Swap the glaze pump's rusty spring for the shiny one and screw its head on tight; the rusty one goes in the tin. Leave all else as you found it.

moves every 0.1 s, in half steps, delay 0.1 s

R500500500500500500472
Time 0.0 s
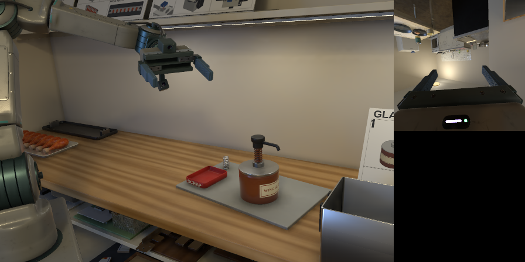C518 R493528429538529412592502540109e388489464

R505506507506500499500
R514516520514498500500
R524528532524496500500
R530536544533496500500
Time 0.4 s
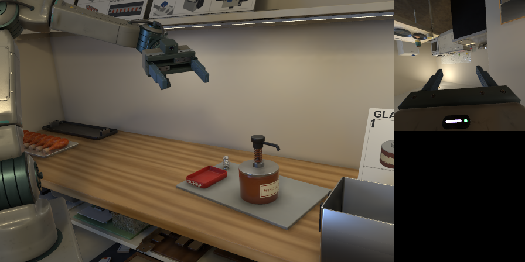C518 R496531433539536415591499541082e390488463

R533540549536496500500
R536542553538496499500
R536542555538494497500
R536542555538494497500
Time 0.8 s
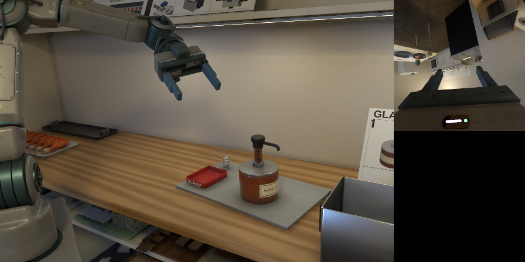C518 R503540443541556428590487542082e396487460

R534542555538494499500
R534540555540494499500
R534540555540494499500
R534538555538494499500
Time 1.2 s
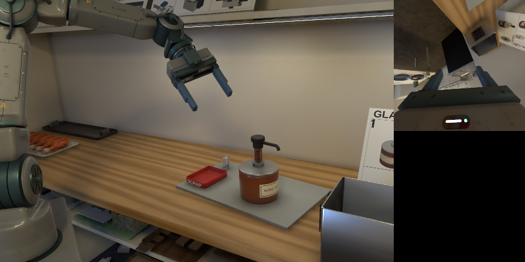C518 R509548454544573447588476540082e402487459

R534540557538494499500
R535538559538494499500
R534538557538496499500
R534538555538496499500
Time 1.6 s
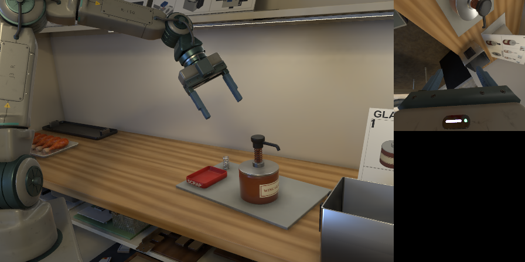C518 R516556466545583469587466535082e408487458

R534538557540494499500
R534536557540494497500
R534534557538494497500
R534534557538494499500
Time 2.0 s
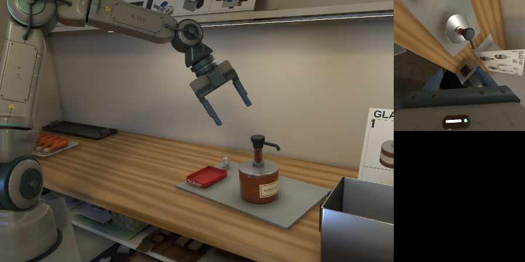C518 R524564479547588496586455526082e414488457

R534534557538494499500
R532534553538496499500
R527530548532496498500
R521522537526496500500
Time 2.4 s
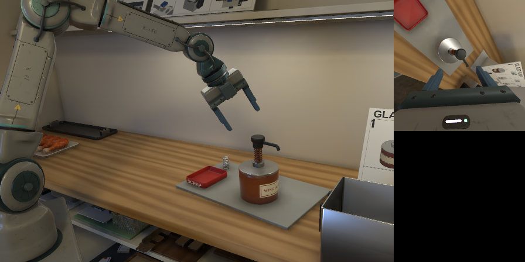C518 R530570489547586518585450517082e422489456

R512514524516496499500
R506506509
hold
hold
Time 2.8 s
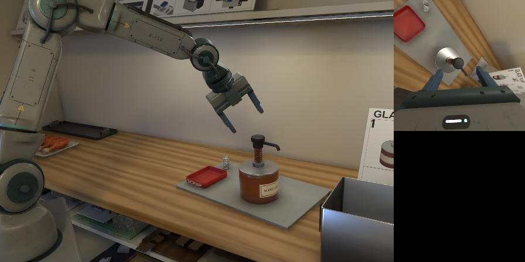C518 R532572491547585523585449515082e425490455

hold
R504508501497500507500
R509516505495500515500e524520530
R515524507490500522500
R518528509486500527500
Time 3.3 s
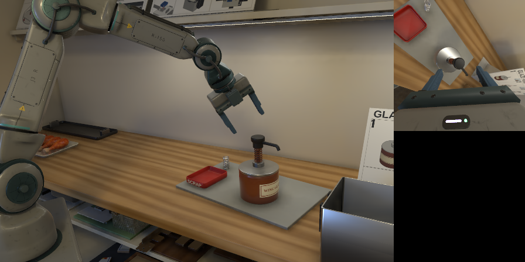C518 R533574492540590520589457517082e429493460

R519530507485500531500
R521532506485500531500
R519532507485500529500
R513532506486500527500
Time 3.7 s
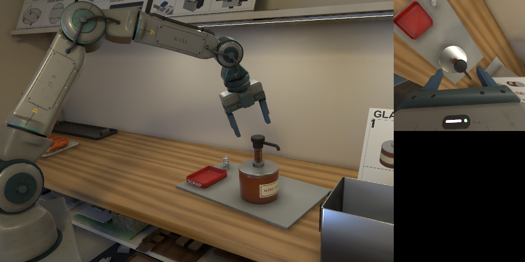C518 R537580494520597510595478520082e441504467

R507534503488500524500
R504538499490500522500
R502536500491500520500
R500530500493500515500
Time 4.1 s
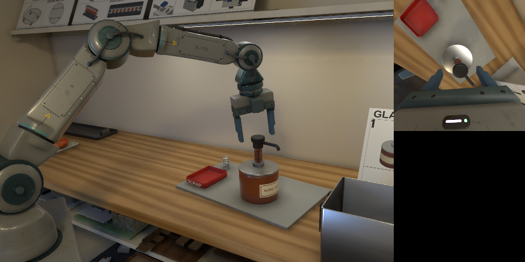C518 R538587494504600503598495521082e451514471

R500518500495500509500
hold
hold
hold
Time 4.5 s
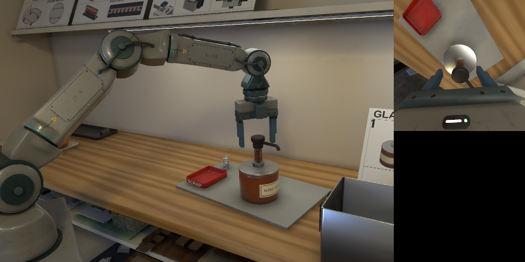C518 R538590494500600501598500521082e454517471

hold
R500500498500500500460
R500500498500500500460
R500500500500500500460
R500500500500500500460
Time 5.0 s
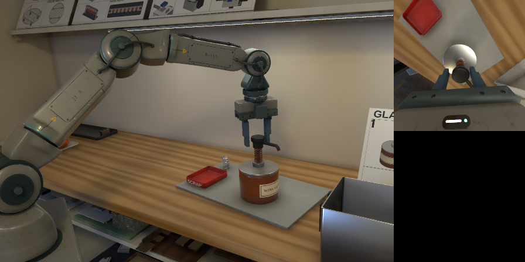C518 R538590494500600501598500521042e454517471

R498500500500500500460
R498500498500500500490
R498500500500500500490
R500502500500500500490
R502504500498476500500
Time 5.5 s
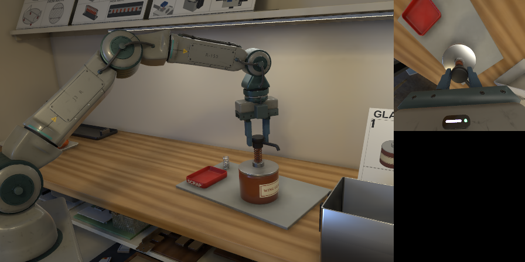C518 R539590494500600501598500522038e454517471

R502504500498436500500
R500504500498400500500e506496487
R500504500500386500500
R500504500500408500500
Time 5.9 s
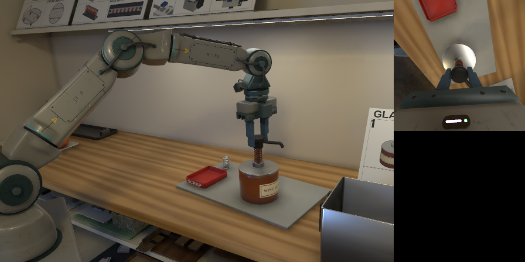C518 R538590494500600500564500576038e455516469

R500504500500450500500
hold
hold
hold
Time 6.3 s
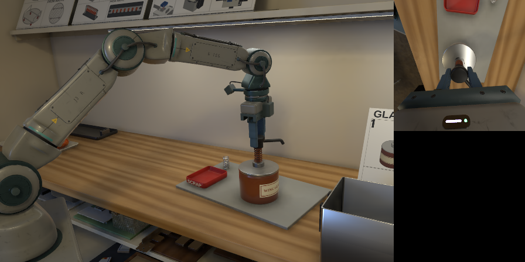C518 R538590494500600500554500584038e456515467

hold
R500504500500500500514
hold
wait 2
R500484500
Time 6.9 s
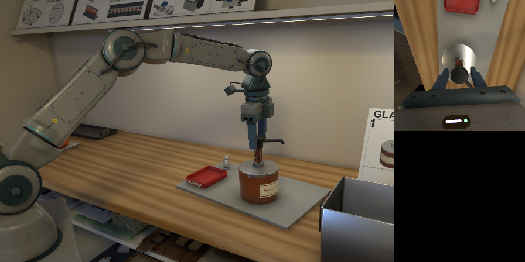C518 R538590494500600500554500584052e456516467

R500462500
R503448493503500493500
R505456483507500485500
R507472472512500476500
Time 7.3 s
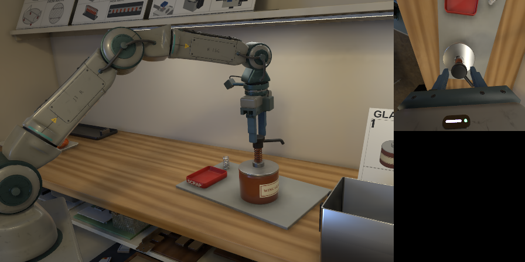C518 R539583493503600501554498584052e453511465

R506484466515500469500e444440471
R508488464517500467500e444444469
R508490466517500467500e451450464
R507492470513500471500
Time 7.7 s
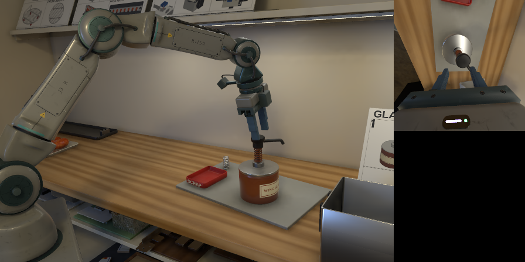C518 R540580487523597512552478583052e443500458

R506494475510500478500
R504494485508500486500
hold
R500500498
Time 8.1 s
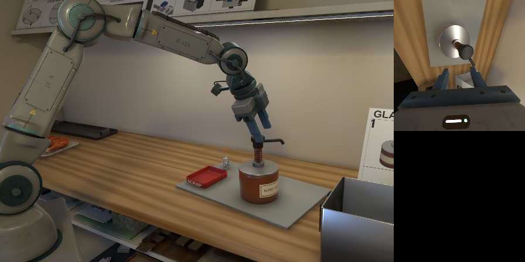C518 R541579483536591518548465581052e439496454

hold
hold
R500500500500500498460
R502500500500500498460
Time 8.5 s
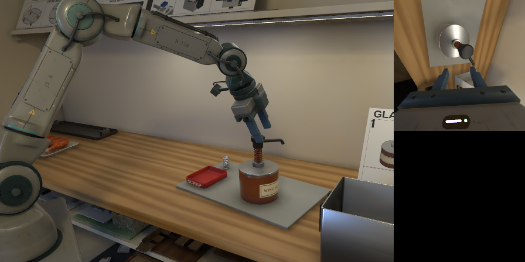C518 R541579483537591518547465581020e439496454

R500500500500500500465
hold
R502504500500500500500
R513522502503502495500
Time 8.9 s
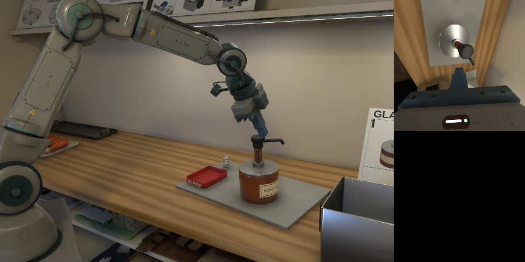C518 R541579483536591518548465581000e439496454

R528544507507506491500
R542558517510508488500
R548554532510506490500
R546534555509506492500
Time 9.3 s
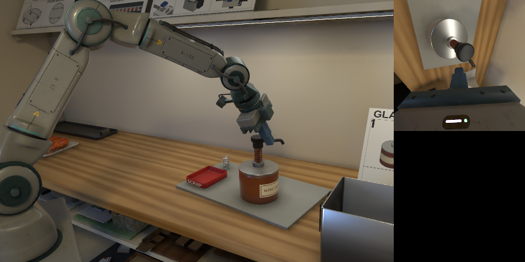C518 R549589486543588521548458577000e445500456

R533516575506506497500
R503504589504508501500e500530557
R474500586504508501500e479514554
R443498569504508501500
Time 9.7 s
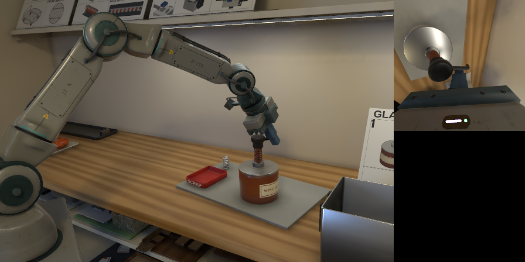C518 R550591503545587522552454572000e446506465

R422500544504506501500
R412502509504506501500
R415502476502506502500
R433502443503508504500
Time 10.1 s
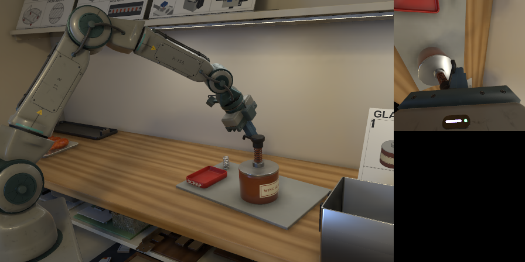C518 R533591504545586522556453569000e435499465

R458502422503508504500
R494502408505508503500
R523498413504506501500e515490459
R557498431502506502500
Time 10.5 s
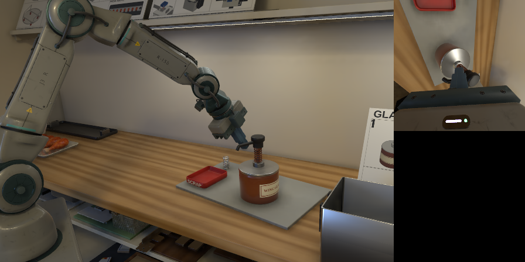C518 R533591487545586523560452564000e433493455

R578500458503506504500
R590500491503508504500
R587498521504508501500
R565498558504508499500
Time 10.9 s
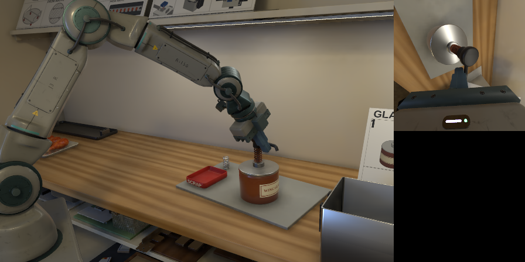C518 R548591485544587522564452561000e444500457

R542498580504508501500
R505498590504506501500
R476498585504506501500
R441500567504506501500e454490538
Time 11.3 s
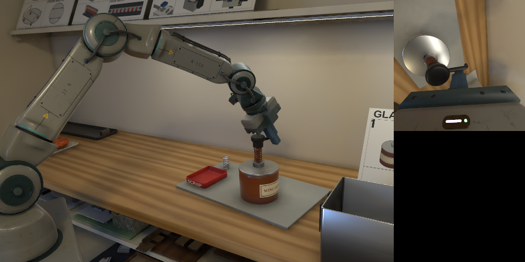C518 R550590503544587523567451556000e446506466

R420502544504508501500
R412502509504508501500
R415500476502508502500
R435500440502506502500
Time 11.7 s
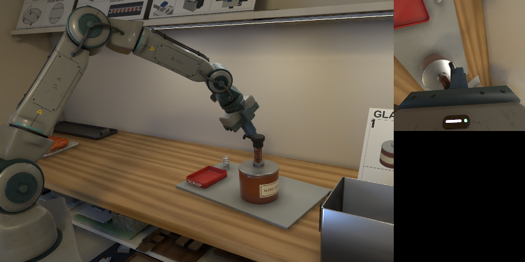C518 R535590505545586523570450551000e434499467

R455502418503506504500
R495500410505508503500
R525500412503508504500
R557500431502508502500e537510481
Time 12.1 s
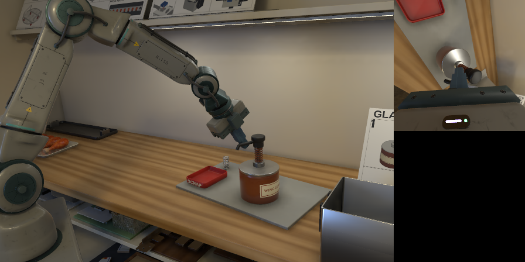C518 R533591487545587522574450546000e432493457

R578500456502506502500
R588498493504506501500
R585498524504508501500
R566498555504508501500
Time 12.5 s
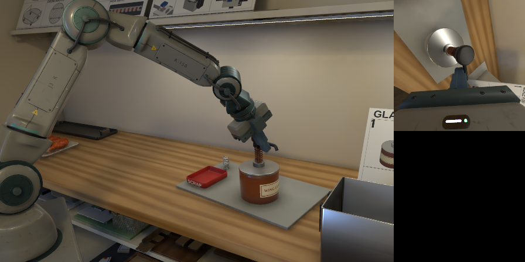C518 R548591485544587523576450542000e443500459

R542498578502508502500
R505500590504506501500
R475500588504506501500e476516551
R443498567504508501500
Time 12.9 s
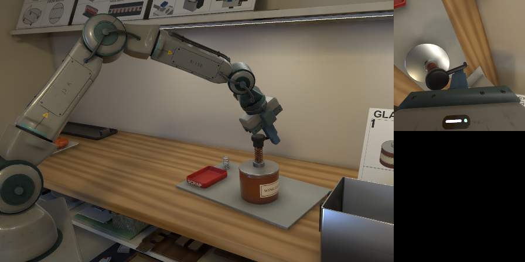C518 R551590501544587522579450537000e445507468

R423500546504508501500
R412500507504506501500
R414500474504506501500
R433500443502508502500
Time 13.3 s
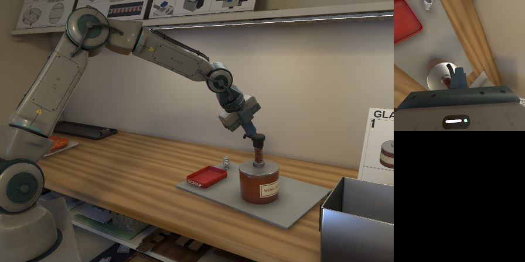C518 R535590505545587523581450532000e433500468

R458500424502508502500
R495500410503506504500
R525500412505506503500e521490460
R557500431505508503500
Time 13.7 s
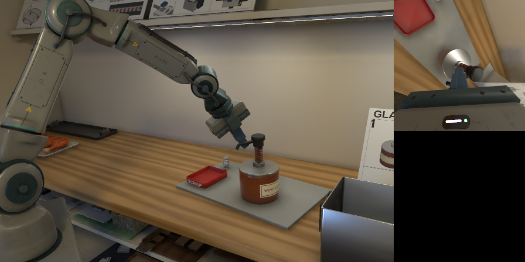C518 R531590489545587523583451527000e431494459

R578500458502508502500
R588500491502506502500
R587500521502506502500
R566498555504508501500
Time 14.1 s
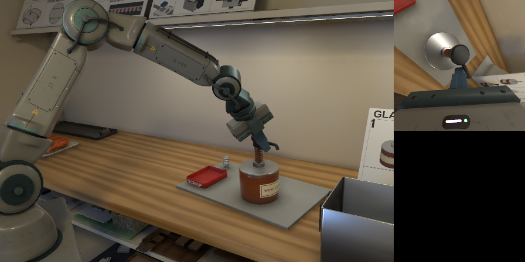C518 R547590485544587522585452522000e443501461

R542498578504508501500
R505498590504506501500
R475498588504506499500e476516551
R443498569504508499500
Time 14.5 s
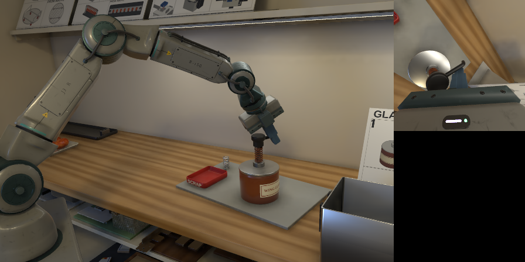C518 R551590501544587522586452516000e444508470

R420500544504508501500
R412500507504508501500
R414502474505506503500
R433502443503506504500
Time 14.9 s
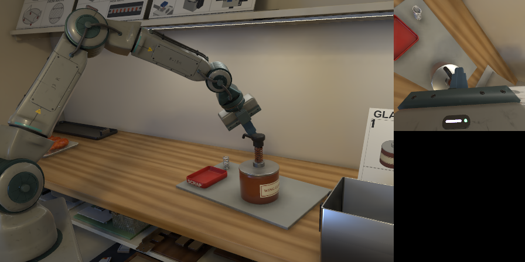C518 R533590504545586523587452510000e432500470

R456502422503506504500
R493502412502508502500
R523502413502508502500e520490464
R551500430505508503500e535508482
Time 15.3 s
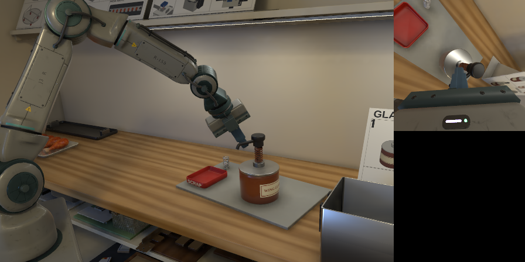C518 R532590487545587522588453504000e430494461

R561500455505506503500e544518494
R557500478502506502500
R543494493502506502500
R522474498499504506500
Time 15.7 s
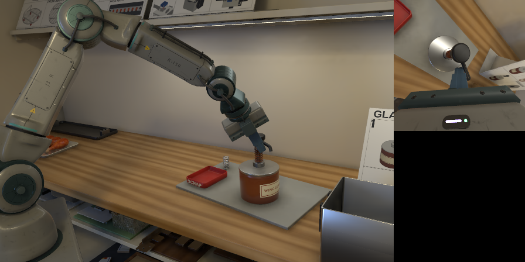C518 R542590483544587522589455499000e438498461

R504450497496502511500
R491436497492500514500
R487440498492502514500
R494464499494502511500
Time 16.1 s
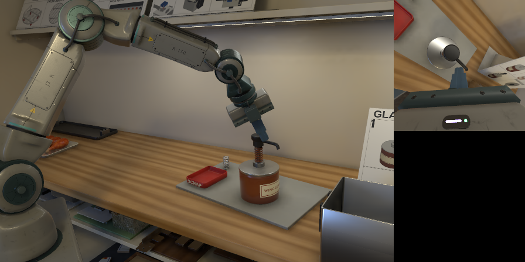C518 R541578482536592518593463500000e437498462

R498486498
R500500500
hold
hold
R497504517497498507540
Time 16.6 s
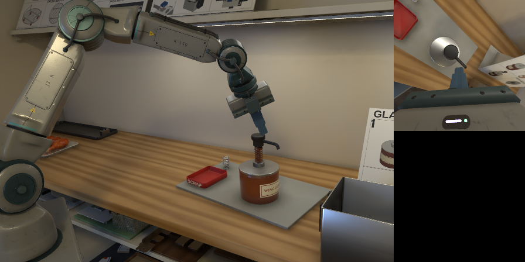C518 R541577482535592517594465500000e437498462

R492510534491498518540
R489516553486500527540
R488520559483500533518
R491528542485500531500
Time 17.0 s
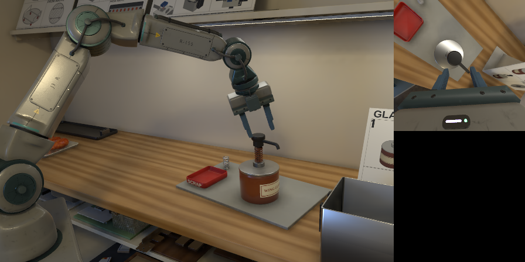C518 R540579490522597511597477503059e443506469

R496538521487500529500
R499542504488500524500
R500536500491500520500
R500522500496500511500
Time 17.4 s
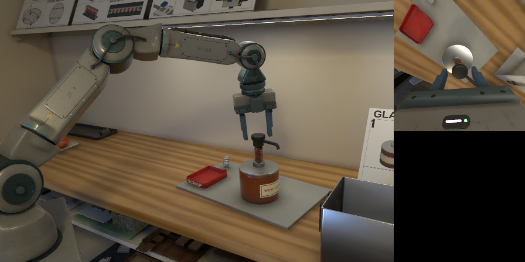C518 R539587494502600501600498504058e453517473

hold
hold
hold
hold
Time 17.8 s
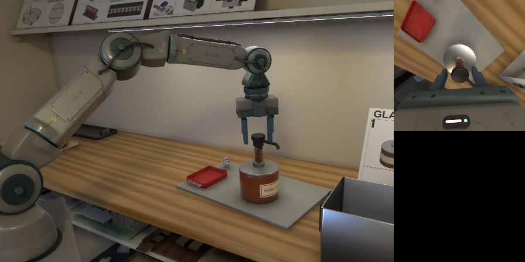C518 R539588494500600501600500504058e454518473

R500500500500500500460
R500500500500500500460
R500500500500500500460
R498500500500500500490
R500500500500484500490e499502504
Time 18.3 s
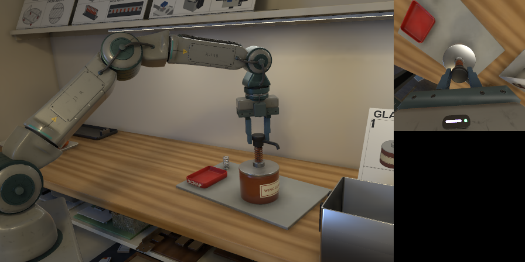C518 R539588494500600501600500504038e454518473

R500498500498454500490
R500498500498430498500
R500498498500422500500
R500494498500440500500
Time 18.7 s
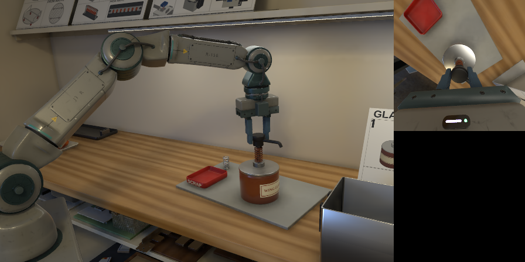C518 R539588494500600500593500537038e454517472

R500490500500468500500
R500486500
R500484500
R500486498
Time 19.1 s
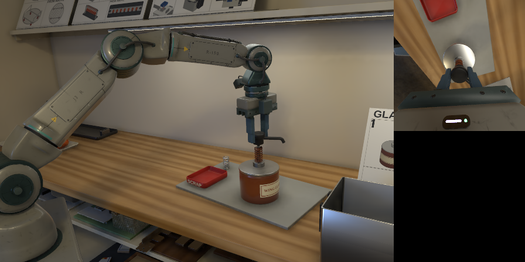C518 R539586494500600500583500556038e455516470

hold
R500498500
hold
hold
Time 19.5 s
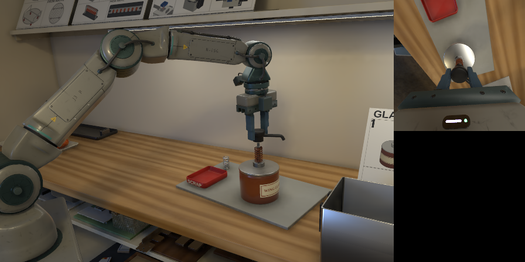C518 R539585494500600500583500555038e455516470

hold
R510500474500506500500
R521498448500512500500
R536498417500518500500e520504474
R542502403500522500500
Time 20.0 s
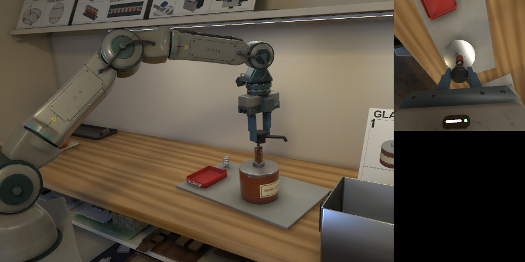C518 R541585488500600500586500551038e457516467

R542520401500528500500
R539540408500530500500
R530568428500532500500
R522590452500530500500
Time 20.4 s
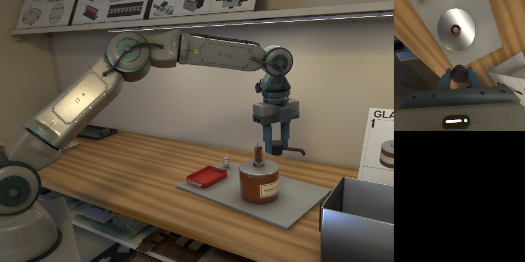C518 R550592467500600500595500531038e463520461

R512606476500528500500e522538512
R506608489500526498500e520540519
R502608498500524498500e518542521
R500600500500520500500e517544517
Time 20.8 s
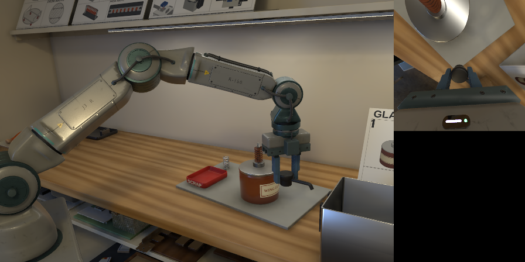C518 R552614464500600500599500512038e468528464

R500580502500516500500
R500560500500510500500
R500542500
R500532500
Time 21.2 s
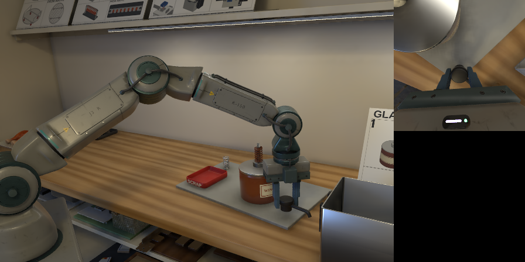C518 R552627464500600500600500505038e471534466

R500518500
hold
R500504500
hold
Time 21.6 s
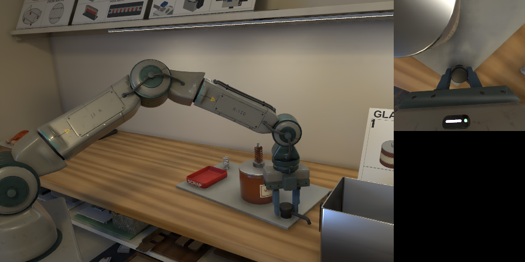C518 R552629464500600500600500505038e471535466

hold
R500506500500502500514
hold
R500506500500500500500
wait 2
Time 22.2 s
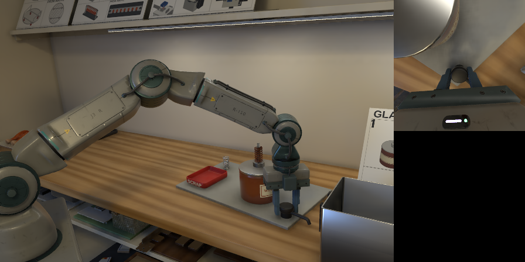C518 R552630464500600500600500504052e471535466

R500500500
R498482500
R500460500
R498438502502506498500
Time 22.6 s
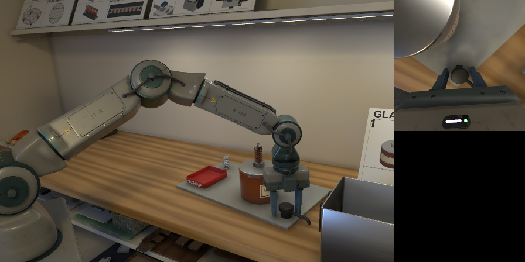C518 R552628464500600500600500504052e470533465

R495426507508516497500
R492424514513524494500
R492428514515530493500e469452495
R493430515515532493500e467454498
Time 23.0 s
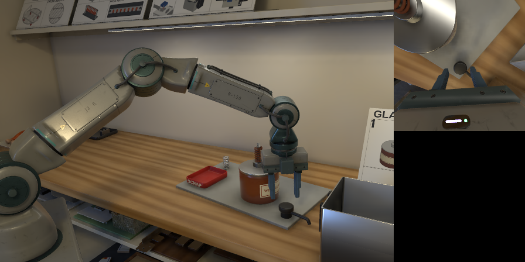C518 R551614465504600506600497492052e465524464

R493430517517532493500e467454496
R493428517517534493500
R493430515517534493500
R491434518517532493500
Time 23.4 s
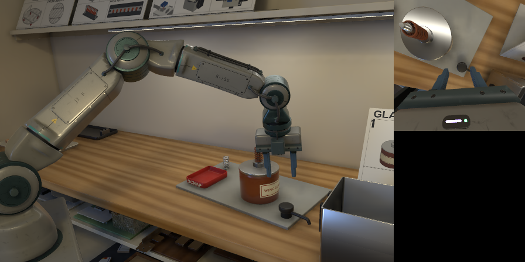C518 R549600469511598515595494469052e458514463

R488442522517532493500
R483452529517534493500
R476466539517534493500
R469478546515532493500e444468518
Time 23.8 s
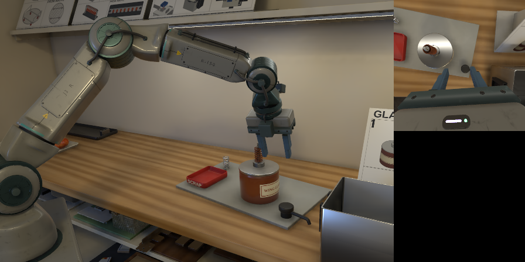C518 R546588475522595524583494444052e449506462

R464490551515532493500
R461496555515532493500
R461498555517532491500
R466498549515528493500
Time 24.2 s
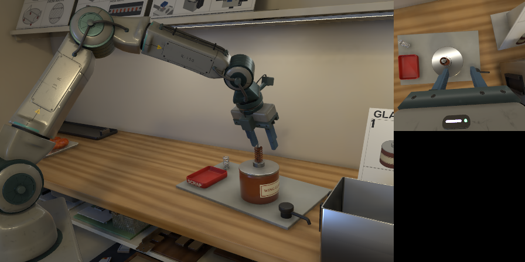C518 R540587484531591527570497429052e438501466

R472500539511522494500
R484500525508514497500
R492500512
hold
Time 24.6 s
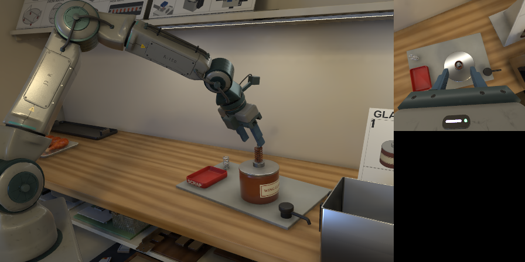C518 R535587491539588529559500420052e432498467

hold
hold
hold
R507514505
R516530509
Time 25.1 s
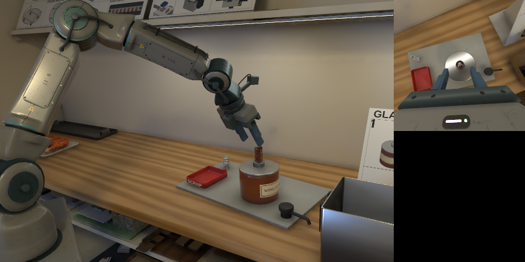C518 R535588492539588529560500420052e433499467

R520544513e526530524
R520546513500502500500e526530524
R517540513
R516532511
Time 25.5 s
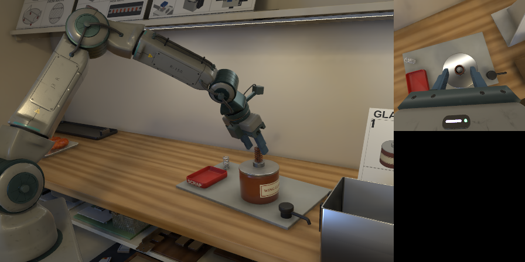C518 R539596494539588528559500419052e438504471

R511520506500500500500
hold
hold
hold
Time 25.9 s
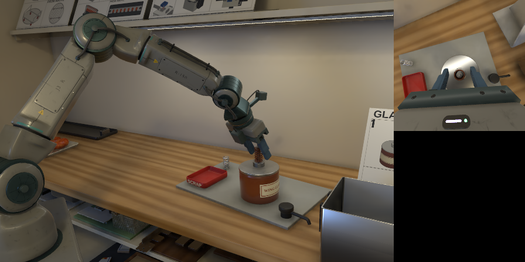C518 R540598495539588528559500419052e440506472

hold
R500500500500500500460
R500500500500500500460
R500500500500500500462
hold
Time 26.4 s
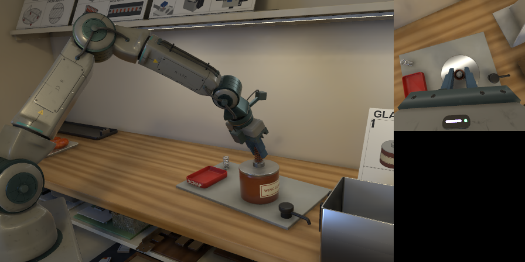C518 R540598495539588528559500419023e440506472

R500496500
R500474500
R500448498
R498426498
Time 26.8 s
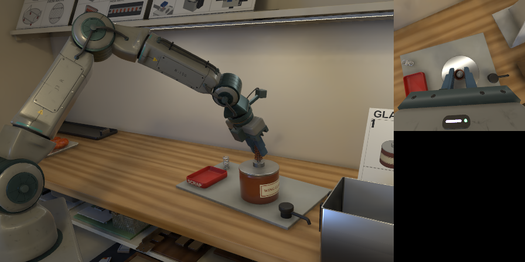C518 R540594495539588528559500419023e438504471

R494424501
R477440520
R456460540e453484510
R434484562
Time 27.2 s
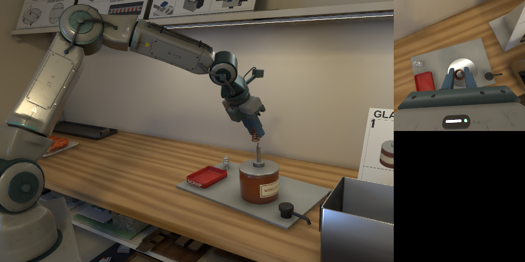C518 R536581498539588528559500419023e431500470

R423500572
R421522572
R424540568
R432560563500502502500
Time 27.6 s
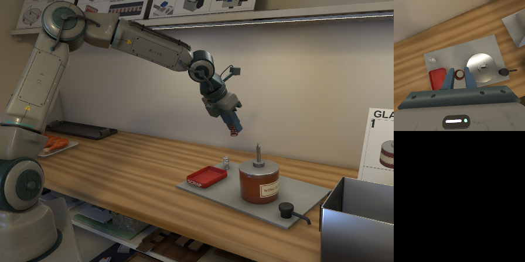C518 R521585512539588528559500419023e420498474

R439574557e474518537
R444584552
R447588548
R449586545
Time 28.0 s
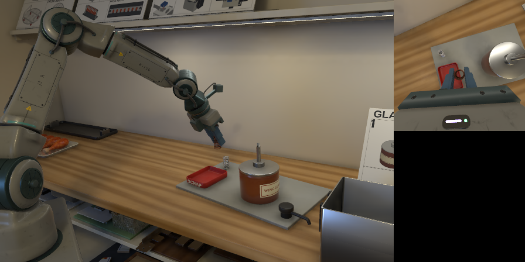C518 R509601523539588528558500419023e416502481

R453582543
R463572533
R479556520
R491532506
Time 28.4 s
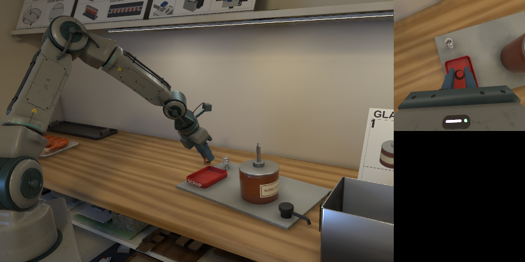C518 R502615530539588528558500419023e417507486

hold
hold
hold
hold
R502516502
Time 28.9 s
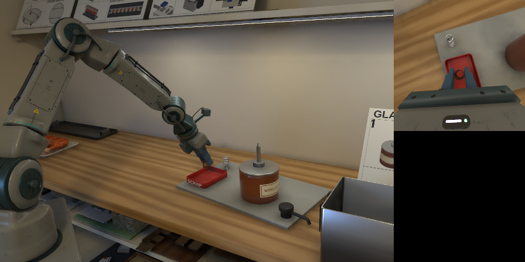C518 R502617530539588528558500419023e418507486

R502530502e514514512
R502536502500502500500e516516511
R500530500e517512505
R500524498e518508499
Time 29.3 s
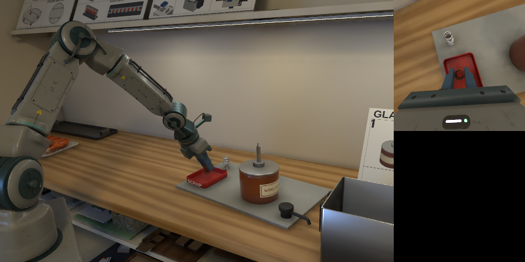C518 R502623530539588527557500418023e421510488

R500522498e516506499
hold
hold
R500502500
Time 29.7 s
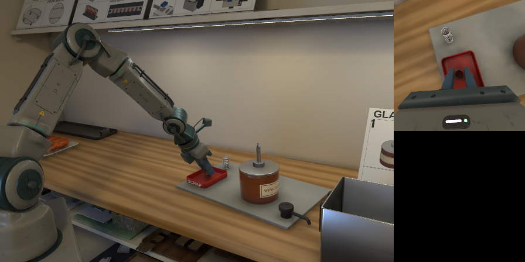C518 R502625530539588527558500418023e423510488

hold
hold
R500502500500500500525
hold
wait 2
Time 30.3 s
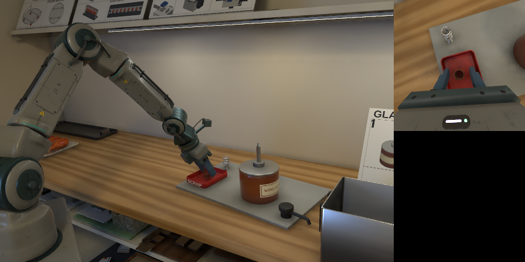C518 R502626530539588527558500418048e423510488

R498486498
R491460493
R494440501
R507436517
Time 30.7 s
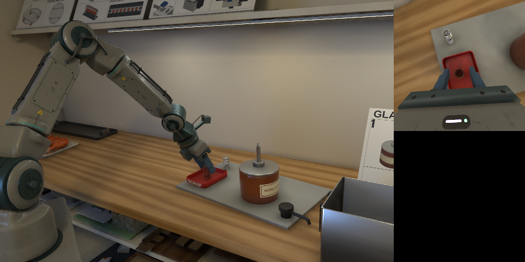C518 R501617530539588528558500418048e419508487

R532456543502498498500
R552482566
R559500569501500496500e516558548
R549504559e517554542
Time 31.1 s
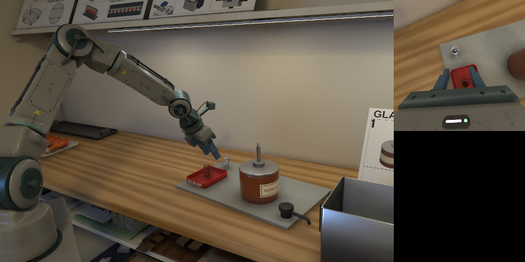C518 R511614542541587528558500418048e418514493

R531502539502500498500e512534524
Re508516509
R505500503
hold
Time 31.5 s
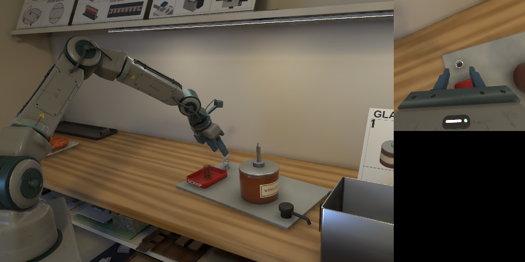C518 R514614546541587529558500419048e420519497

hold
R500500500
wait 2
R509516505
R518534511
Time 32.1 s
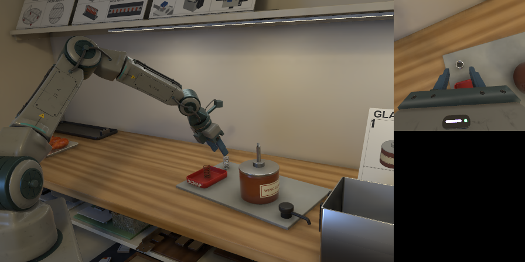C518 R513614546541586529558500419048e420520497

R525546516
R525544516502498500500
R523540514
R520536511
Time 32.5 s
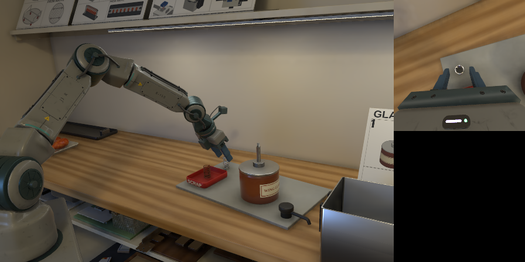C518 R518623549541586530559500419048e427527499

R512522508
hold
hold
hold
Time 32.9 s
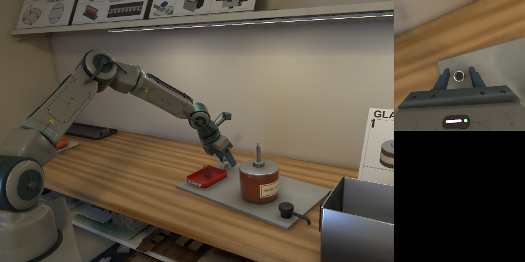C518 R520626550541586530559500419048e428529500

hold
R500500500500500500460
R500500500500500500460
R500500500500500500469
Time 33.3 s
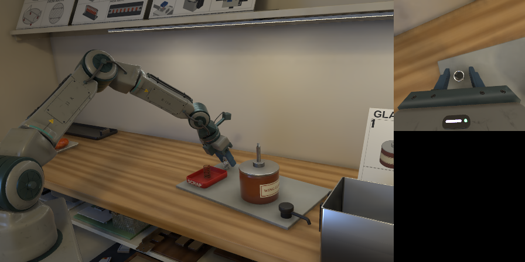C518 R520626550541586530559500419023e428529500

hold
R500496500
R500472498
R501444496
R505414485e478464488
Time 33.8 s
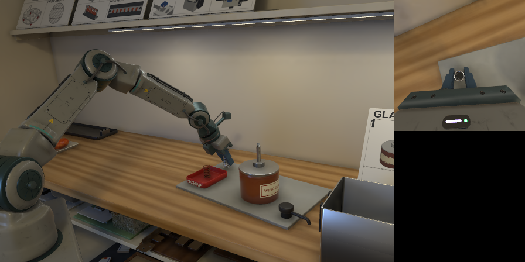C518 R520623550541586530559500419023e427527499

R510402474
R512394465
R514394461
R515394459498500500500
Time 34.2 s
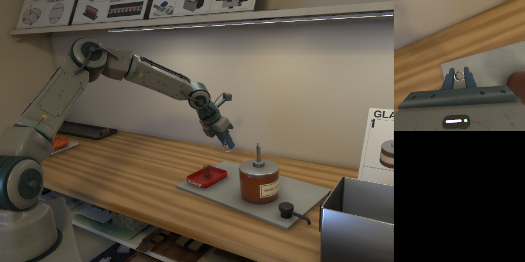C518 R522604545541586530559500419023e423517493

R516398455
R522410441e497460462
R529426424e505462459
R535454409e515466455
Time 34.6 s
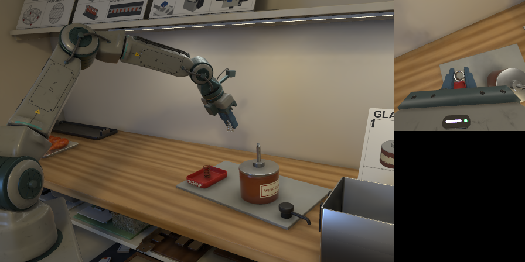C518 R526584535541586530559500419023e423508486

R537476398e522468454
R538494394e529474454
R540500394e531478456
R541502396e533484456
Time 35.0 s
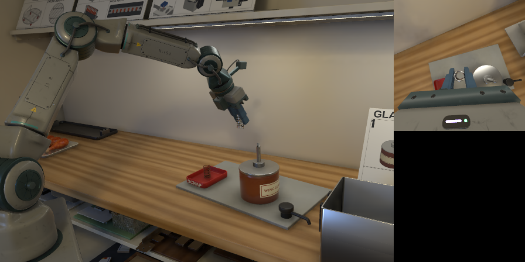C518 R534580512541586530559500419023e428503476

R538504402e532488460
R527510424
R517514448
R508512476
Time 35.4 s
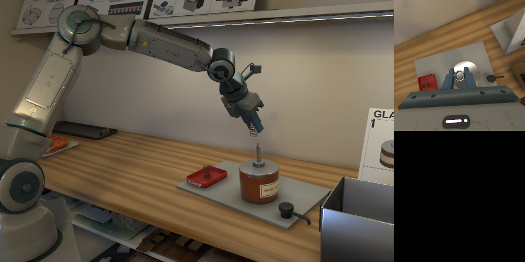C518 R540581497541586530559500419023e434501470

hold
hold
R500500500
hold
hold
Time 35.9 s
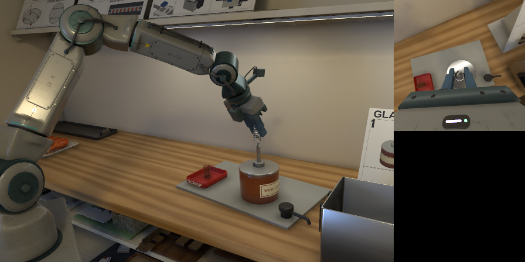C518 R540582495541586530559500419023e434501469

R500510500
R502522500
R502530500
R502530500500498500500
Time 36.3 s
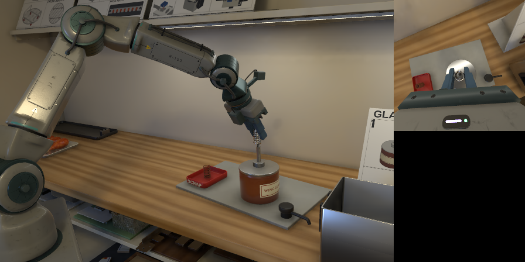C518 R541586495541586530559500419023e435502470

R500530500
R500534500
R500538502
R500540500
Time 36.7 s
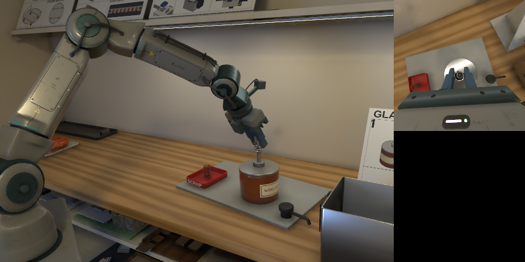C518 R541593495540586530560500420023e438504470

R500536498
R500526498e507508507
R500514500
hold
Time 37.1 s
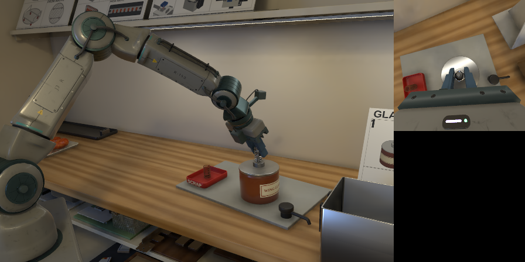C518 R541598495540586530560500420023e440505471

hold
hold
R500500500500500498535
hold
hold
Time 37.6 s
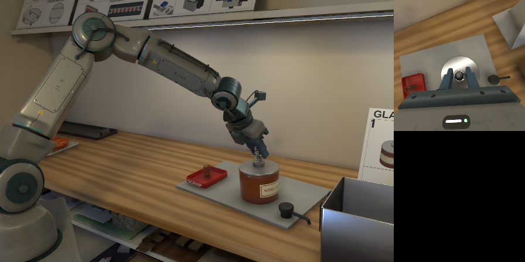C518 R541598495541586530559499420058e440505471

hold
R495488497
R486466490
R480440479500498502500
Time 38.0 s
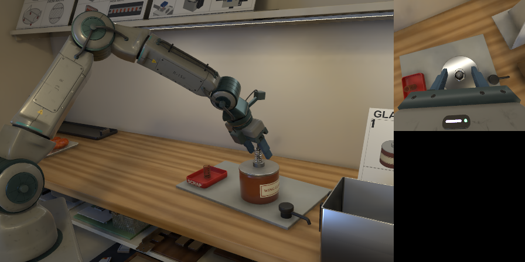C518 R539594494541586530560499420058e438504470

R480424469496494503500
R491428461492486503500
R509442458487476506500
R526460453483470507500e532512488
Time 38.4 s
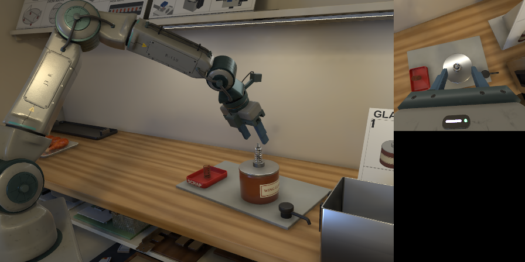C518 R538582488536588530567497426058e435498465

R537476447481468509500e547522492
R537492445483468509500e557528488
R537502443483466509500e560530485
R534518448483466507500
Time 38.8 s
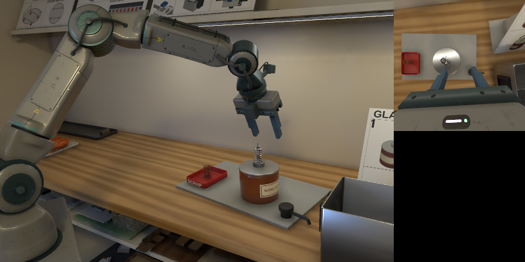C518 R546579475523594525584494446058e445503462

R527532457483468507500
R519550468483468507500
R514562475483468509500
R509570480483468509500
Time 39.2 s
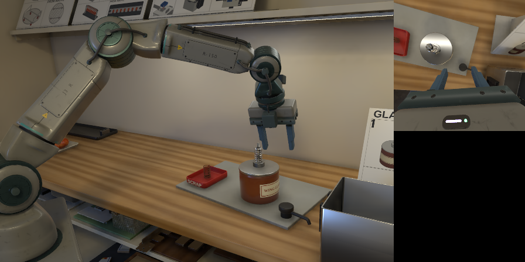C518 R549588470514597519593494464058e455511461

R507574483483468507500
R507574485483466507500
R507574483483466507500e535552512
R507572483483468507500
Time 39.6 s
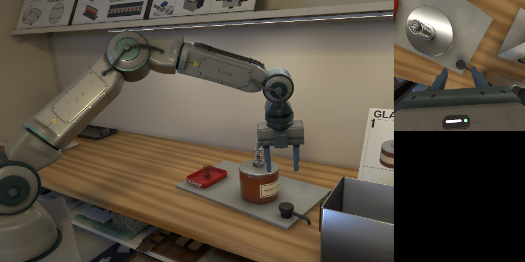C518 R551605465504600508599497490058e463520463

R507570485483470507500
R506564489487476506500
R505562491492486503500
R501544496
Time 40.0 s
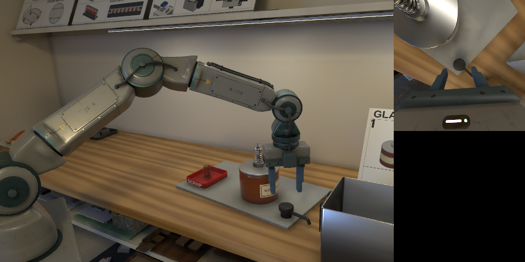C518 R552616463500600501600500504058e469529464

hold
R500504500
hold
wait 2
R500520500
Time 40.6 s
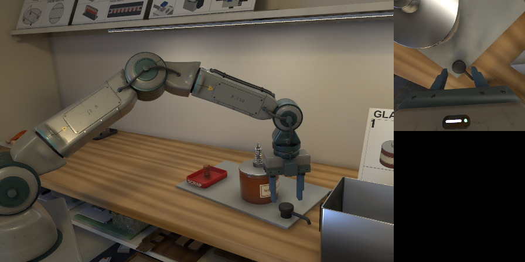C518 R552619463500600500600500505058e469530464

R500540502
R498552502
R500544500498502500500
R500528500
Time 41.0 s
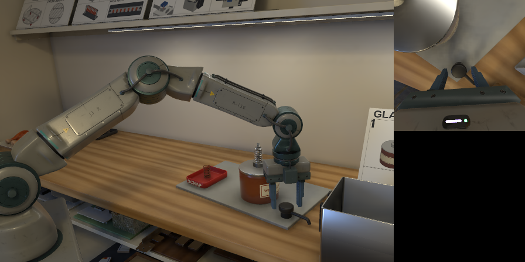C518 R552627464500600500600500505058e471534465

hold
R500502500
hold
hold
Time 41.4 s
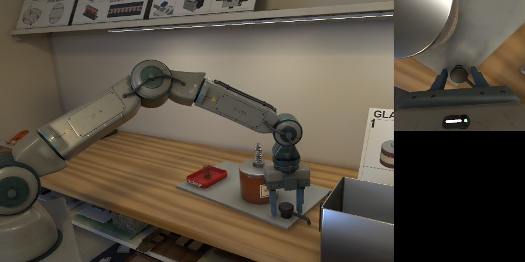C518 R552629464500600500600500504058e471535465

hold
R500498500500500500460
R500498500500500500460
R500500500500500500460
R500500500500500500490
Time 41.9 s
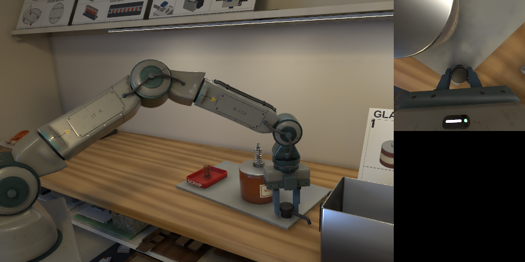C518 R552629464500600499600500504038e471535465

R500486500500500500490e495496505
R500462500500500500490e490484504
R500434500e486472498
R498412498e482462491
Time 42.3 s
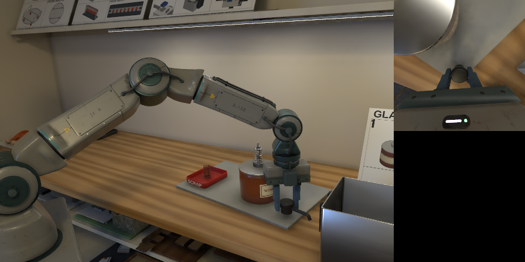C518 R552622464500600500600500504038e470532466

R498400498e480458489
R498396500e482460487
R498396502e482466489
R495398507e482470489
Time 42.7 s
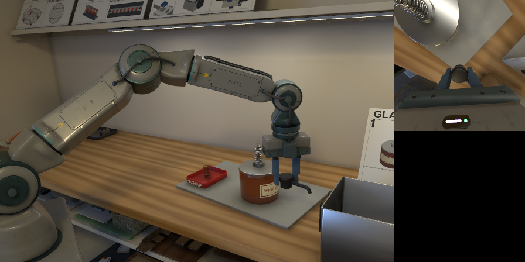C518 R552602464500600500600500504038e466524463

R490404524e477472498
R480418546
R470442570500498500500
R462468586
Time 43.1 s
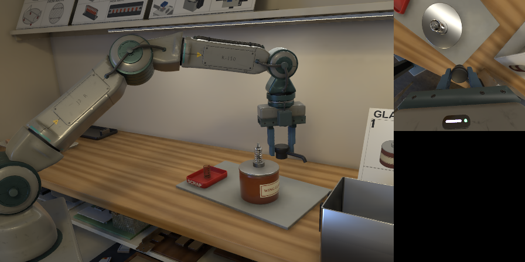C518 R548585472500600500600500504038e461519465

R459488592
R459498592
R465502579e474502535
R476508559e483506529
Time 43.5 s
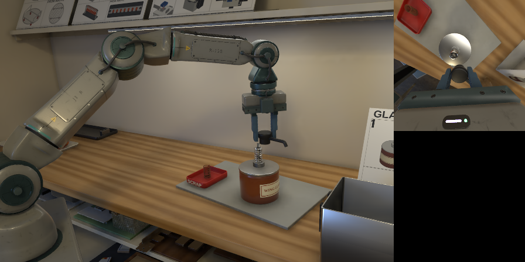C518 R540584490500600499600500505038e454518472

R485512533e491506518
R495508515e497502507
R498502502502500500500e498500500
hold
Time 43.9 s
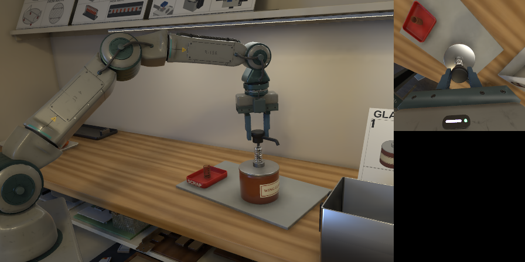C518 R539586494500600500600500505038e453518474

hold
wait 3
R500502500
R502504500
R502506500
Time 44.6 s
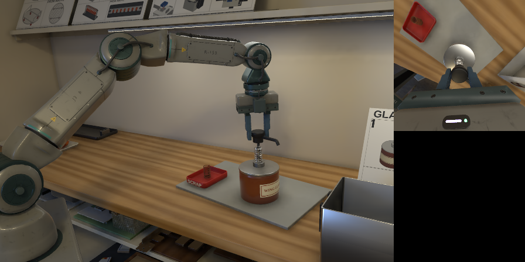C518 R539586494500600500600500505038e453518474

R500506500
R500508500
R498508500
hold
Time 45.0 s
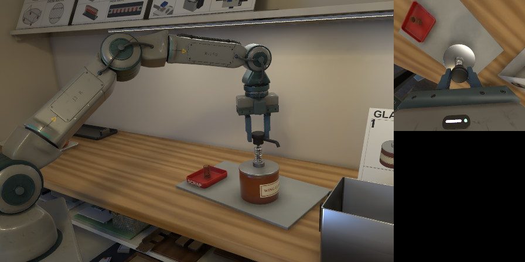C518 R539587494500600500600500505038e453519474

hold
hold
R500504500
R502508500
R500508500
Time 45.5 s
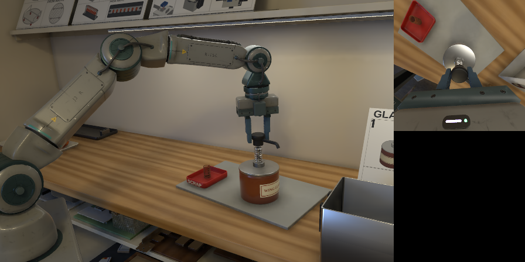C518 R539588494500600500600500505038e453519474

R500504500500508502500
R500504500500544502500
R500504500500584500500
R500504500500608502500e496516523
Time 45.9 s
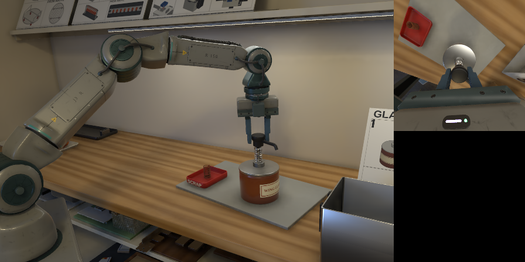C518 R539588494500600500597500477038e453520475

R500504500500608502500
R500504500500572502500
R500504500500532502500
hold
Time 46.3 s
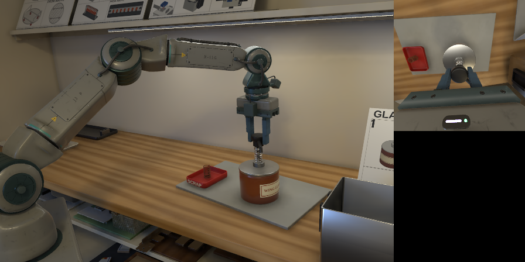C518 R539588494500600500574500432038e453522478

hold
R500504500500500502514
hold
hold
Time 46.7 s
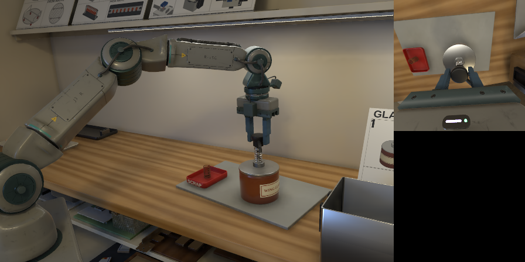C518 R539589494500600500574500432052e453522478

R500500500
R498494500
R500474500
R502454500502500498500
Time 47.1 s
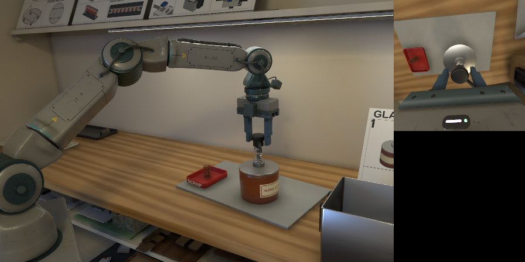C518 R539586495500600500574500432052e453522478

R514452498506500489500
R526466496511500480500
R538482497513500471500
R542490497515500467500
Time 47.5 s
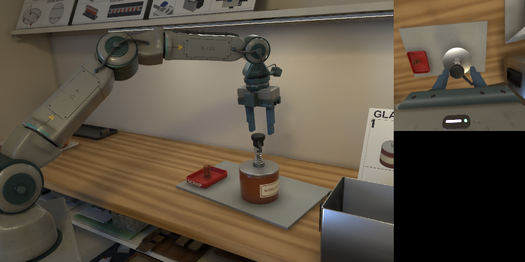C518 R544580494511599506573496432052e450517475

R542496499517500467500
R540496497517500469500e479478496
R534496498514500473500e485484496
R526496498509500480500
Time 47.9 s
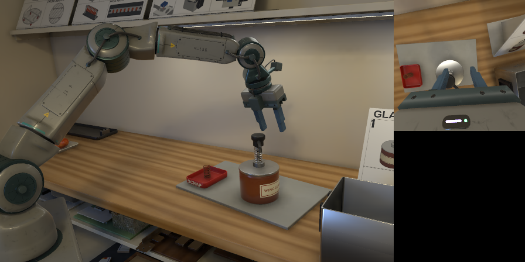C518 R552579493533593517571487431052e446512474

R512498500504500489500
R506498499
hold
hold
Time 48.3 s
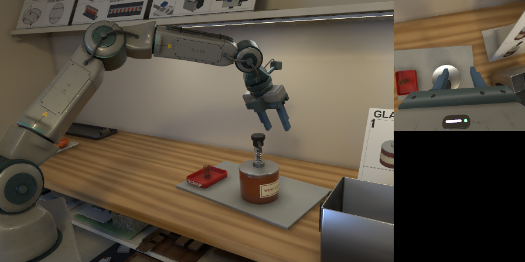C518 R553579493536591518571485431052e445511474

hold
R500500500500500500460
R500500500500500500460
R500500500500500500460
hold
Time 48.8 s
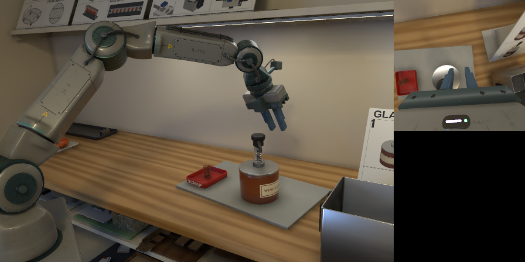C518 R553579493536591518571485431012e445511474

hold
hold
R499512494502500498500
R495532483505500493500
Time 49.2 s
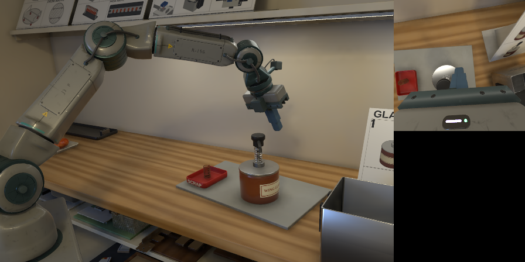C518 R553581493537591519571485431000e445511474

R487546470508500488500
R476548457508502486500
R456538457506502489500
R431524465
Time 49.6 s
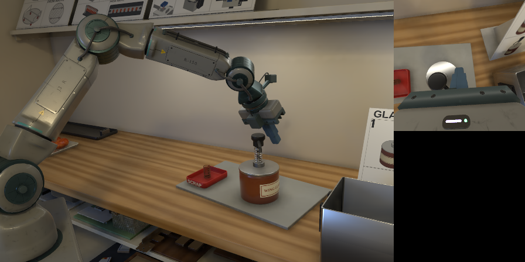C518 R547589485545587523569483429000e441505469

R415508488e440454482
R412502517500502500500
R427502549500502502500
R450502576500502502500
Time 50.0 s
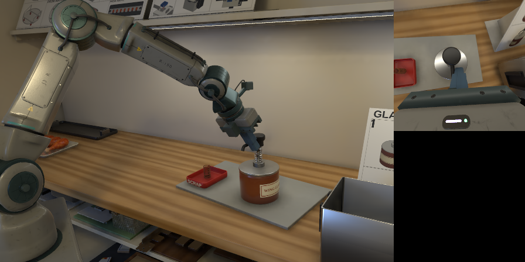C518 R532590488545586523568483429000e429497467

R485502588
R518502590
R549500573500502502500e528552554
R573498548e548558542
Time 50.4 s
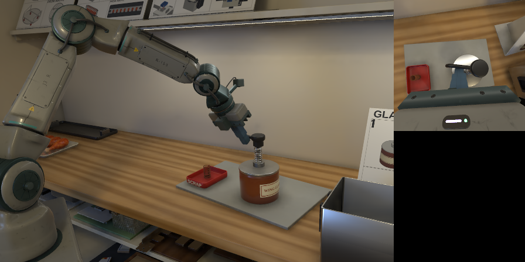C518 R534590504544587522568483428000e429503477

R586498516502502500500e563552522
R588500481e569538498
R574500449e561520479
R550498422502500500500e544500464
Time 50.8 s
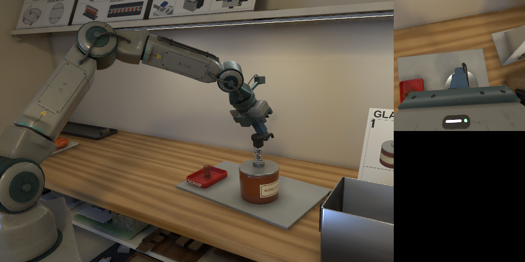C518 R550590503544587522567484428000e441512478

R515498412502502500500
R483498412
R451500427
R424502450
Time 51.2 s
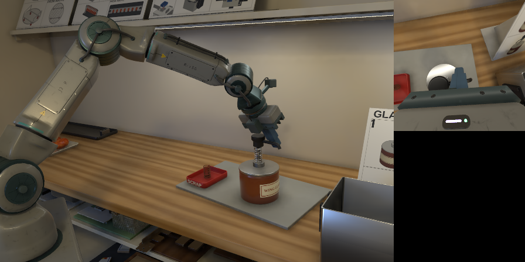C518 R547590485545587522566485427000e441505470

R412502485
R412502519500502502500e433464497
R428502553e442484518
R450502578500502502500e456502536
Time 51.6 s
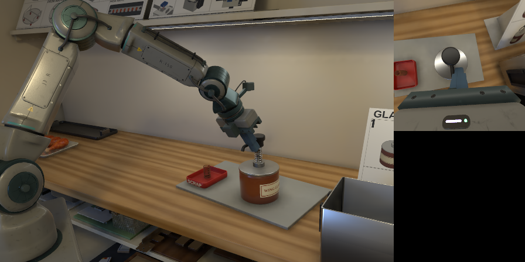C518 R531590490545587522566485426000e429497468

R485502590e480522548
R519500588e505538554
R551500572502502500500e531550549
R575498548
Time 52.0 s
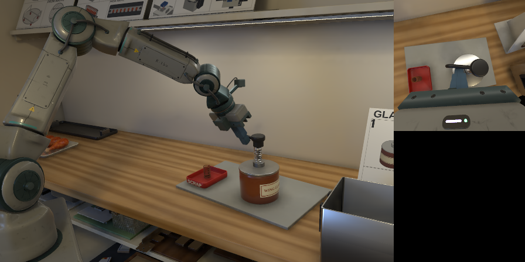C518 R536590506545587522565486425000e429504477

R588498513
R590500478
R572500447502502500500
R548498423
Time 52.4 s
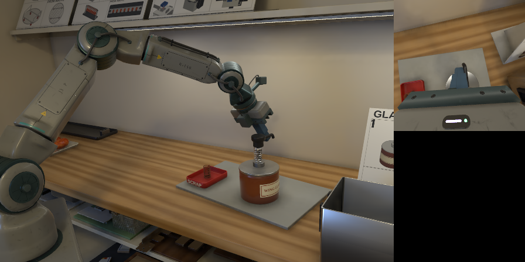C518 R551591503545587522564486425000e441512478

R513498412e516478461
R480498410e491462461
R447500428500502500500
R423502452500502502500
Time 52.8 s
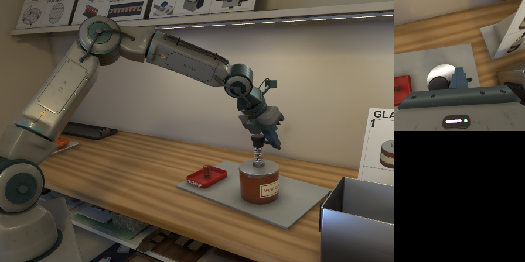C518 R549590486545586522564486424000e441505470

R412502487
R412502521
R428502555500502500500
R453502579e457504536
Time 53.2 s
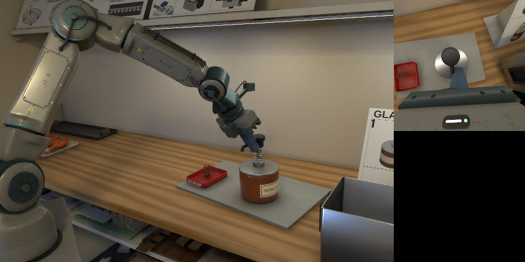C518 R531590490545586522563487423000e429497467

R487502590500502502500e481526552
R521500588e508542557
R553500570e533550549
R577500546e555554537
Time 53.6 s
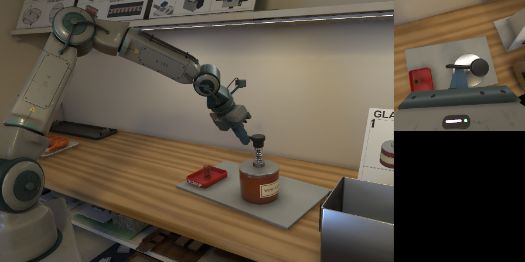C518 R536591506544587522562487423000e429504478

R587500511502502500500e566550517
R587498477e568538496
R569498443e559518476
R545498421502500500500e542498462
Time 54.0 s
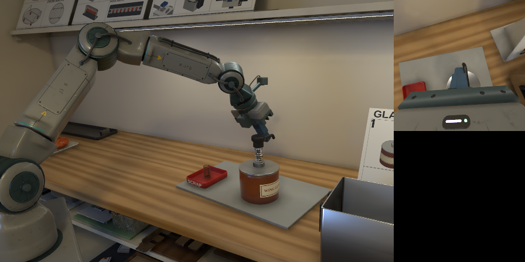C518 R551591502544587522562488422000e441512479

R513500410e515476457
R479500412502502500500
R445500430
R421500455
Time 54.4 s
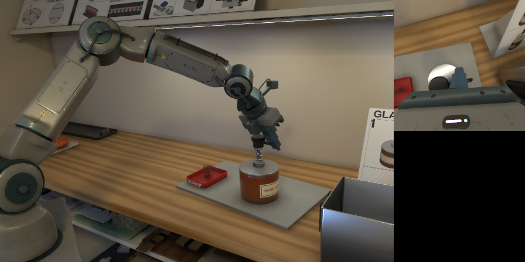C518 R546591485545586523561489421000e441505470

R411502491
R413502525500502502500
R431502557e443486520
R457500579e458506540
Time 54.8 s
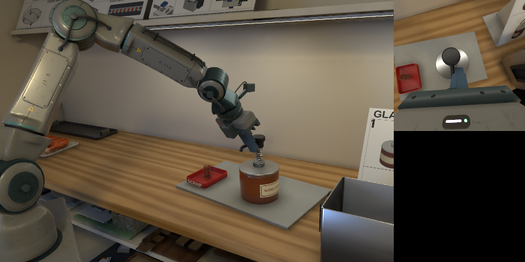C518 R532591488545586523560489421000e429497468

R489502589e483526552
R523500587500502500500e510540555
R556500567e535552549
R579500543502502500500e555556535
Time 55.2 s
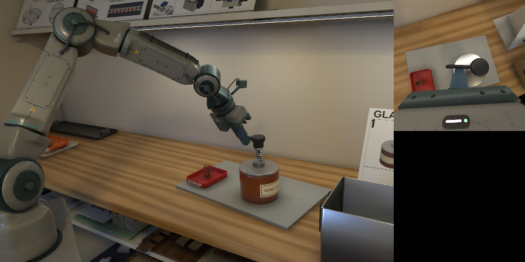C518 R535591505545587522559489420000e429505478

R585500512e566550515
R578498482e562534497
R561498467502500500500e551520487
R540500463
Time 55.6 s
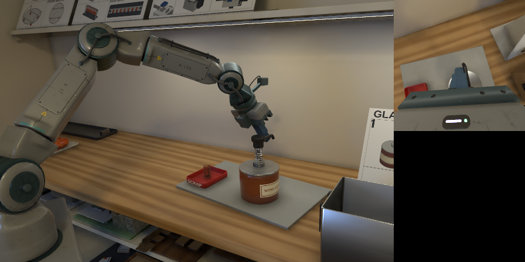C518 R550591504545587522559490420000e441513480

R522490474500502502500
R506470489497502509500
R496452501494500513500
R492448503491500516500
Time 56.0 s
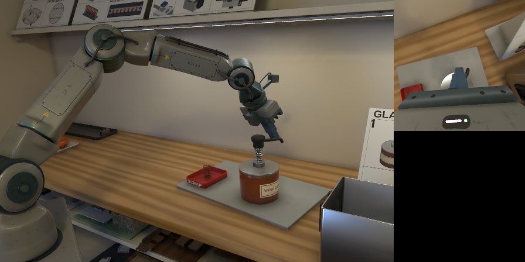C518 R552585501539590520559492420000e444513478

R494460501492500514500
hold
R500496500
hold
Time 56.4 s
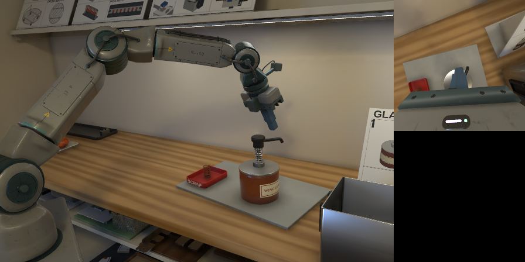C518 R552581501535592518559493420000e445514478

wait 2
R482500489495500509540
R464500478491500518540
R446502467486500527540
R439506464483500533519e501506504
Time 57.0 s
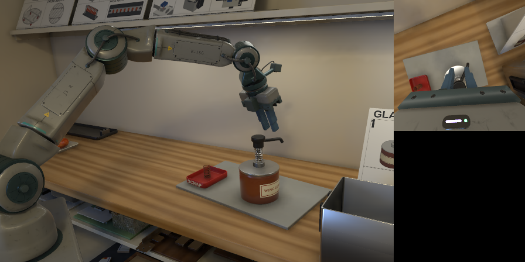C518 R547581499528595514560494420049e444513477

R452520472483500533500
R475536486485500529500
R493542493486500525500
R498538498489500520500
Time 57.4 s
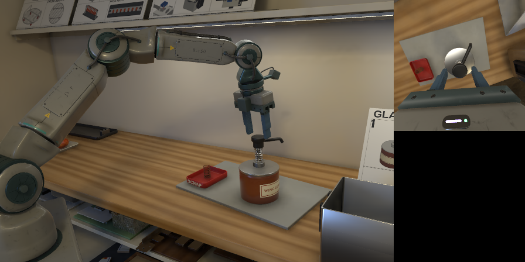C518 R539587494505600502561499421058e449519479

R500522500494500513500
hold
hold
R498500500
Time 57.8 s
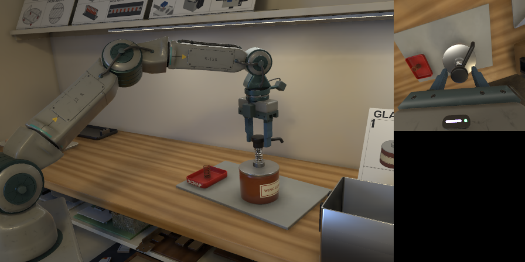C518 R539589494500600500561500421058e453523479

hold
hold
hold
R500500500500500500460
R500500500500500500460
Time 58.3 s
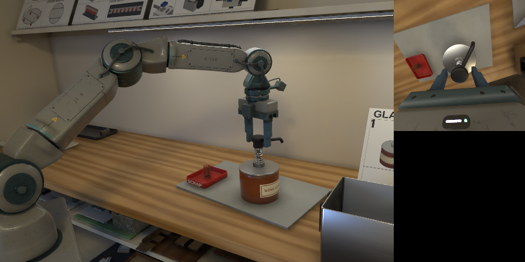C518 R539589494500600500561500421047e453523479

R500500500500500500460
R500500500500500500490
R500502500500500500490
R500504500500500500490
R500506500500520500500
R500506500500554500500
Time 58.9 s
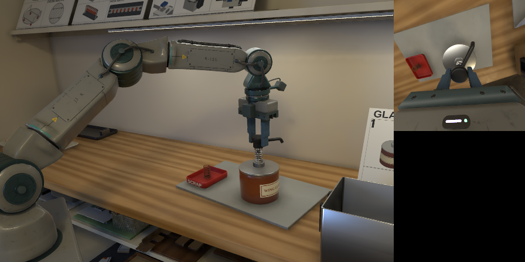C518 R539589494500600500558500418038e453523479

R500506500500580500500
R500506500500590500500e493514517
R500506500500592500500
R500506500500594500500
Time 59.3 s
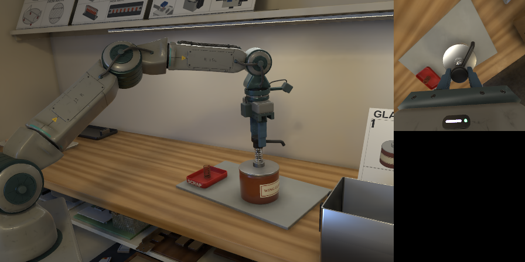C518 R539589494500600500504500400038e452525482

R498506500500588500500
R498506500500576500500e495514515
R498506500500554500500
R500506500500530500500
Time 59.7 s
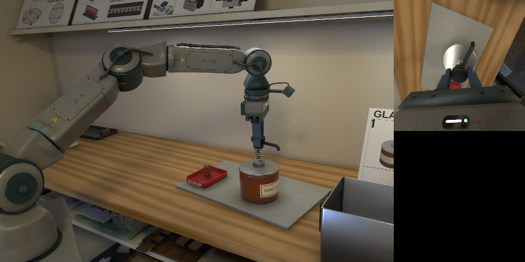C518 R539589494500600500458500409039e451527484

hold
hold
R500506500500504500540
R500506500500504500540
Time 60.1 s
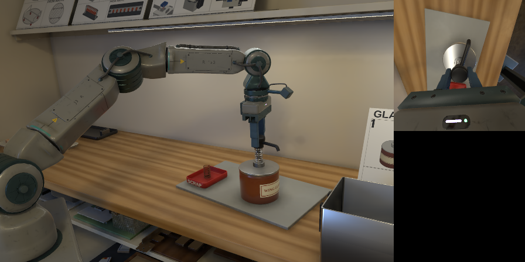C518 R539589494500600500452500412038e451527484

R500506500500504500540
R502500500500502500540
R500498500500502500500
hold
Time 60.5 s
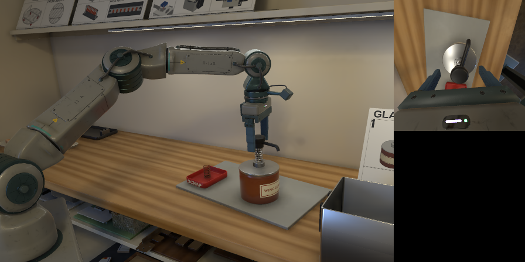C518 R539590494500600500451500413110e452528484

R500494500500500498500
R502476500503496491500
R502454500507494485500
R487438494510490476500
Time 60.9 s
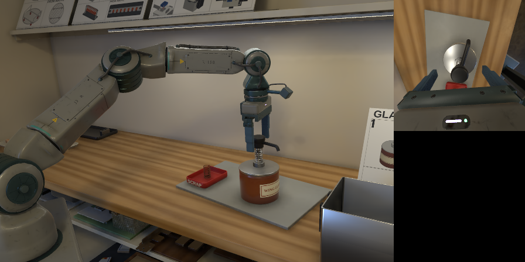C518 R539586494505600502453504412110e449524484

R469432485511488472500e410420497
R449434476511488468500e389410491
R440440470513488467500e382408474
R438444468513486467500e383410455
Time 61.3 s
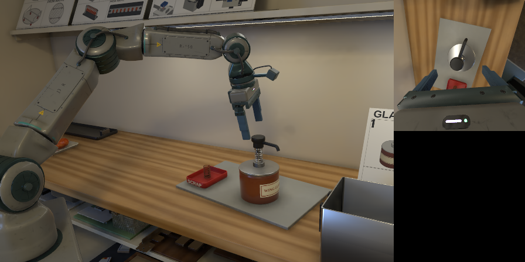C518 R531573490526596511463521410110e428507481

R440448470511488470500
R449458474508490476500
R462470482505494483500
R482484489503496491500
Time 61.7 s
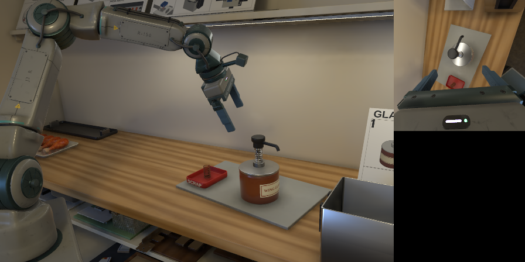C518 R520564485541589520474533409110e410493470

R493494497
hold
hold
hold
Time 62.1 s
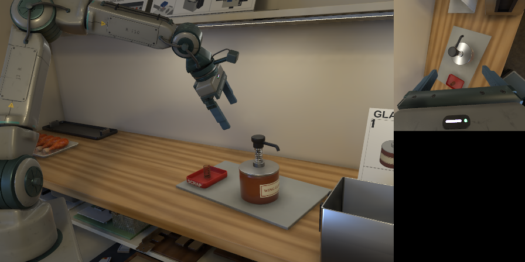C518 R520564484542588521475533409110e409492469

hold
hold
hold
hold
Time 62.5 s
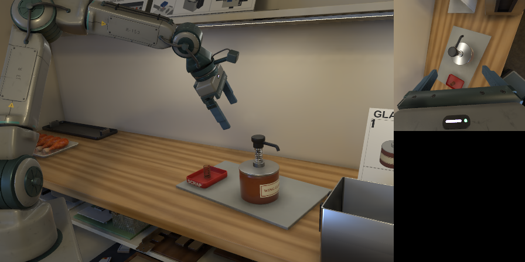C518 R520564484542588521475533409110e409492469

hold
hold
hold
hold
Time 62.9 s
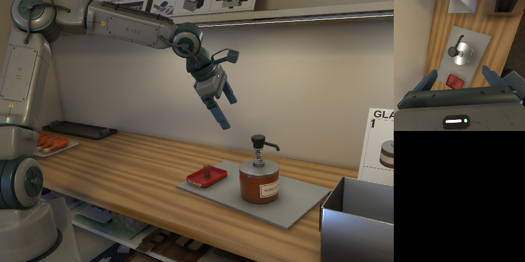C518 R520564484542588521475533409110e409492469

done
